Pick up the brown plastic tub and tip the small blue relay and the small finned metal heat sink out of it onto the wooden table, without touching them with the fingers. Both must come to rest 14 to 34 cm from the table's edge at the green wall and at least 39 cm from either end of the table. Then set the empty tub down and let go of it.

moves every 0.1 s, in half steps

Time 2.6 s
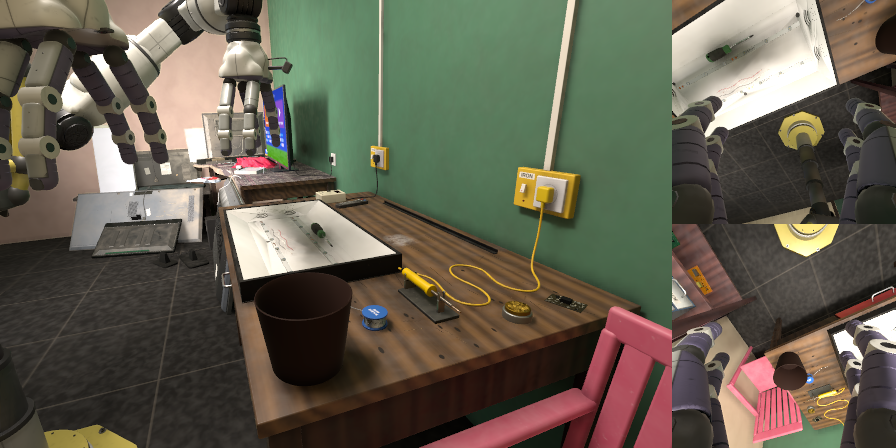C518 R409511376500600500510500599201t529383735i529616735m471616735r471384735e323446298 L444513483500600500490500401202t529617735i529383735m471383735r471617735e375417578

Lt500499500i500501500m500501500r500499500
R499498502 L501500496498502499500t500491500i500507500m500507500r500493500
L504498488496506495500t500494502i500510503m500510503r500490503
R498496506 L511498474493512493500t500497500i500504500m500504500r500496500
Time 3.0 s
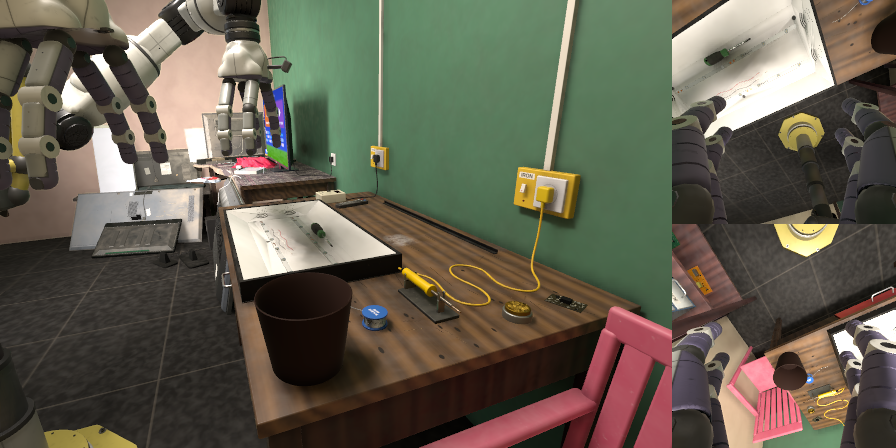C518 R409511377500600500510500599201t529383735i529616735m471616735r471384735e323445298 L445513481502600498486499401194t529610736i529391736m471391736r471609736e375417578

R497494508 L515498457489518488500t500499499i500503499m500503499r500497499
R498492510 L521498446484522484500i500501498m500501498r500499498
R496490512 L523496440482524480500t500497499i500502499m500502499r500498499
R495488514 L524496438481526479500t500495502i500508502m500508502r500492502
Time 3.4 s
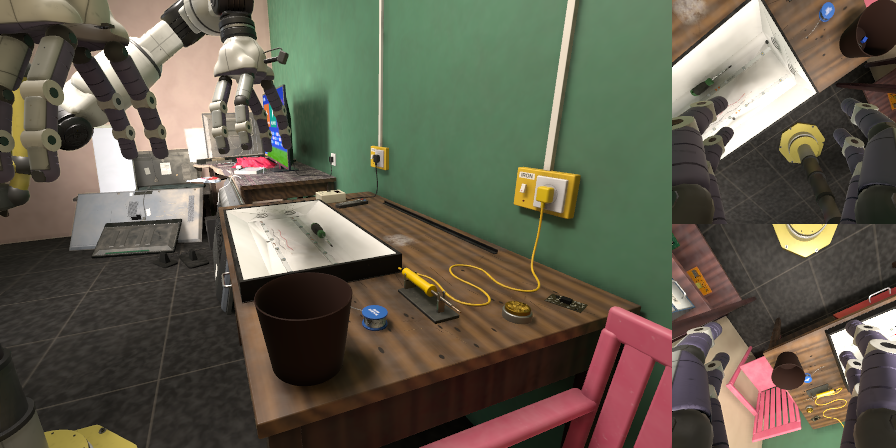C518 R408509379500600500510500599201t529383735i529616735m471616735r471384735e323444299 L450512468513598487469492405188t529607734i529394735m471394735r471606735e376419578

R495490514 L523498436479528481500t500487503i500520504m500520504r500480504
R495492514 L525498437479526481500t500500499i500499500m500499500r500501500
R497492515 L525496440479526481500t500504498i500492498m500492498r500508498
R495490514 L525496437478528479500
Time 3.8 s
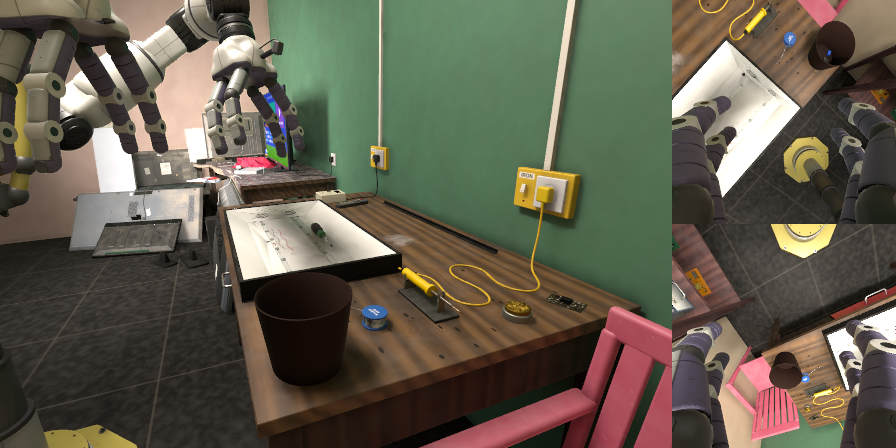C518 R407507382500600500510500599201t529383735i529616735m471616735r471384735e323443301 L456512454522593471448486416184t529605735i529396735m471396735r471604735e379423580

R495490514 L527498438478526479500
R495490514 L525498437478526479500e522544521
R496490512 L525498437478526479500
R496490512 L525500440478528479500
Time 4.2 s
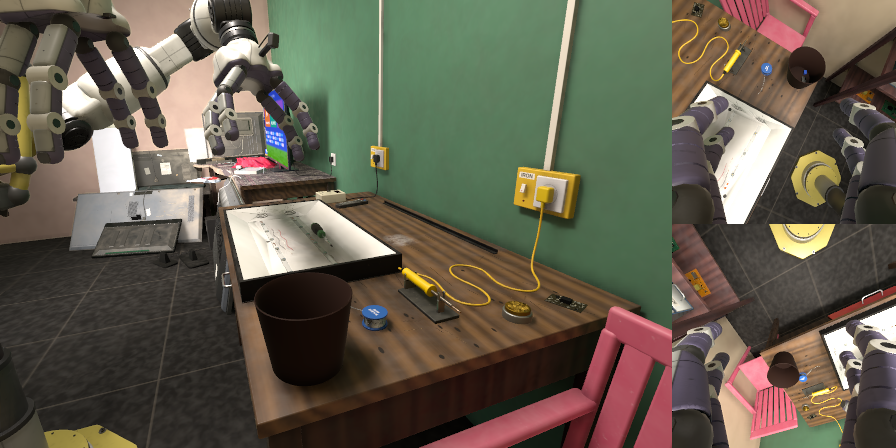C518 R406504385500600500510500599201t529383735i529616735m471616735r471384735e324441303 L462511439527585454430484431187t529606734i529394735m471394735r471606735e384430581

R495490514 L527500438478528479500
R495490514 L528500439479526481500
R495490514 L528498439478526482500
R495490514 L527500438477526481500
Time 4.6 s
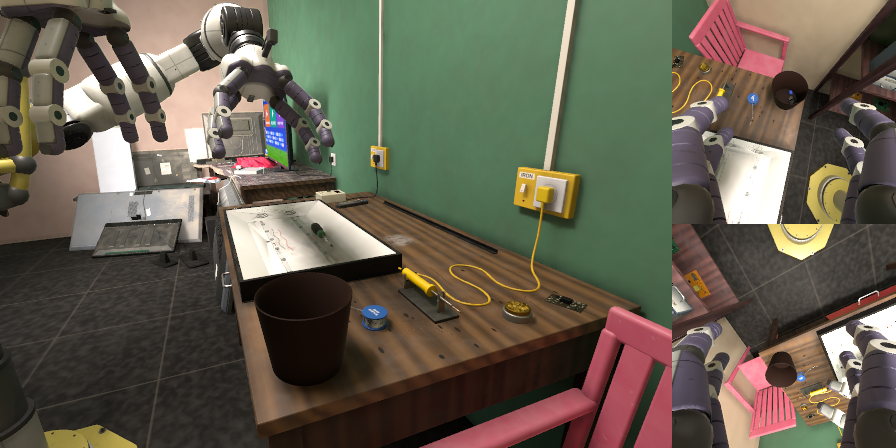C518 R405502388500600500510500599201t529383735i529616735m471616735r471384735e324440305 L468510424526574438415487449187t529606734i529394735m471394735r471606735e390439581

R495490514 L528502439478526479500
R495490514 L529502437478526479500
R495490514 L529502437478526479500e534558487
R496492512 L525504444480524483500e529546484
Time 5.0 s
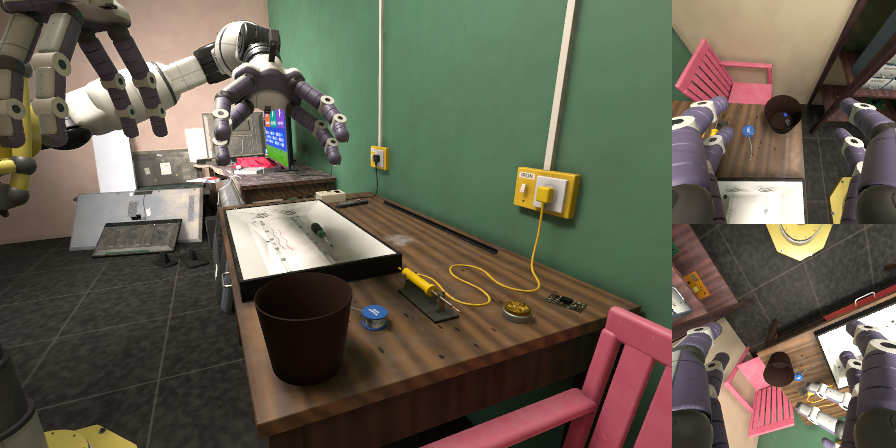C518 R403500391500600500510500599201t529383735i529616735m471616735r471384735e324439307 L473510410521561424405495470187t529606734i529394735m471394735r471606735e398450578

R496492509 L522504452483518486500e524538483
R497492508 L518500464486512488500e518530488
R498496506 L511504478490508493500e512520494
L504502491492504497500e504510501
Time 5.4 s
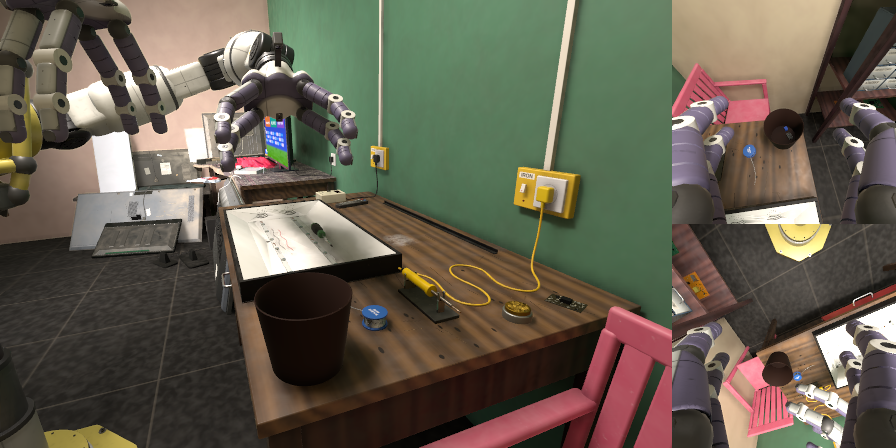C518 R403498393500600500510500599201t529383735i529616735m471616735r471384735e324438308 L476510402517554418402499479187t529606734i529394735m471394735r471606735e402456574

R499500502 Le500506503
hold
hold
hold
R500502500 L501504498
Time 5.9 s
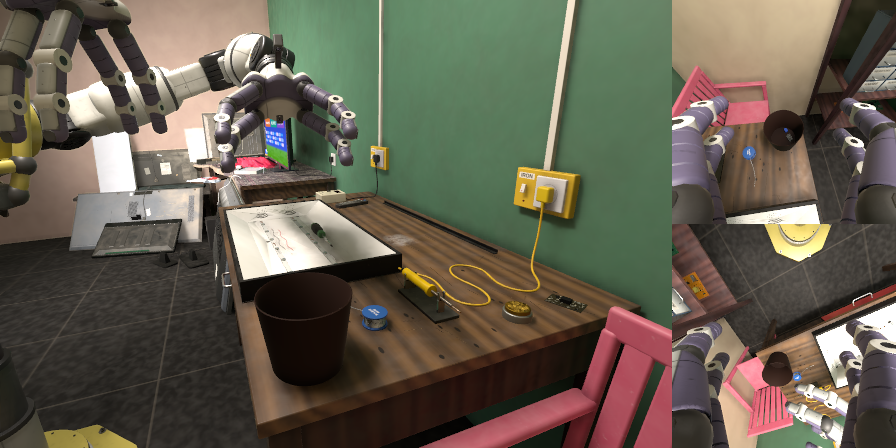C518 R403498393500600500510500599201t529383735i529616735m471616735r471384735e324438308 L476510402518553417402500479187t529606734i529394735m471394735r471606735e402457574

R500510500e500510500 L501512498e500502497
R500522500e500522500 L500522500e497510498
R500534500e500534500 L500532500e496522499
R500542500e500540500 L500542500e497530498
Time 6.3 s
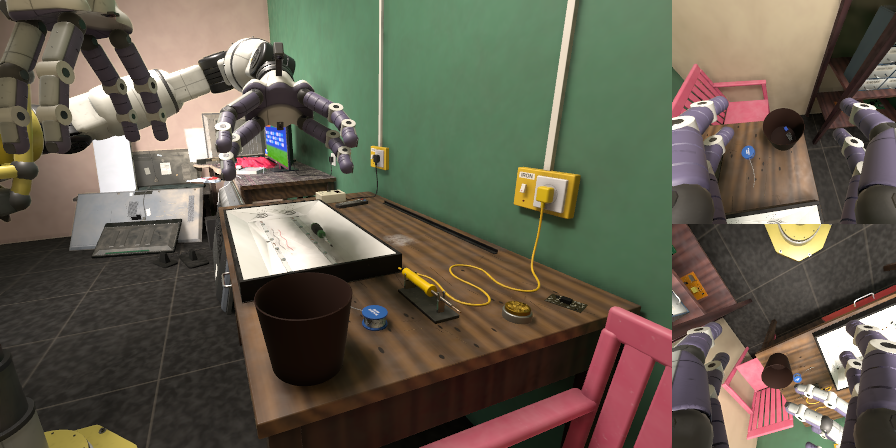C518 R403503393500600500510500599201t529383735i529616735m471616735r471384735e324442308 L476515402518553417402499479187t529606734i529394735m471394735r471606735e402459573

R500548500e501544498 L500550500e498536499
R500552500e502546497 L500552500e500540500
R501546498e501542498 L500546500e500538500
R500542500e501542498 L500542500e500538500
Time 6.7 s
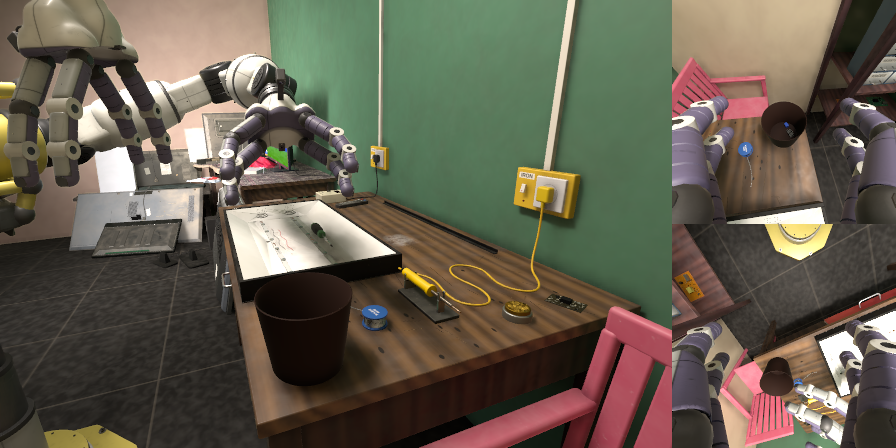C518 R403514393500600500510500599201t529383735i529616735m471616735r471384735e324452308 L476526402518553417402499479187t529606734i529394735m471394735r471606735e402468573

R500540500e501540498 L500538500e500536500
R500538500e500538500 L500538500e498534499
R500540500e500542500 L500540500e498536499
R500544500e503544500 L500546500e501540498
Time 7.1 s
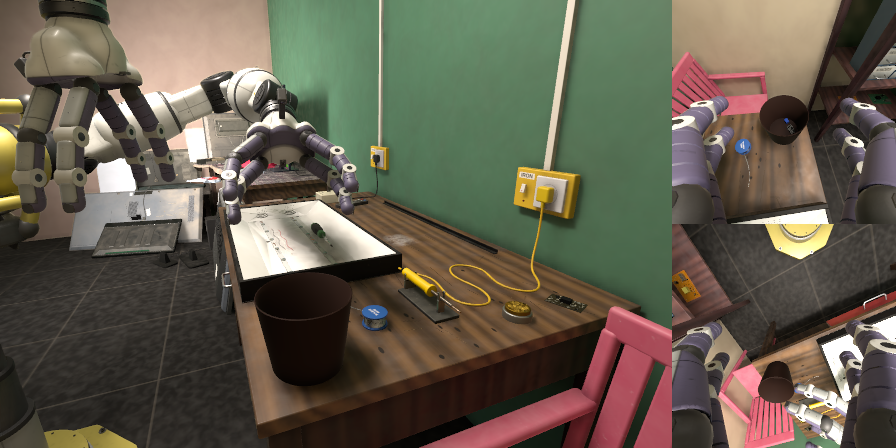C518 R403523393500600500510500599201t529383735i529616735m471616735r471384735e325461307 L476535402518553417402500479187t529606734i529394735m471394735r471606735e402476573

R500544500e504544498 L500546500e501542498
R501542498e504542498 L501544498e502540501
R501538498e503540500 L500538500e500536500
R500538500e503540500 L500536500e500536500
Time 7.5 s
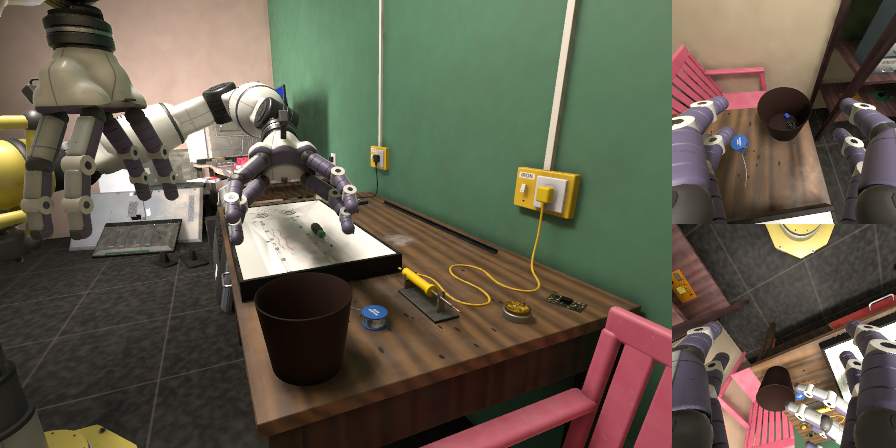C518 R403532393500600500510500599201t529383735i529616735m471616735r471384735e325470307 L476544402518553417402499479187t529606734i529394735m471394735r471606735e402485573

R500544500e504544498 L500542500e502540501
R500542500e504540498 L503542500e502538501
R500538500e503538500 L500538500e502536501
R500538500e503540500 L500536500e502538501
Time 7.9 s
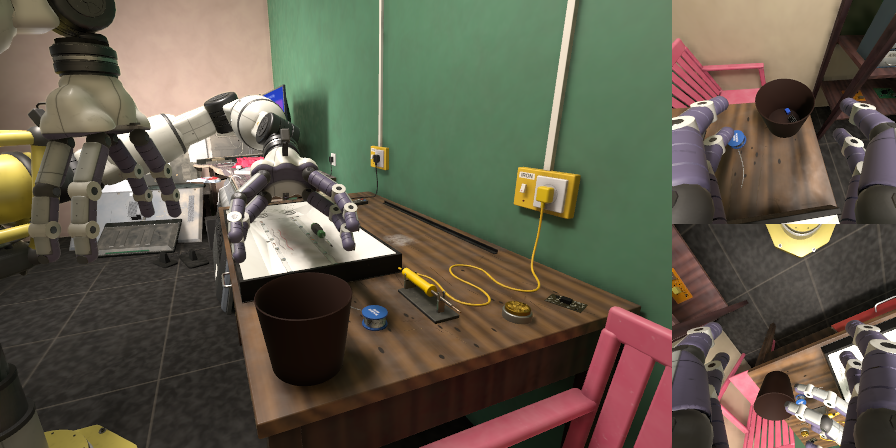C518 R403541393500600500510500599201t529383735i529616735m471616735r471384735e326479306 L476553402518553417402499479187t529606734i529394735m471394735r471606735e402493573

R500542500e504542498 L500542500e502538501
R500542500e505542496 L500542500e502538501
R500532500e504536498 L500532500e502534501
R500520500e502528501 L499520502e499528502
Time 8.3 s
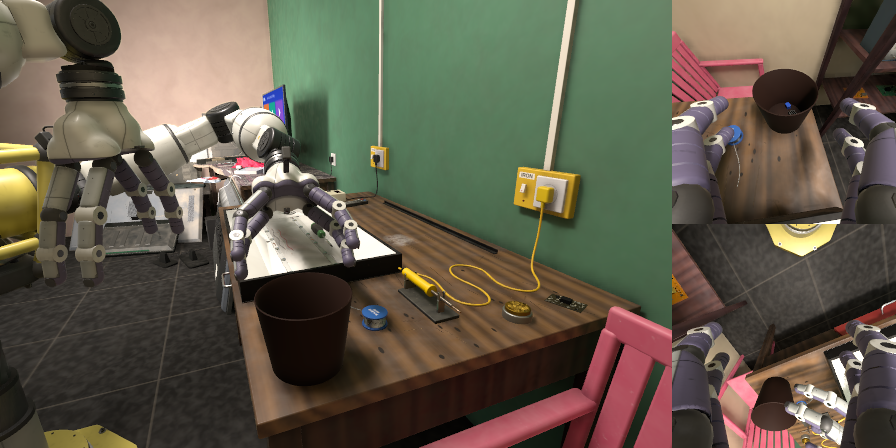C518 R403550393500600500510500599201t529383735i529616735m471616735r471384735e327488306 L476562402518552417402500479187t529606734i529394735m471394735r471606735e403501573

Re500516503 Le497514500
hold
R497498500
hold
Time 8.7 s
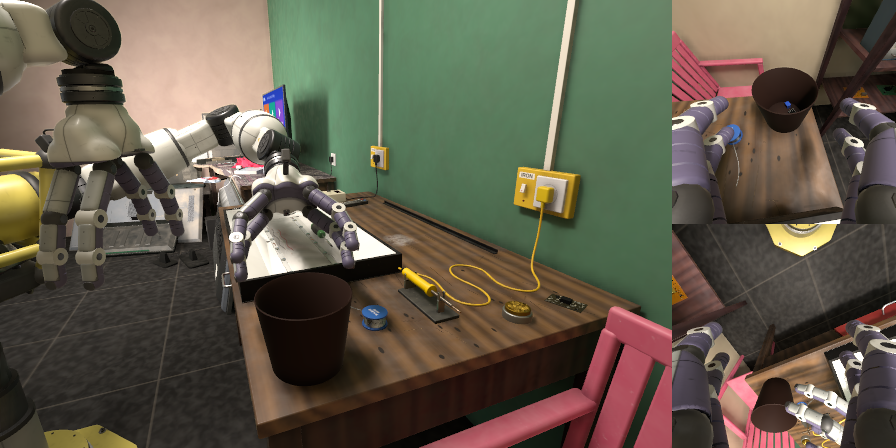C518 R403550393500600500510500599201t529383735i529616735m471616735r471384735e326490306 L476562402518552417402500479187t529606734i529394735m471394735r471606735e402503573

hold
hold
L501506488t500492500i500505500m500505500r500496500
L504516473
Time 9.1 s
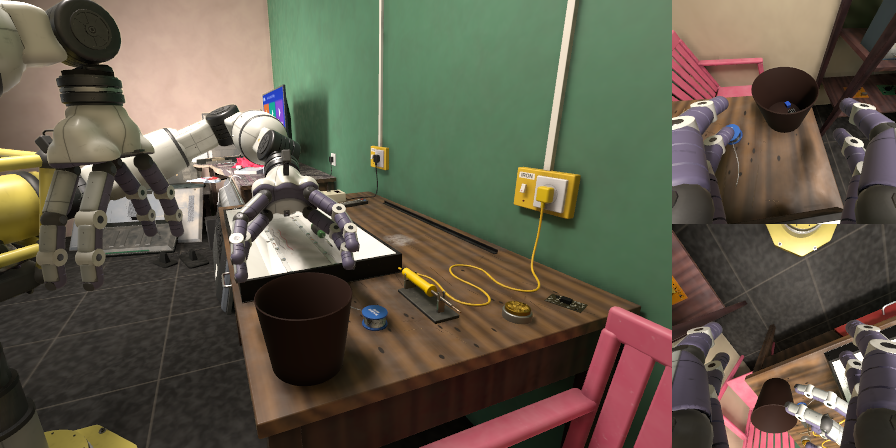C518 R403551393500600500510500599201t529383735i529616735m471616735r471384735e327490306 L476563402518552417402500479183t529604734i529395735m471395735r471605735e403503573

L510536448i500504500m500504500r500496500
L514546432i500504500m500504500r500496500
L515550423500498497500i500504500m500504500r500496500
L514546424500498497500t500499500i500504500m500504500r500496500
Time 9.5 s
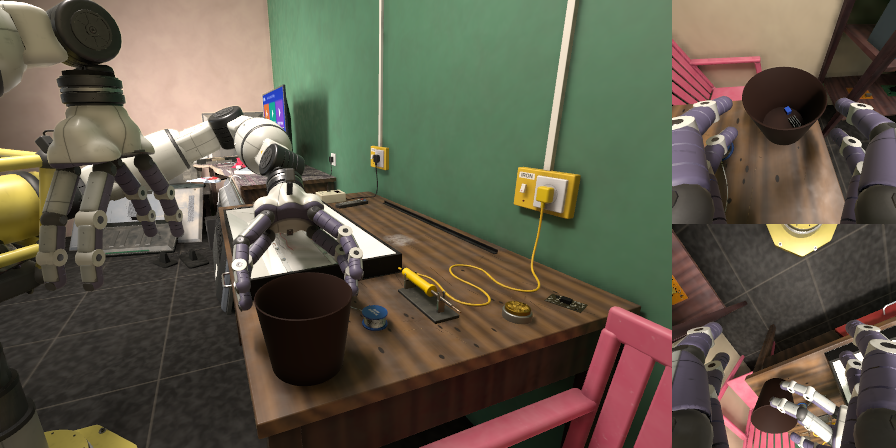C518 R403551393500600500510500599201t529383735i529616735m471616735r471384735e327490306 L479572388517553417402499479171t529598734i529402735m471402735r471599735e409505559

L510540436t500498500i500504500m500504500r500496500
L510532451t500497500i500504500m500504500r500496500
L509520467t500497500i500504500m500504500r500496500
L504512481t500497500i500505500m500504500r500496500
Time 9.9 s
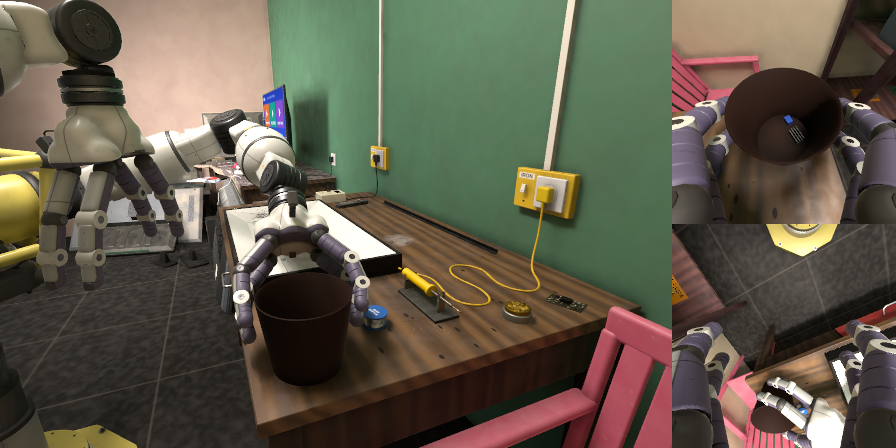C518 R403551393500600500510500599201t529383735i529616735m471616735r471384735e327490306 L481579376517553417402500479163t529595734i529406735m471406735r471594735e413508548

L503504492t500497500i500505500m500505500r500496500
L501502498t500497500i500505500m500505500r500495500
Lt500497500i500505500m500505500r500495500
Lt500497500i500505500m500505500r500495500
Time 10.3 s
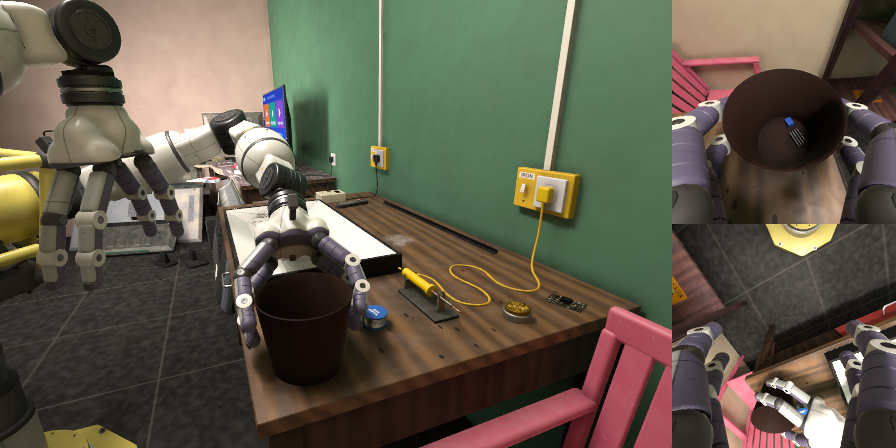C518 R403551393500600500510500599201t529383735i529616735m471616735r471384735e327490306 L482580375518553417402500479153t529591734i529412735m471412735r471589735e414508547

Lt500496500i500505500m500505500r500495500
Lt500496500i500505500m500505500r500495500
Lt500496500i500505500m500505500r500495500
Lt500501500i500501500m500505500r500495500
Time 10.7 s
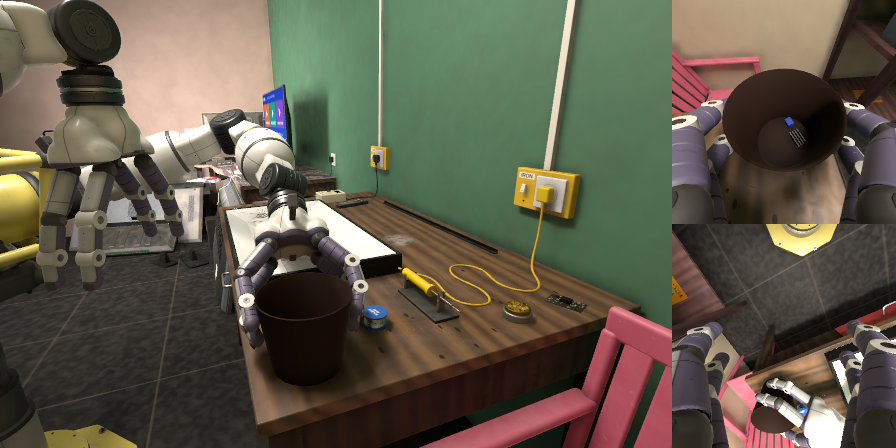C518 R403551393500600500510500599201t529383735i529616735m471616735r471384735e327490306 L482580375518553417402500479144t529587734i529417734m471418735r471583735e414508547

Lm500505500r500495500
Lm500505500r500495500
Lm500505500r500501500
Lt500493500i500505500m500504500r500496500
Lt500488501i500511501m500510501r500489501
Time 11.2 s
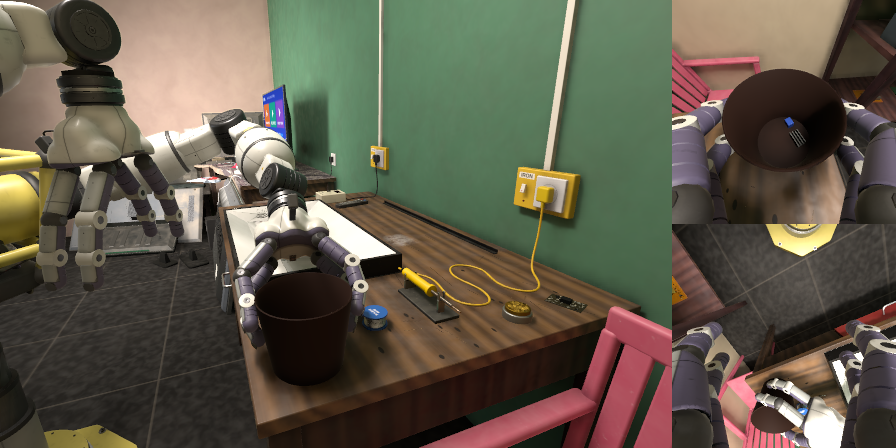C518 R403551393500600500510500599201t529383735i529616735m471616735r471384735e327490306 L482580375518553417402500479146t529588734i529417734m471422734r471581734e414508547

Lt500485501i500517501m500516500r500482500
Li500519501m500518500r500483500
hold
Lt500490501i500518501
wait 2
L500486500
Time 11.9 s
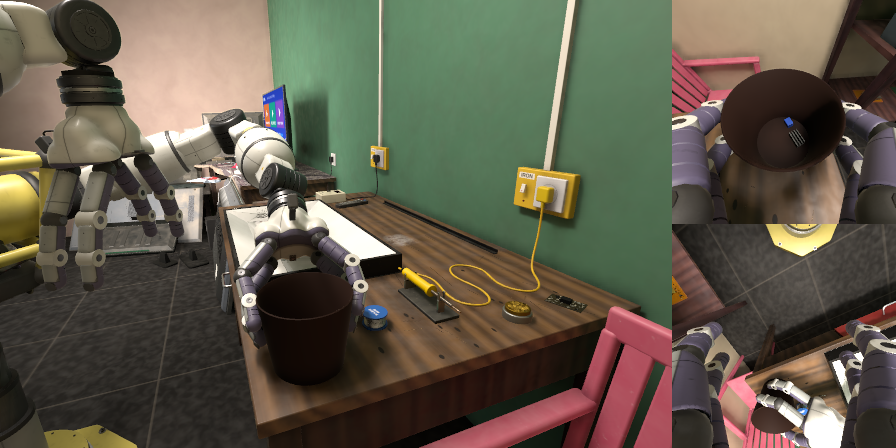C518 R403551393500600500510500599201t529383735i529616735m471616735r471384735e327490306 L482580375518553417402500479141t529584734i529417735m471422735r471578735e414508547

L500468500
L500436503
L503412507504500501500
L508398523510500502500
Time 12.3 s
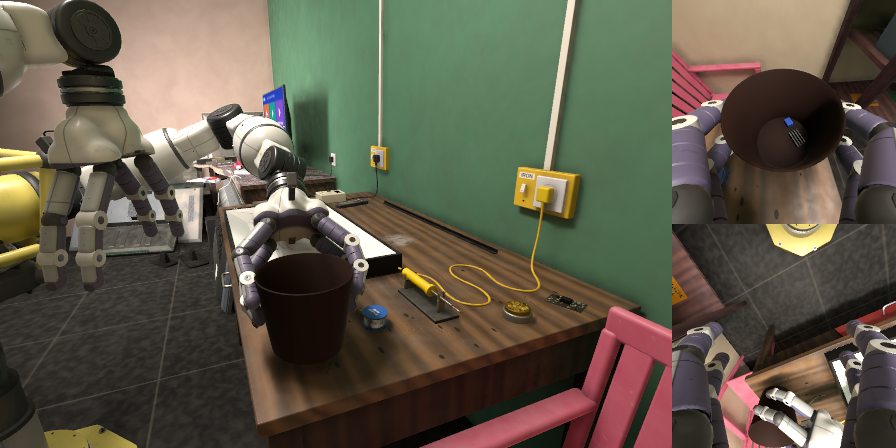C518 R403551393500600500510500599201t529383735i529616735m471616735r471384735e327490306 L482567376518553417402500479141t529584734i529417735m471422735r471578735e411502548

R500500500 L513406544513498502500
L525430572515498503500
L532460591518498503500
L536484601518496503500
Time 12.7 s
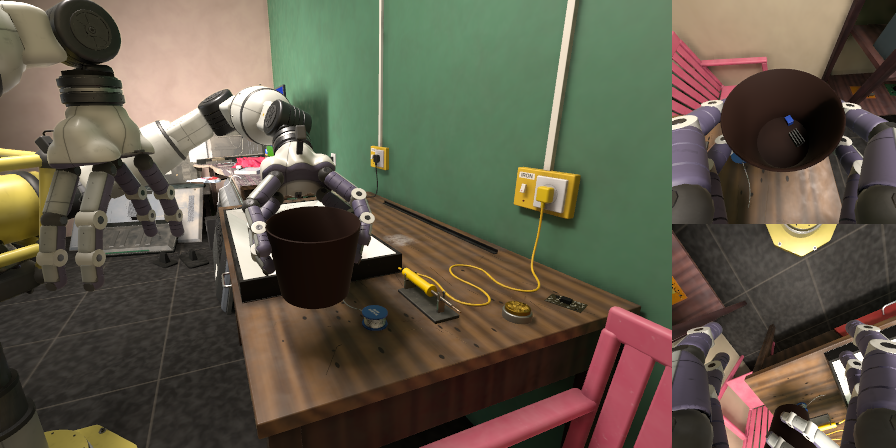C518 R403551393500600500510500599201t529383735i529616735m471616735r471384735e327490306 L486552391518562424403500477141t529584734i529417735m471422735r471578735e405492552

L537494604518496503500
L537498607518494503500
L537502604519494504500
L537502604522494503500
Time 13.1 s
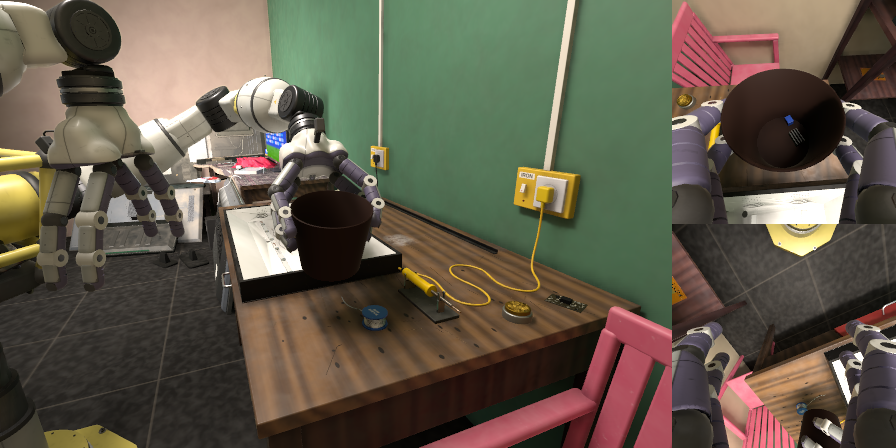C518 R403551393500600500510500599201t529383735i529616735m471616735r471384735e327490306 L494552414519572433403501474141t529584734i529417735m471422735r471578735e401489560

L536502601522494503500
L536502601523492502500
L537502604523492502500
L537500604524492500500
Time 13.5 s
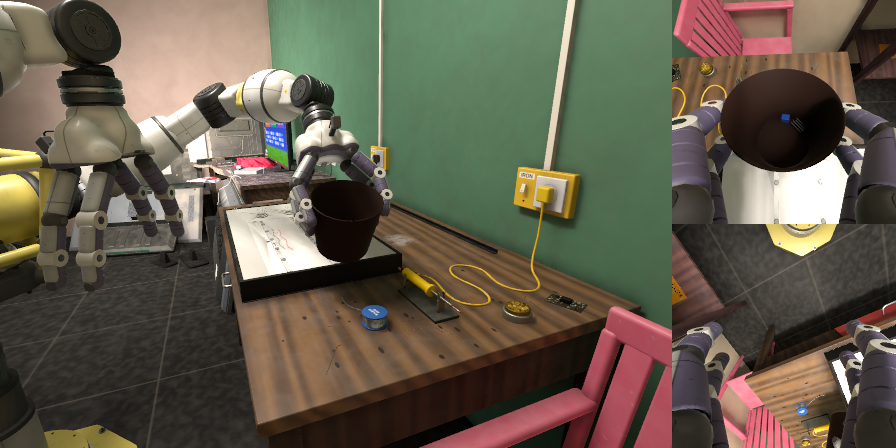C518 R403551393500600500510500599201t529383735i529616735m471616735r471384735e327490306 L502552437520581445405504470141t529584734i529417735m471422735r471578735e398486563

L537500604524492500500
L535502603524492500500e490486500
L538502605526490501500e493488495
L537504604526490501500
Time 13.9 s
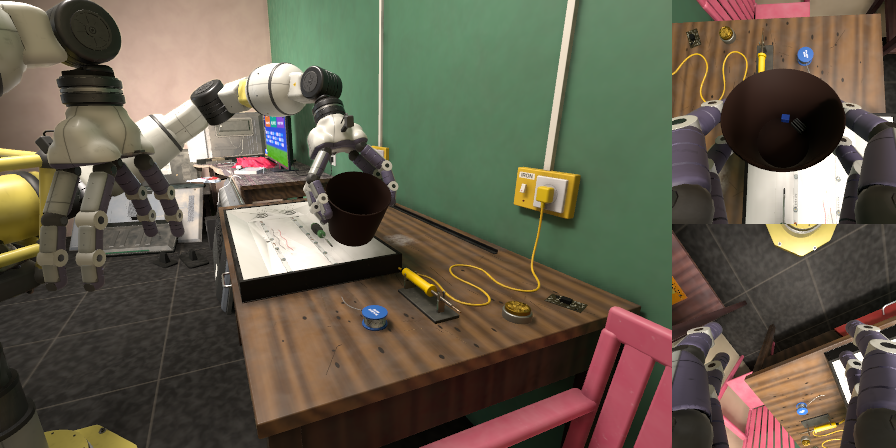C518 R403551393500600500510500599201t529383735i529616735m471616735r471384735e327490306 L510553461523589460406508466141t529584734i529417735m471422735r471578735e396483565

L535502600526492498500
L536502606527492500500
L535502603527492500500
L536502601528494498500
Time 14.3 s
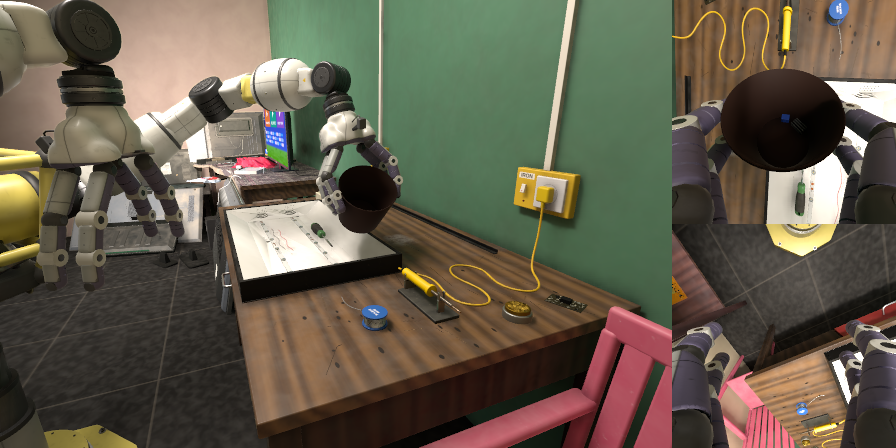C518 R403551393500600500510500599201t529383735i529616735m471616735r471384735e327490306 L517553484524594476408514463141t529584734i529417735m471422735r471578735e395481563

L538500602528494498500e510512490
L538500602528492498500e514518490
L537508604527492500500
L536504601527494500500
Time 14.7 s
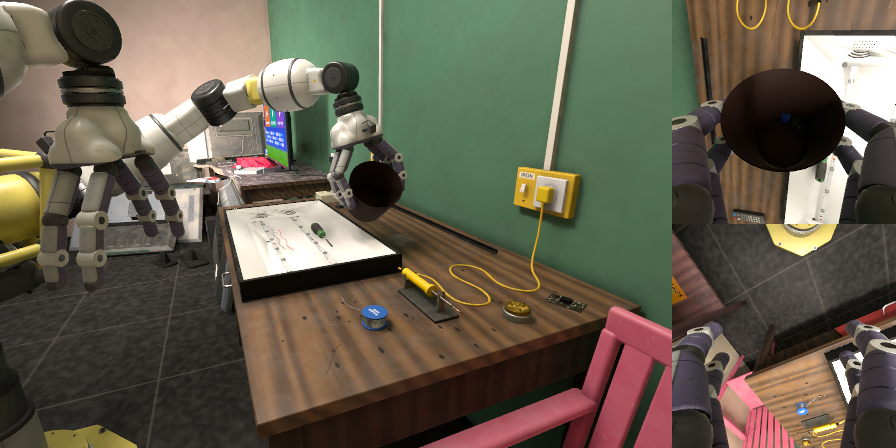C518 R403551393500600500510500599201t529383735i529616735m471616735r471384735e327490306 L525554508525597495410521462141t529584734i529417735m471422735r471578735e397484561

L536500601528496498500
L536502601528496498500
L536506601528496498500
L536504601528496498500
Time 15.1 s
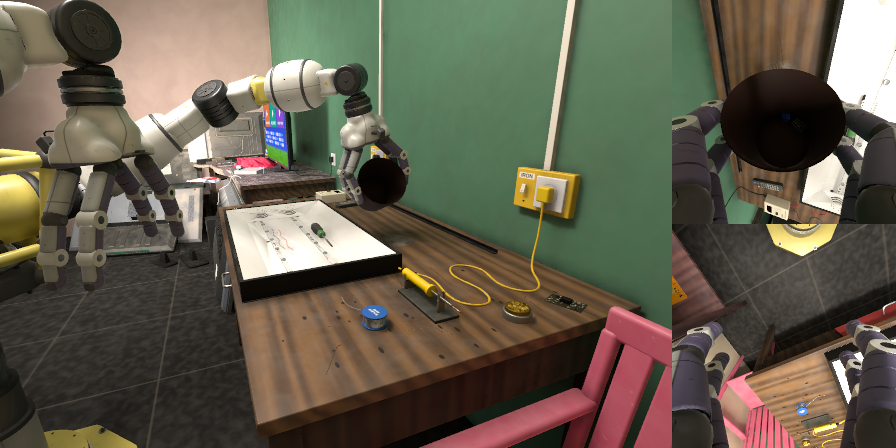C518 R403551393500600500510500599201t529383735i529616735m471616735r471384735e327490306 L532554531525596513410527465141t529584734i529417735m471422735r471578735e400485556

L538506602528496498500
L536516601530498499500
L535532596530498499500
L532552586530498499500
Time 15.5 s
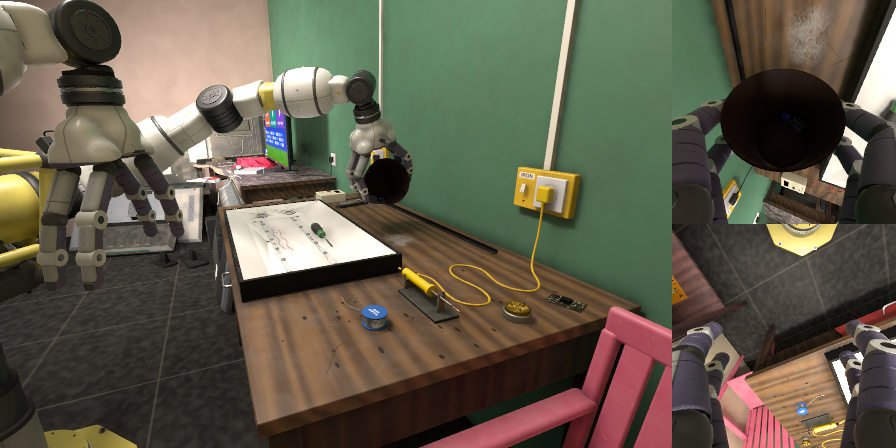C518 R403551393500600500510500599201t529383735i529616735m471616735r471384735e327490306 L540557554523592530411533469141t529584734i529417735m471422735r471578735e405491551

L528566571529498501500e524542487
L522568549524500500500e521536491
L515564535520500499500
L507544517514500500500
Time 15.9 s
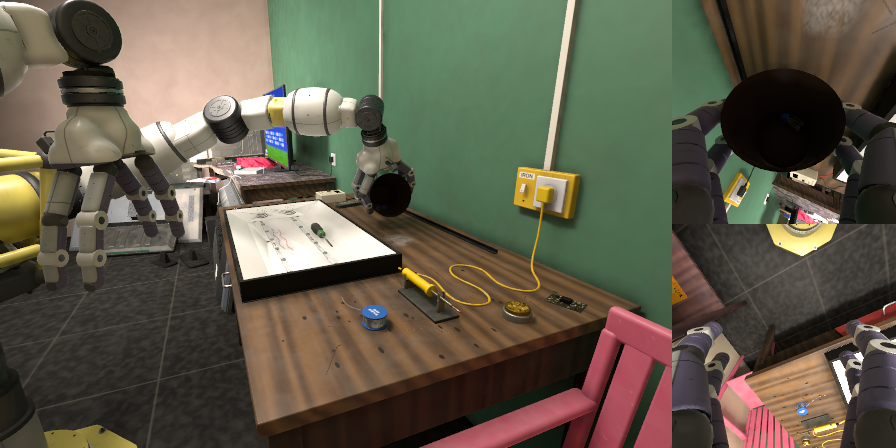C518 R403551393500600500510500599201t529383735i529616735m471616735r471384735e327490306 L544571566522587545410536474141t529584734i529417735m471422735r471578735e409499548

L504526508510500500500
L503512502
hold
L500500500
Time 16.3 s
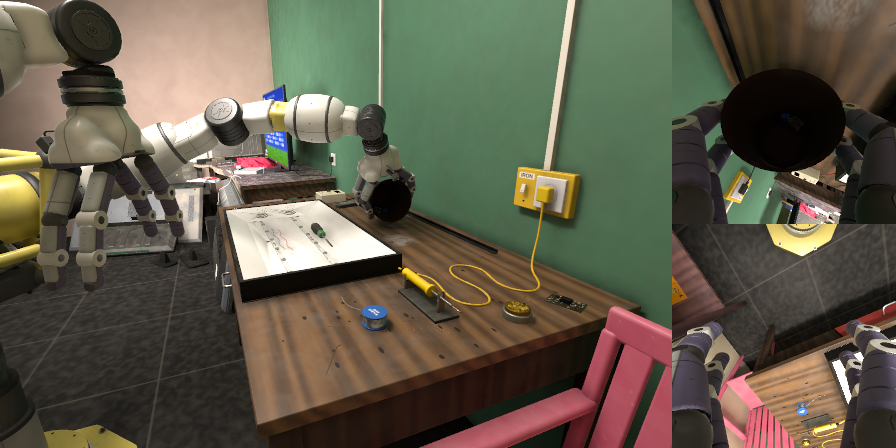C518 R403551393500600500510500599201t529383735i529616735m471616735r471384735e327490306 L545575568522585549410537476141t529584734i529417735m471422735r471578735e410500547

hold
L500500500
hold
L498498499504500501500
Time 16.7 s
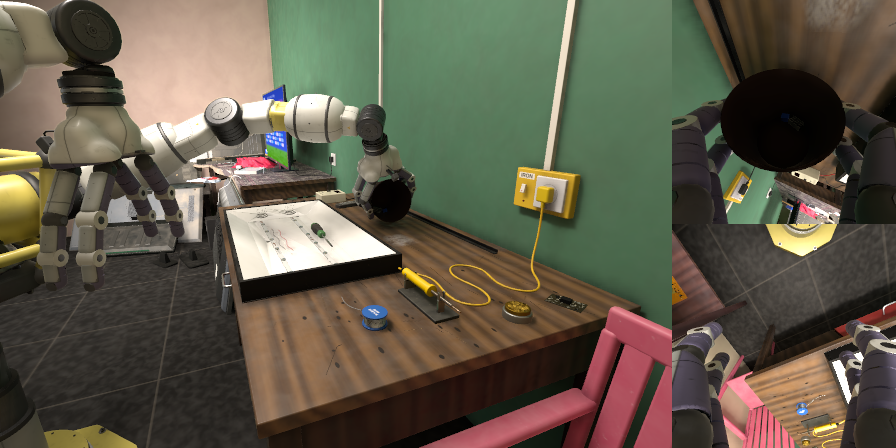C518 R403551393500600500510500599201t529383735i529616735m471616735r471384735e327490306 L545575568522585548410537476141t529584734i529417735m471422735r471578735e410500547

L500500497510500502500
L501506496515500503500
L498512499515500503500e510516485
L495516507510500502500
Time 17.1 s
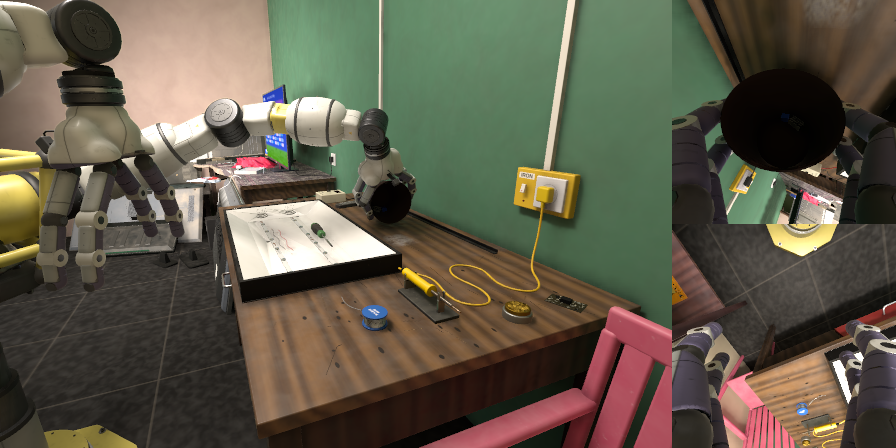C518 R403551393500600500510500599201t529383735i529616735m471616735r471384735e327490306 L545576567521581556410537479141t529584734i529417735m471422735r471578735e412502544

L494520515508500503500
L493516517506500502500
L492510514504500501500
L492504514504500501500
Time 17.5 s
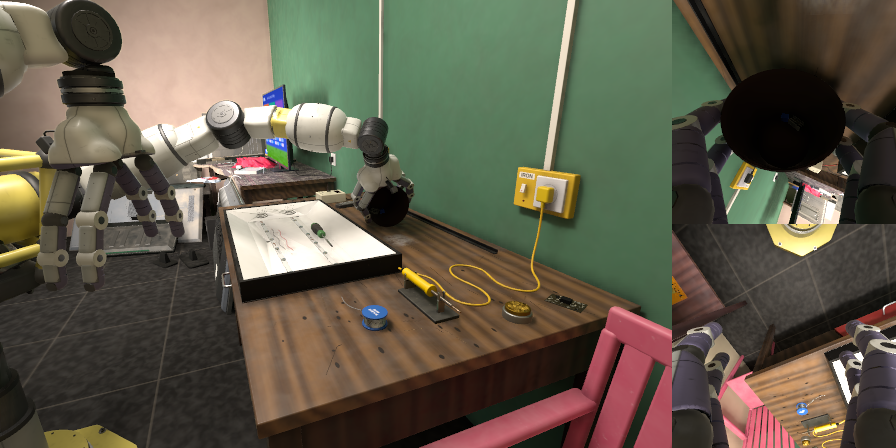C518 R403551393500600500510500599201t529383735i529616735m471616735r471384735e327490306 L543579571520578560409537481141t529584734i529417735m471422735r471578735e412502545

L494500515504500501500
L493500517503500502500
L493498517503500502500e498502513
L494496515504500501500e498504516
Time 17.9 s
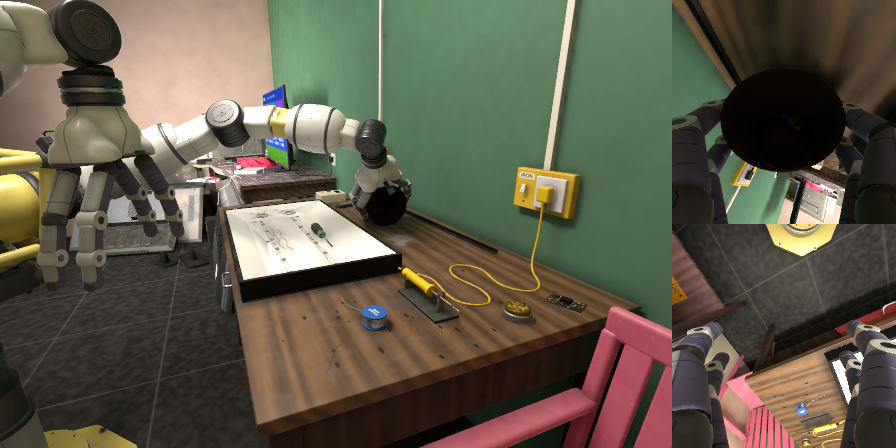C518 R403551393500600500510500599201t529383735i529616735m471616735r471384735e327490306 L542579575519576562409537482141t529584734i529417735m471422735r471578735e411502547

L494498515506500502500e498508516
L494500515506500502500
L495500518
L494498515504500501500
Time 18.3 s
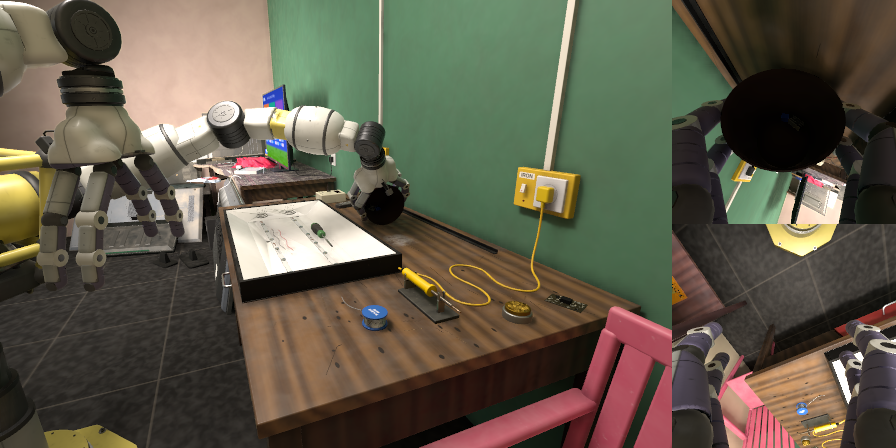C518 R403551393500600500510500599201t529383735i529616735m471616735r471384735e327490306 L541579578519574564409537484141t529584734i529417735m471422735r471578735e411502550

L494496515506500502500
L494496515
L494498515504500501500
L494498515506500502500
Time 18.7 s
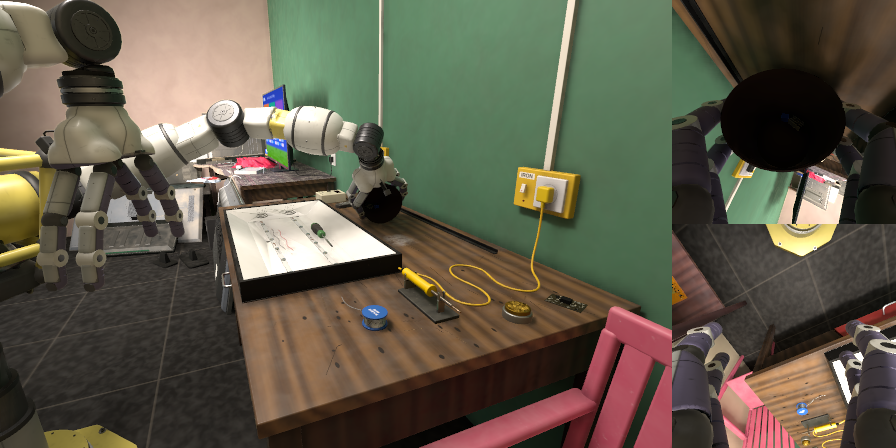C518 R403551393500600500510500599201t529383735i529616735m471616735r471384735e327490306 L539578582518572567408537485141t529584734i529417735m471422735r471578735e410501552

L495498514
L494496515504498501500
L493496517504498501500
L494498515506500502500
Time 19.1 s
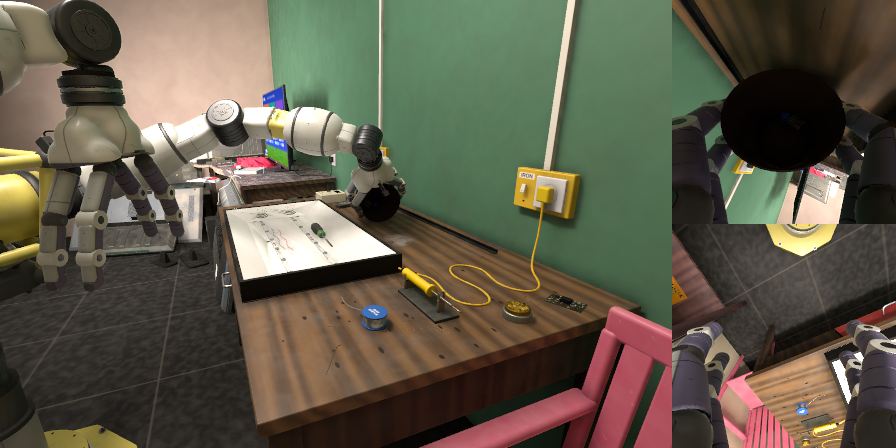C518 R403551393500600500510500599201t529383735i529616735m471616735r471384735e327490306 L538578586517570569408537486141t529584734i529417735m471422735r471578735e409501553

L494500515506500502500
L494500515504500501500
L493498517504500501500
L493498517504500501500
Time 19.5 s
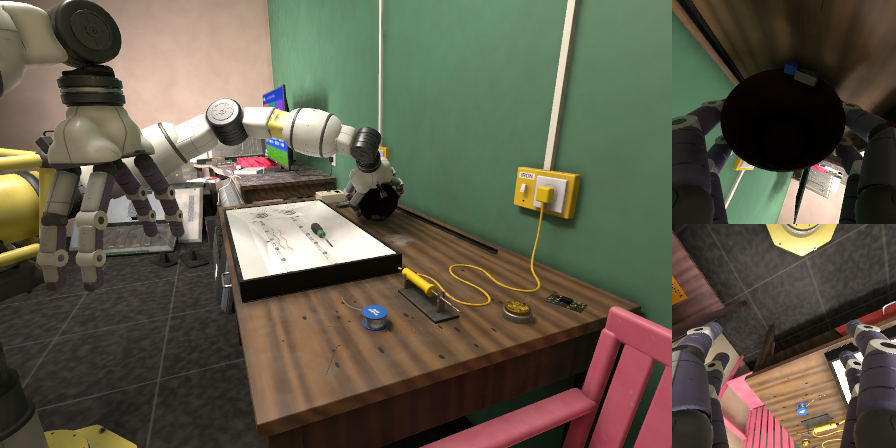C518 R403551393500600500510500599201t529383735i529616735m471616735r471384735e327490306 L537578589517568572408536488141t529584734i529417735m471422735r471578735e409500554

L494498515504500501500
L494498515504500501500
L494498515504500501500
L494498515506498502500
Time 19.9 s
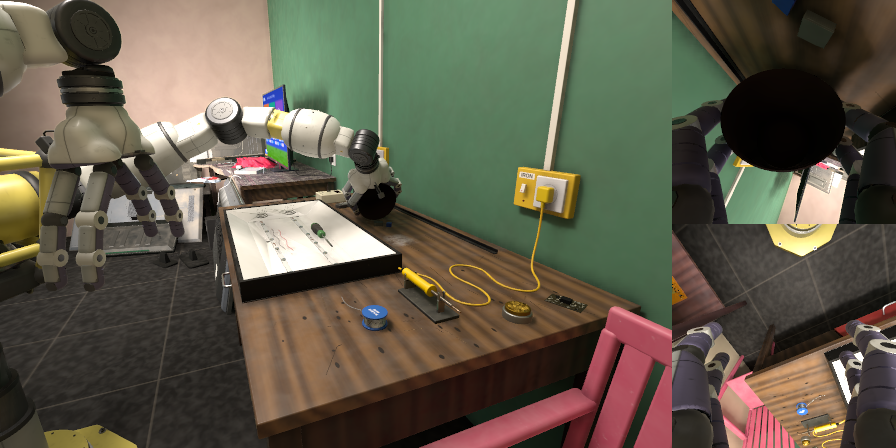C518 R403551393500600500510500599201t529383735i529616735m471616735r471384735e327490306 L535577593517565574408537489141t529584734i529417735m471422735r471578735e408499556

L494498515
L495500511503500502500
hold
hold
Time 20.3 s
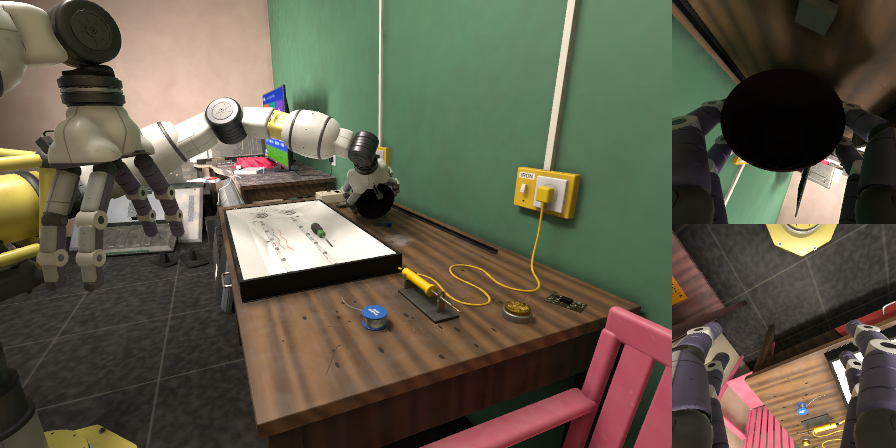C518 R403551393500600500510500599201t529383735i529616735m471616735r471384735e327490306 L534577596516564576407536490141t529584734i529417735m471422735r471578735e408499556

hold
L500500500
L501492498
L503480492496500499500
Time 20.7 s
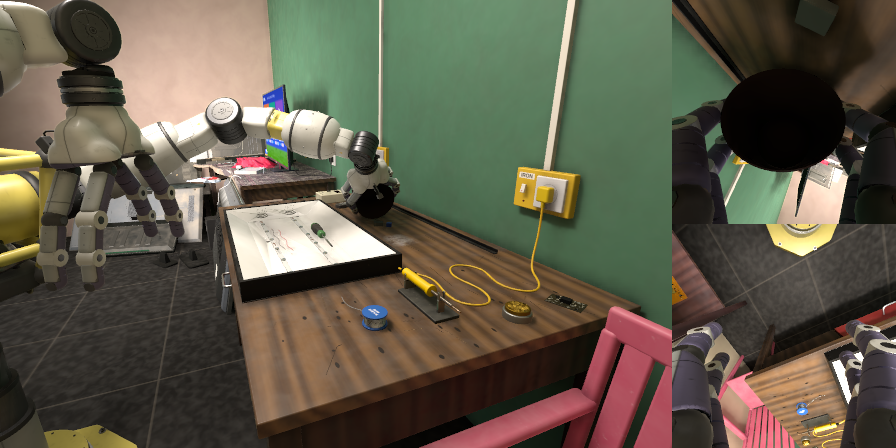C518 R403551393500600500510500599201t529383735i529616735m471616735r471384735e327490306 L534577595516564576407535490141t529584734i529417735m471422735r471578735e408499556

L505458482491500499500
L508434471487502498500e492482501
L508420454481502499500e489478495
L505416440478502497500e491474489
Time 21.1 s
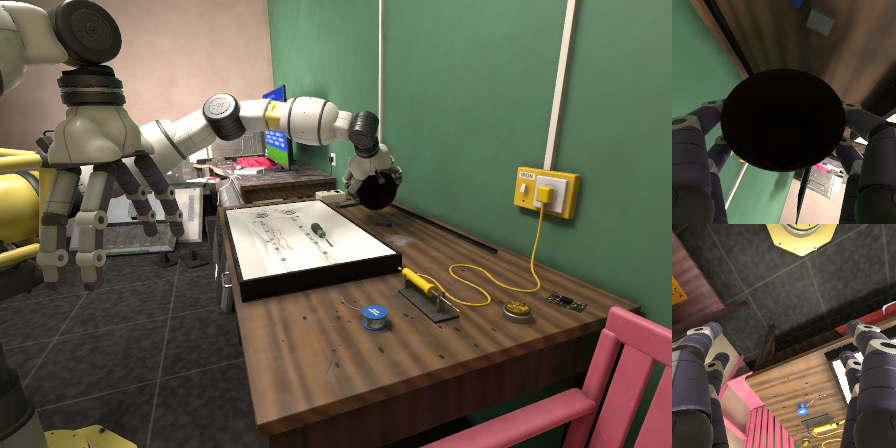C518 R403551393500600500510500599201t529383735i529616735m471616735r471384735e327490306 L536564589517571569407535487141t529584734i529417735m471422735r471578735e406495555

L498428423478502497500
L489446414478502497500
L482468407480502498500
L477484401480502498500
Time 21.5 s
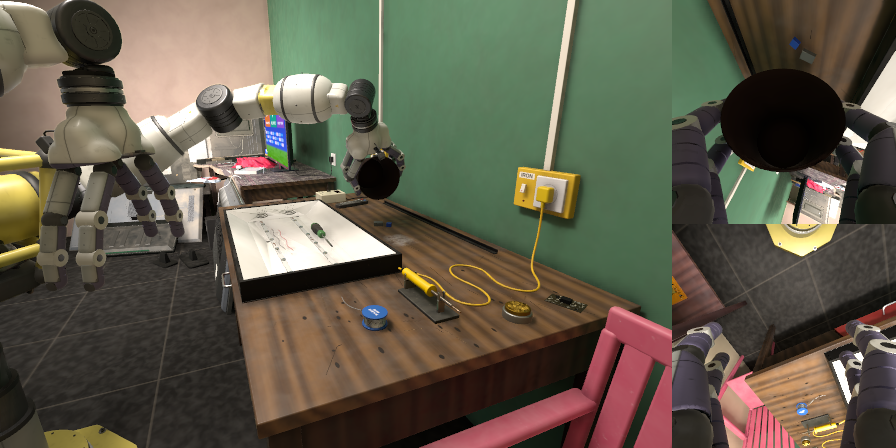C518 R403551393500600500510500599201t529383735i529616735m471616735r471384735e327490306 L534552569520581555408535482141t529584734i529417735m471422735r471578735e403488553

L473496400478500499500e487492515
L471500399476502500500e492502526
L471502402476502500500e492500521
L468502399476502500500e491494516
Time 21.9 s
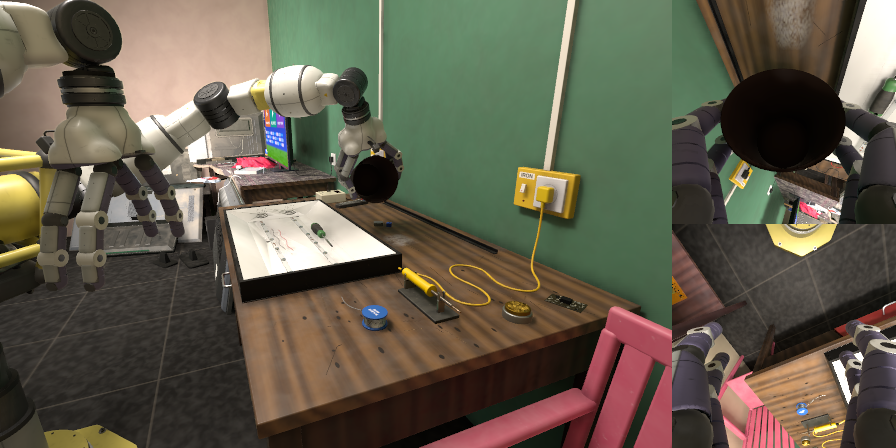C518 R403551393500600500510500599201t529383735i529616735m471616735r471384735e327490306 L528552546523588541409534478141t529584734i529417735m471422735r471578735e400486557

L468502399476502500500
L469504398476502500500
L471502399476502500500
L471502399474502499500e496500512
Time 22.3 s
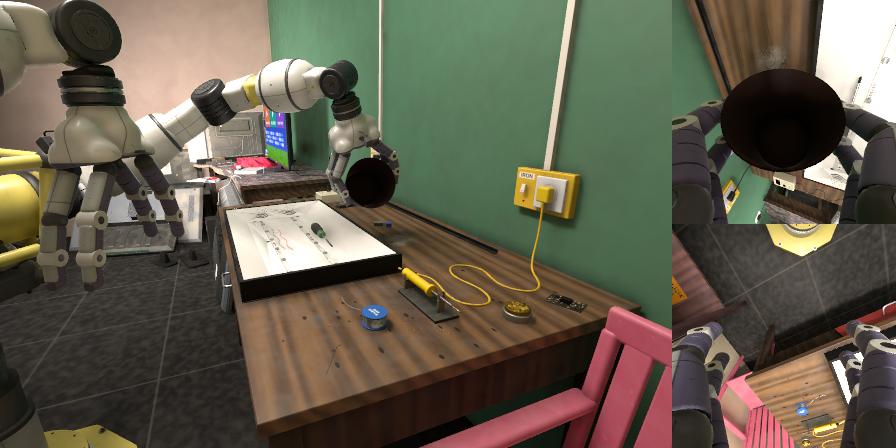C518 R403551393500600500510500599201t529383735i529616735m471616735r471384735e327490306 L522552523525593526409532474141t529584734i529417735m471422735r471578735e398483559

L470504400473502500500e497504515
L471504399473504500500e498504513
L470502400476504500500e499504512
L470504400476502500500e500506510
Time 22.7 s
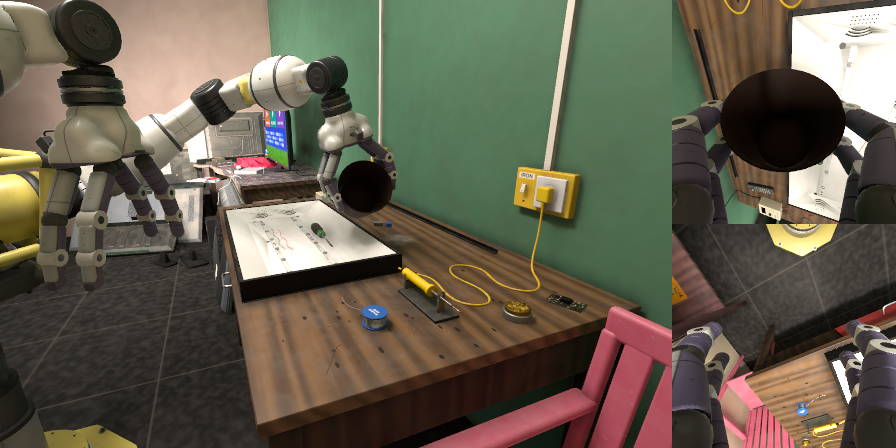C518 R403551393500600500510500599201t529383735i529616735m471616735r471384735e327490306 L516553500527596509409529470141t529584734i529417735m471422735r471578735e397483561

L471506402476502500500
L471504402476504500500
L470504400474504499500
L470504400474504499500
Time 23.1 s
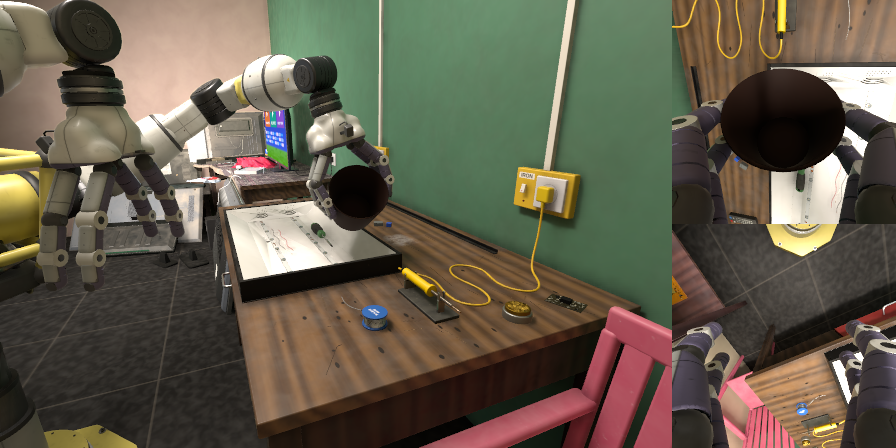C518 R403551393500600500510500599201t529383735i529616735m471616735r471384735e327490306 L509553477529595493409525467141t529584734i529417735m471422735r471578735e397483561

L469504398474504499500e506516509
L471506399474504499500
L471506399474502499500
L471504399474502499500
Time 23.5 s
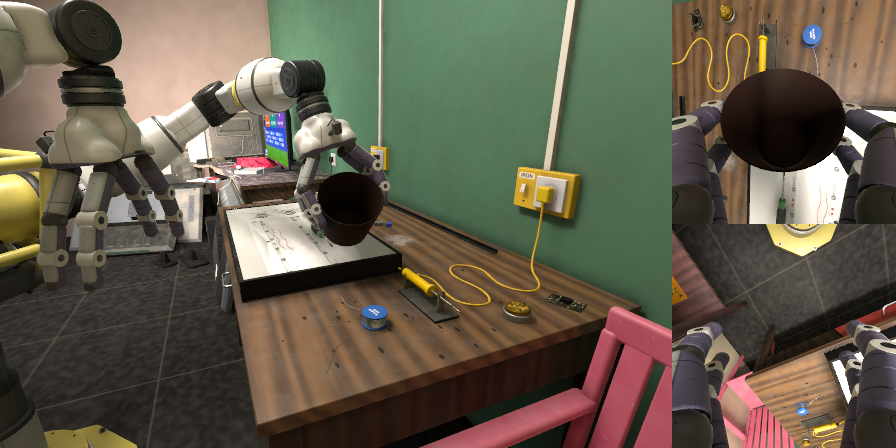C518 R403551393500600500510500599201t529383735i529616735m471616735r471384735e327490306 L503554454530592476409520464141t529584734i529417735m471422735r471578735e398485561

L468504399474504499500e509516504
L468506399475504497500e512520504
L469506398475504497500
L469506398474504499500
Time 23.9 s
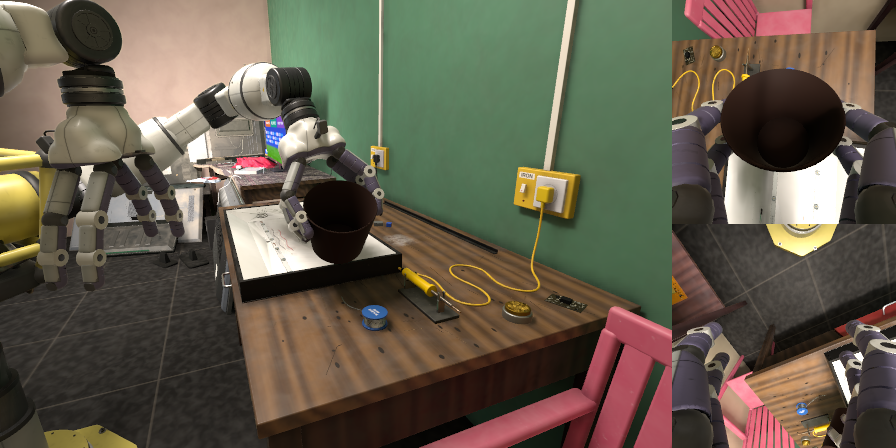C518 R403551393500600500510500599201t529383735i529616735m471616735r471384735e327490306 L497554431532586461409516462141t529584734i529417735m471422735r471578735e400487559

L471506399474504499500
L471508402475504497500
L470508400473504496500e515520489
L468506397472504498500e518524485
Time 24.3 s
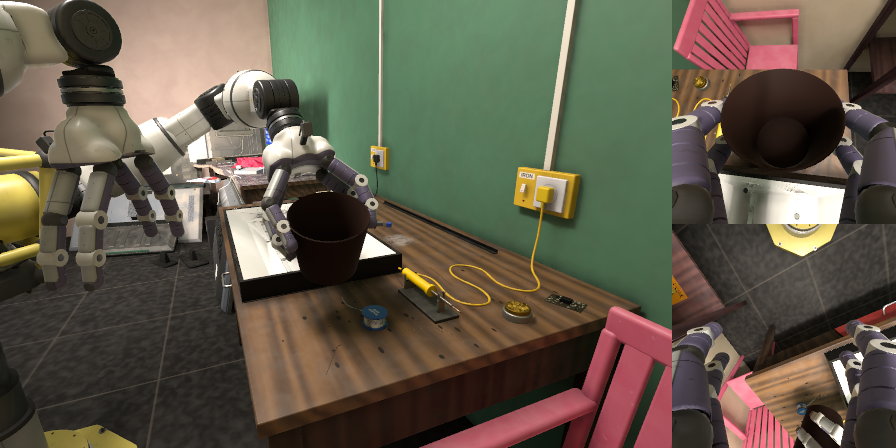C518 R403551393500600500510500599201t529383735i529616735m471616735r471384735e327490306 L491555408532578446408511461141t529584734i529417735m471422735r471578735e402488555

L468508397474504499500e517520480
L471512399475504497500e517518475
L472526407475504497500
L472550414475504497500
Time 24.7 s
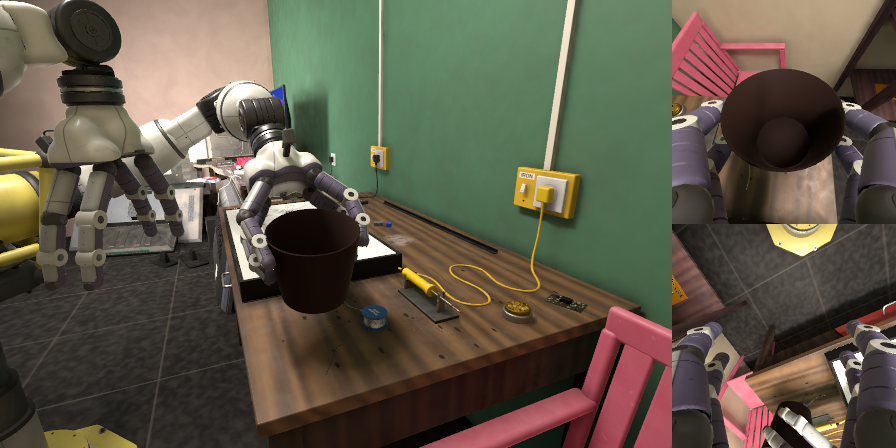C518 R403551393500600500510500599201t529383735i529616735m471616735r471384735e327490306 L485556386532567433408506462141t529584734i529417735m471422735r471578735e406491548

L479574432473504496500
L486588461475504497500
L492588484481502499500e517536504
L497570498488502499500e512526501
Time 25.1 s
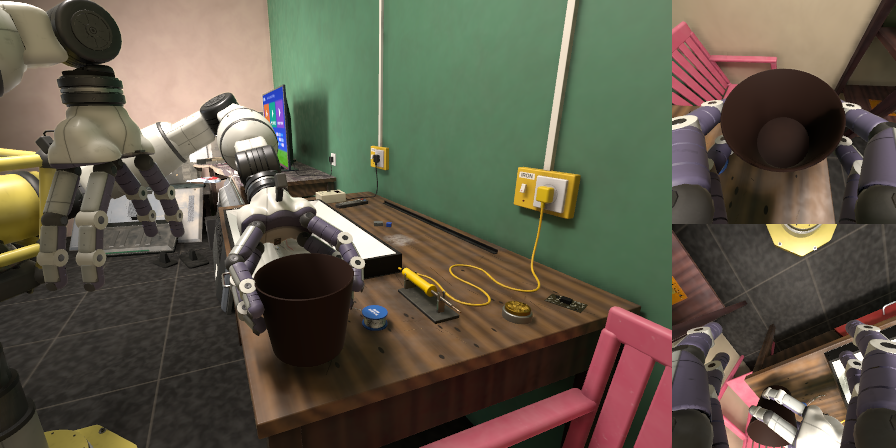C518 R403551393500600500510500599201t529383735i529616735m471616735r471384735e327490306 L482573375533555423408502462141t529584734i529417735m471422735r471578735e409496544

L497546500e507514497
L496528502e504508498
L497518500e502504497
Le501502498
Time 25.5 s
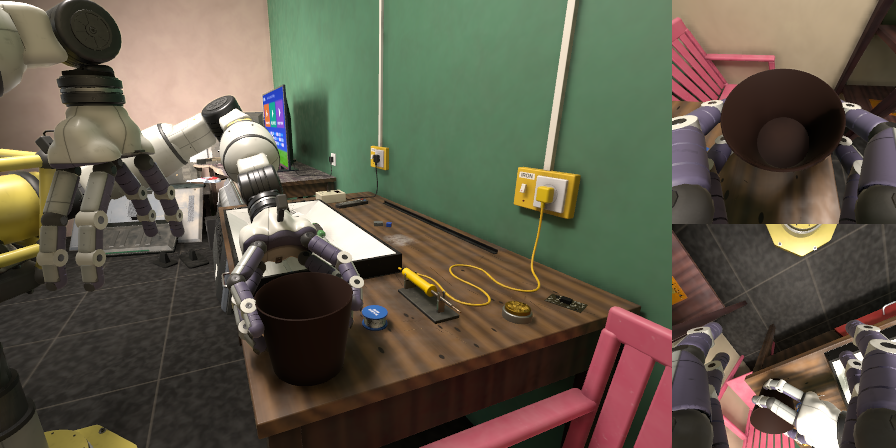C518 R403551393500600500510500599201t529383735i529616735m471616735r471384735e327490306 L481580375532553421407501463141t529584734i529417735m471422735r471577735e410498544

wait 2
Lt500493500i500513500m500513500r500489500
Lt500498500i500505500m500504500r500496500
Lt500501500i500499500m500499500r500501500
Lt500503500i500497500m500497500r500503500
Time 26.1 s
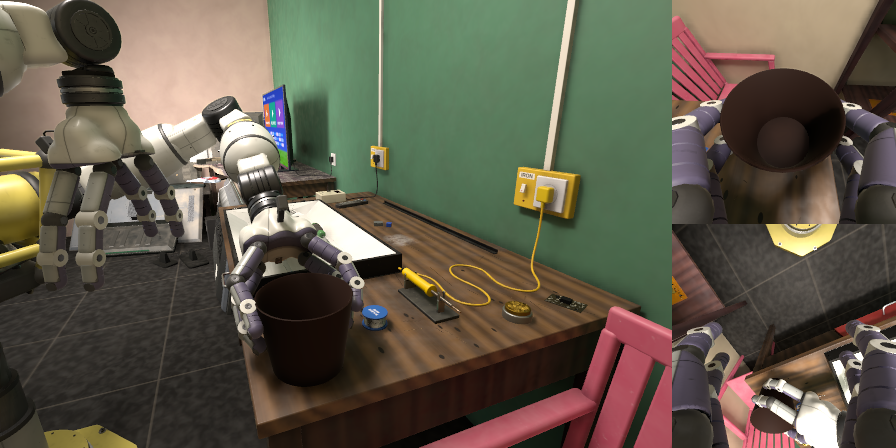C518 R403551393500600500510500599201t529383735i529616735m471616735r471384735e327490306 L481580375532553422407501463145t530585734i529415734m471420735r471579734e410498544

Lt500505500i500496500m500495500r500505500
Lt500517500i500484500m500480500r500520500
Lt500513500i500486500m500483500r500518500
Li500493500
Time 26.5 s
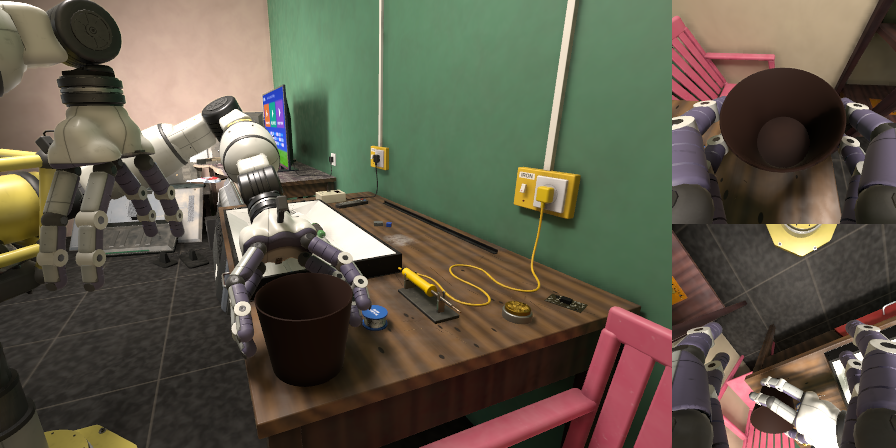C518 R403551393500600500510500599201t529383735i529616735m471616735r471384735e327490306 L481580375532553422407501463174t530600734i529401735m471403735r471597735e410498544

Lr500503500
Lt500499500
Lt500498500
hold
L500500503
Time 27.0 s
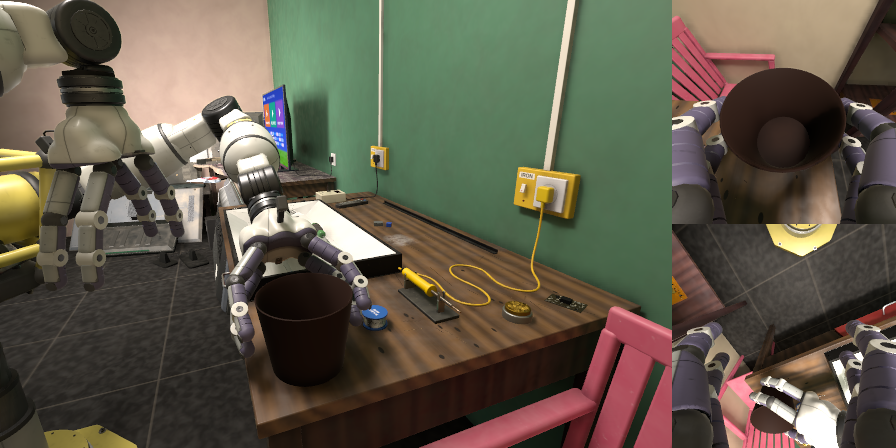C518 R403551393500600500510500599201t529383735i529616735m471616735r471384735e327490306 L481580375532553422407501463171t530598734i529401735m471402735r471598735e410498544

L497498508
L493494517
L487486532
L481476548
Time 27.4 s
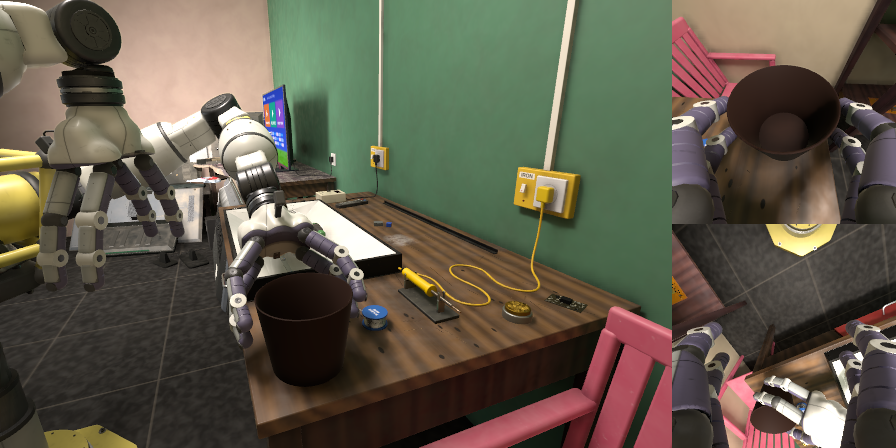C518 R403551393500600500510500599201t529383735i529616735m471616735r471384735e327490306 L479578380532553422407502463171t530598734i529401735m471402735r471598735e409496548

L475464560
L472454571
L471444573
L472442564
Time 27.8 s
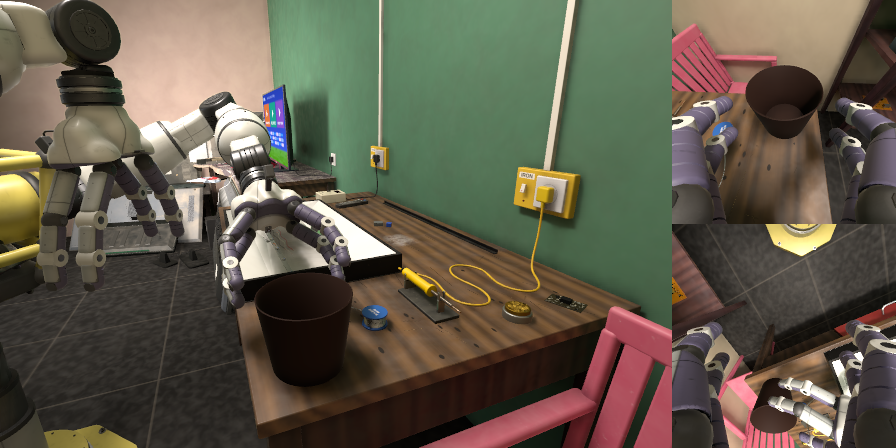C518 R403551393500600500510500599201t529383735i529616735m471616735r471384735e327490306 L473567395533552422407502462171t530598734i529401735m471402735r471598735e402493564

L479448551
L484454540e485518553
L489468526e492518536
L494482515
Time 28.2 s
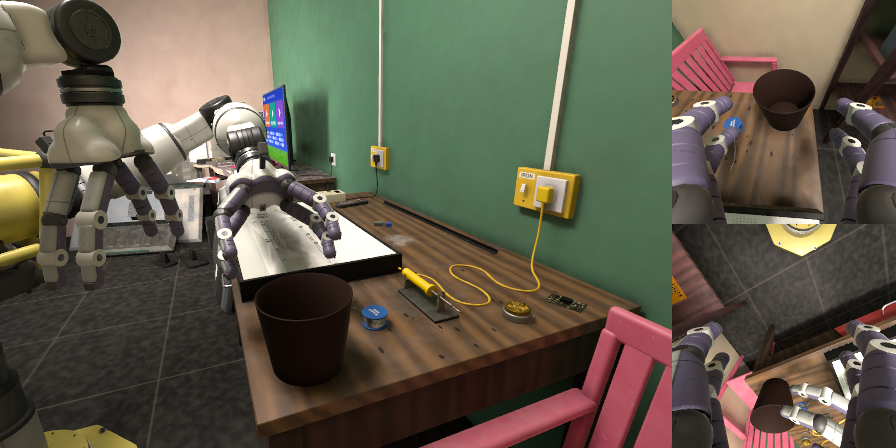C518 R403551393500600500510500599201t529383735i529616735m471616735r471384735e327490306 L470558403533553422407502463171t530598734i529401735m471402735r471598735e397495576

L498494506
L499498502
hold
hold
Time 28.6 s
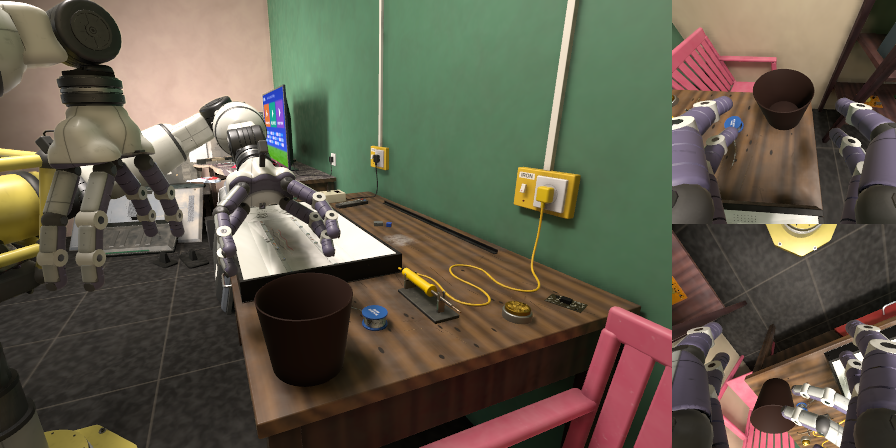C518 R403551393500600500510500599201t529383735i529616735m471616735r471384735e327490306 L470558404532553422407501463171t530598734i529401735m471402735r471598735e397496577

hold
hold
hold
hold
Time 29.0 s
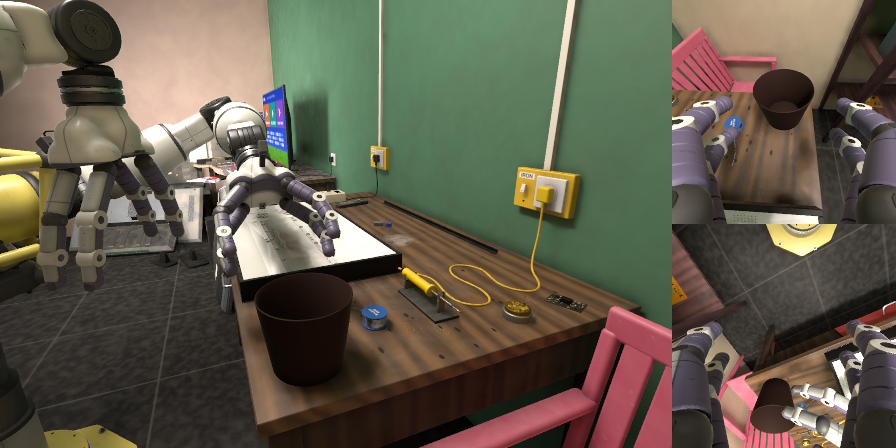C518 R403551393500600500510500599201t529383735i529616735m471616735r471384735e327490306 L470558404532553422407501463171t530598734i529401735m471402735r471598735e397496577

hold
hold
hold
hold
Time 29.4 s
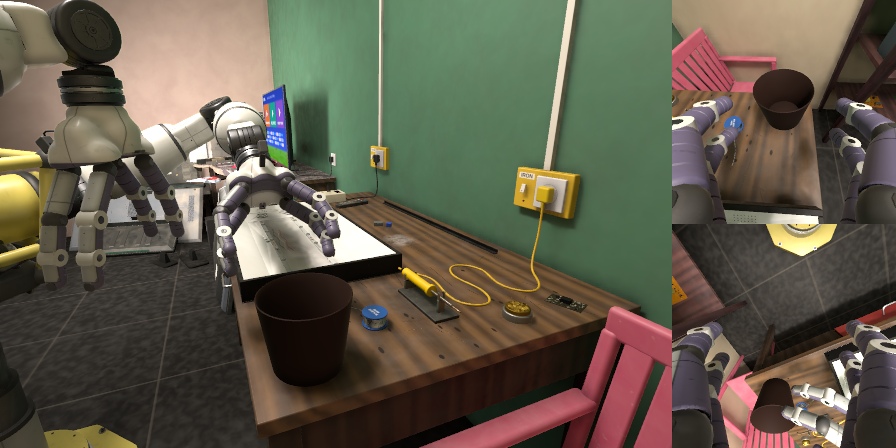C518 R403551393500600500510500599201t529383735i529616735m471616735r471384735e327490306 L470558404532553422407501463171t530598734i529401735m471402735r471598735e397496577

done
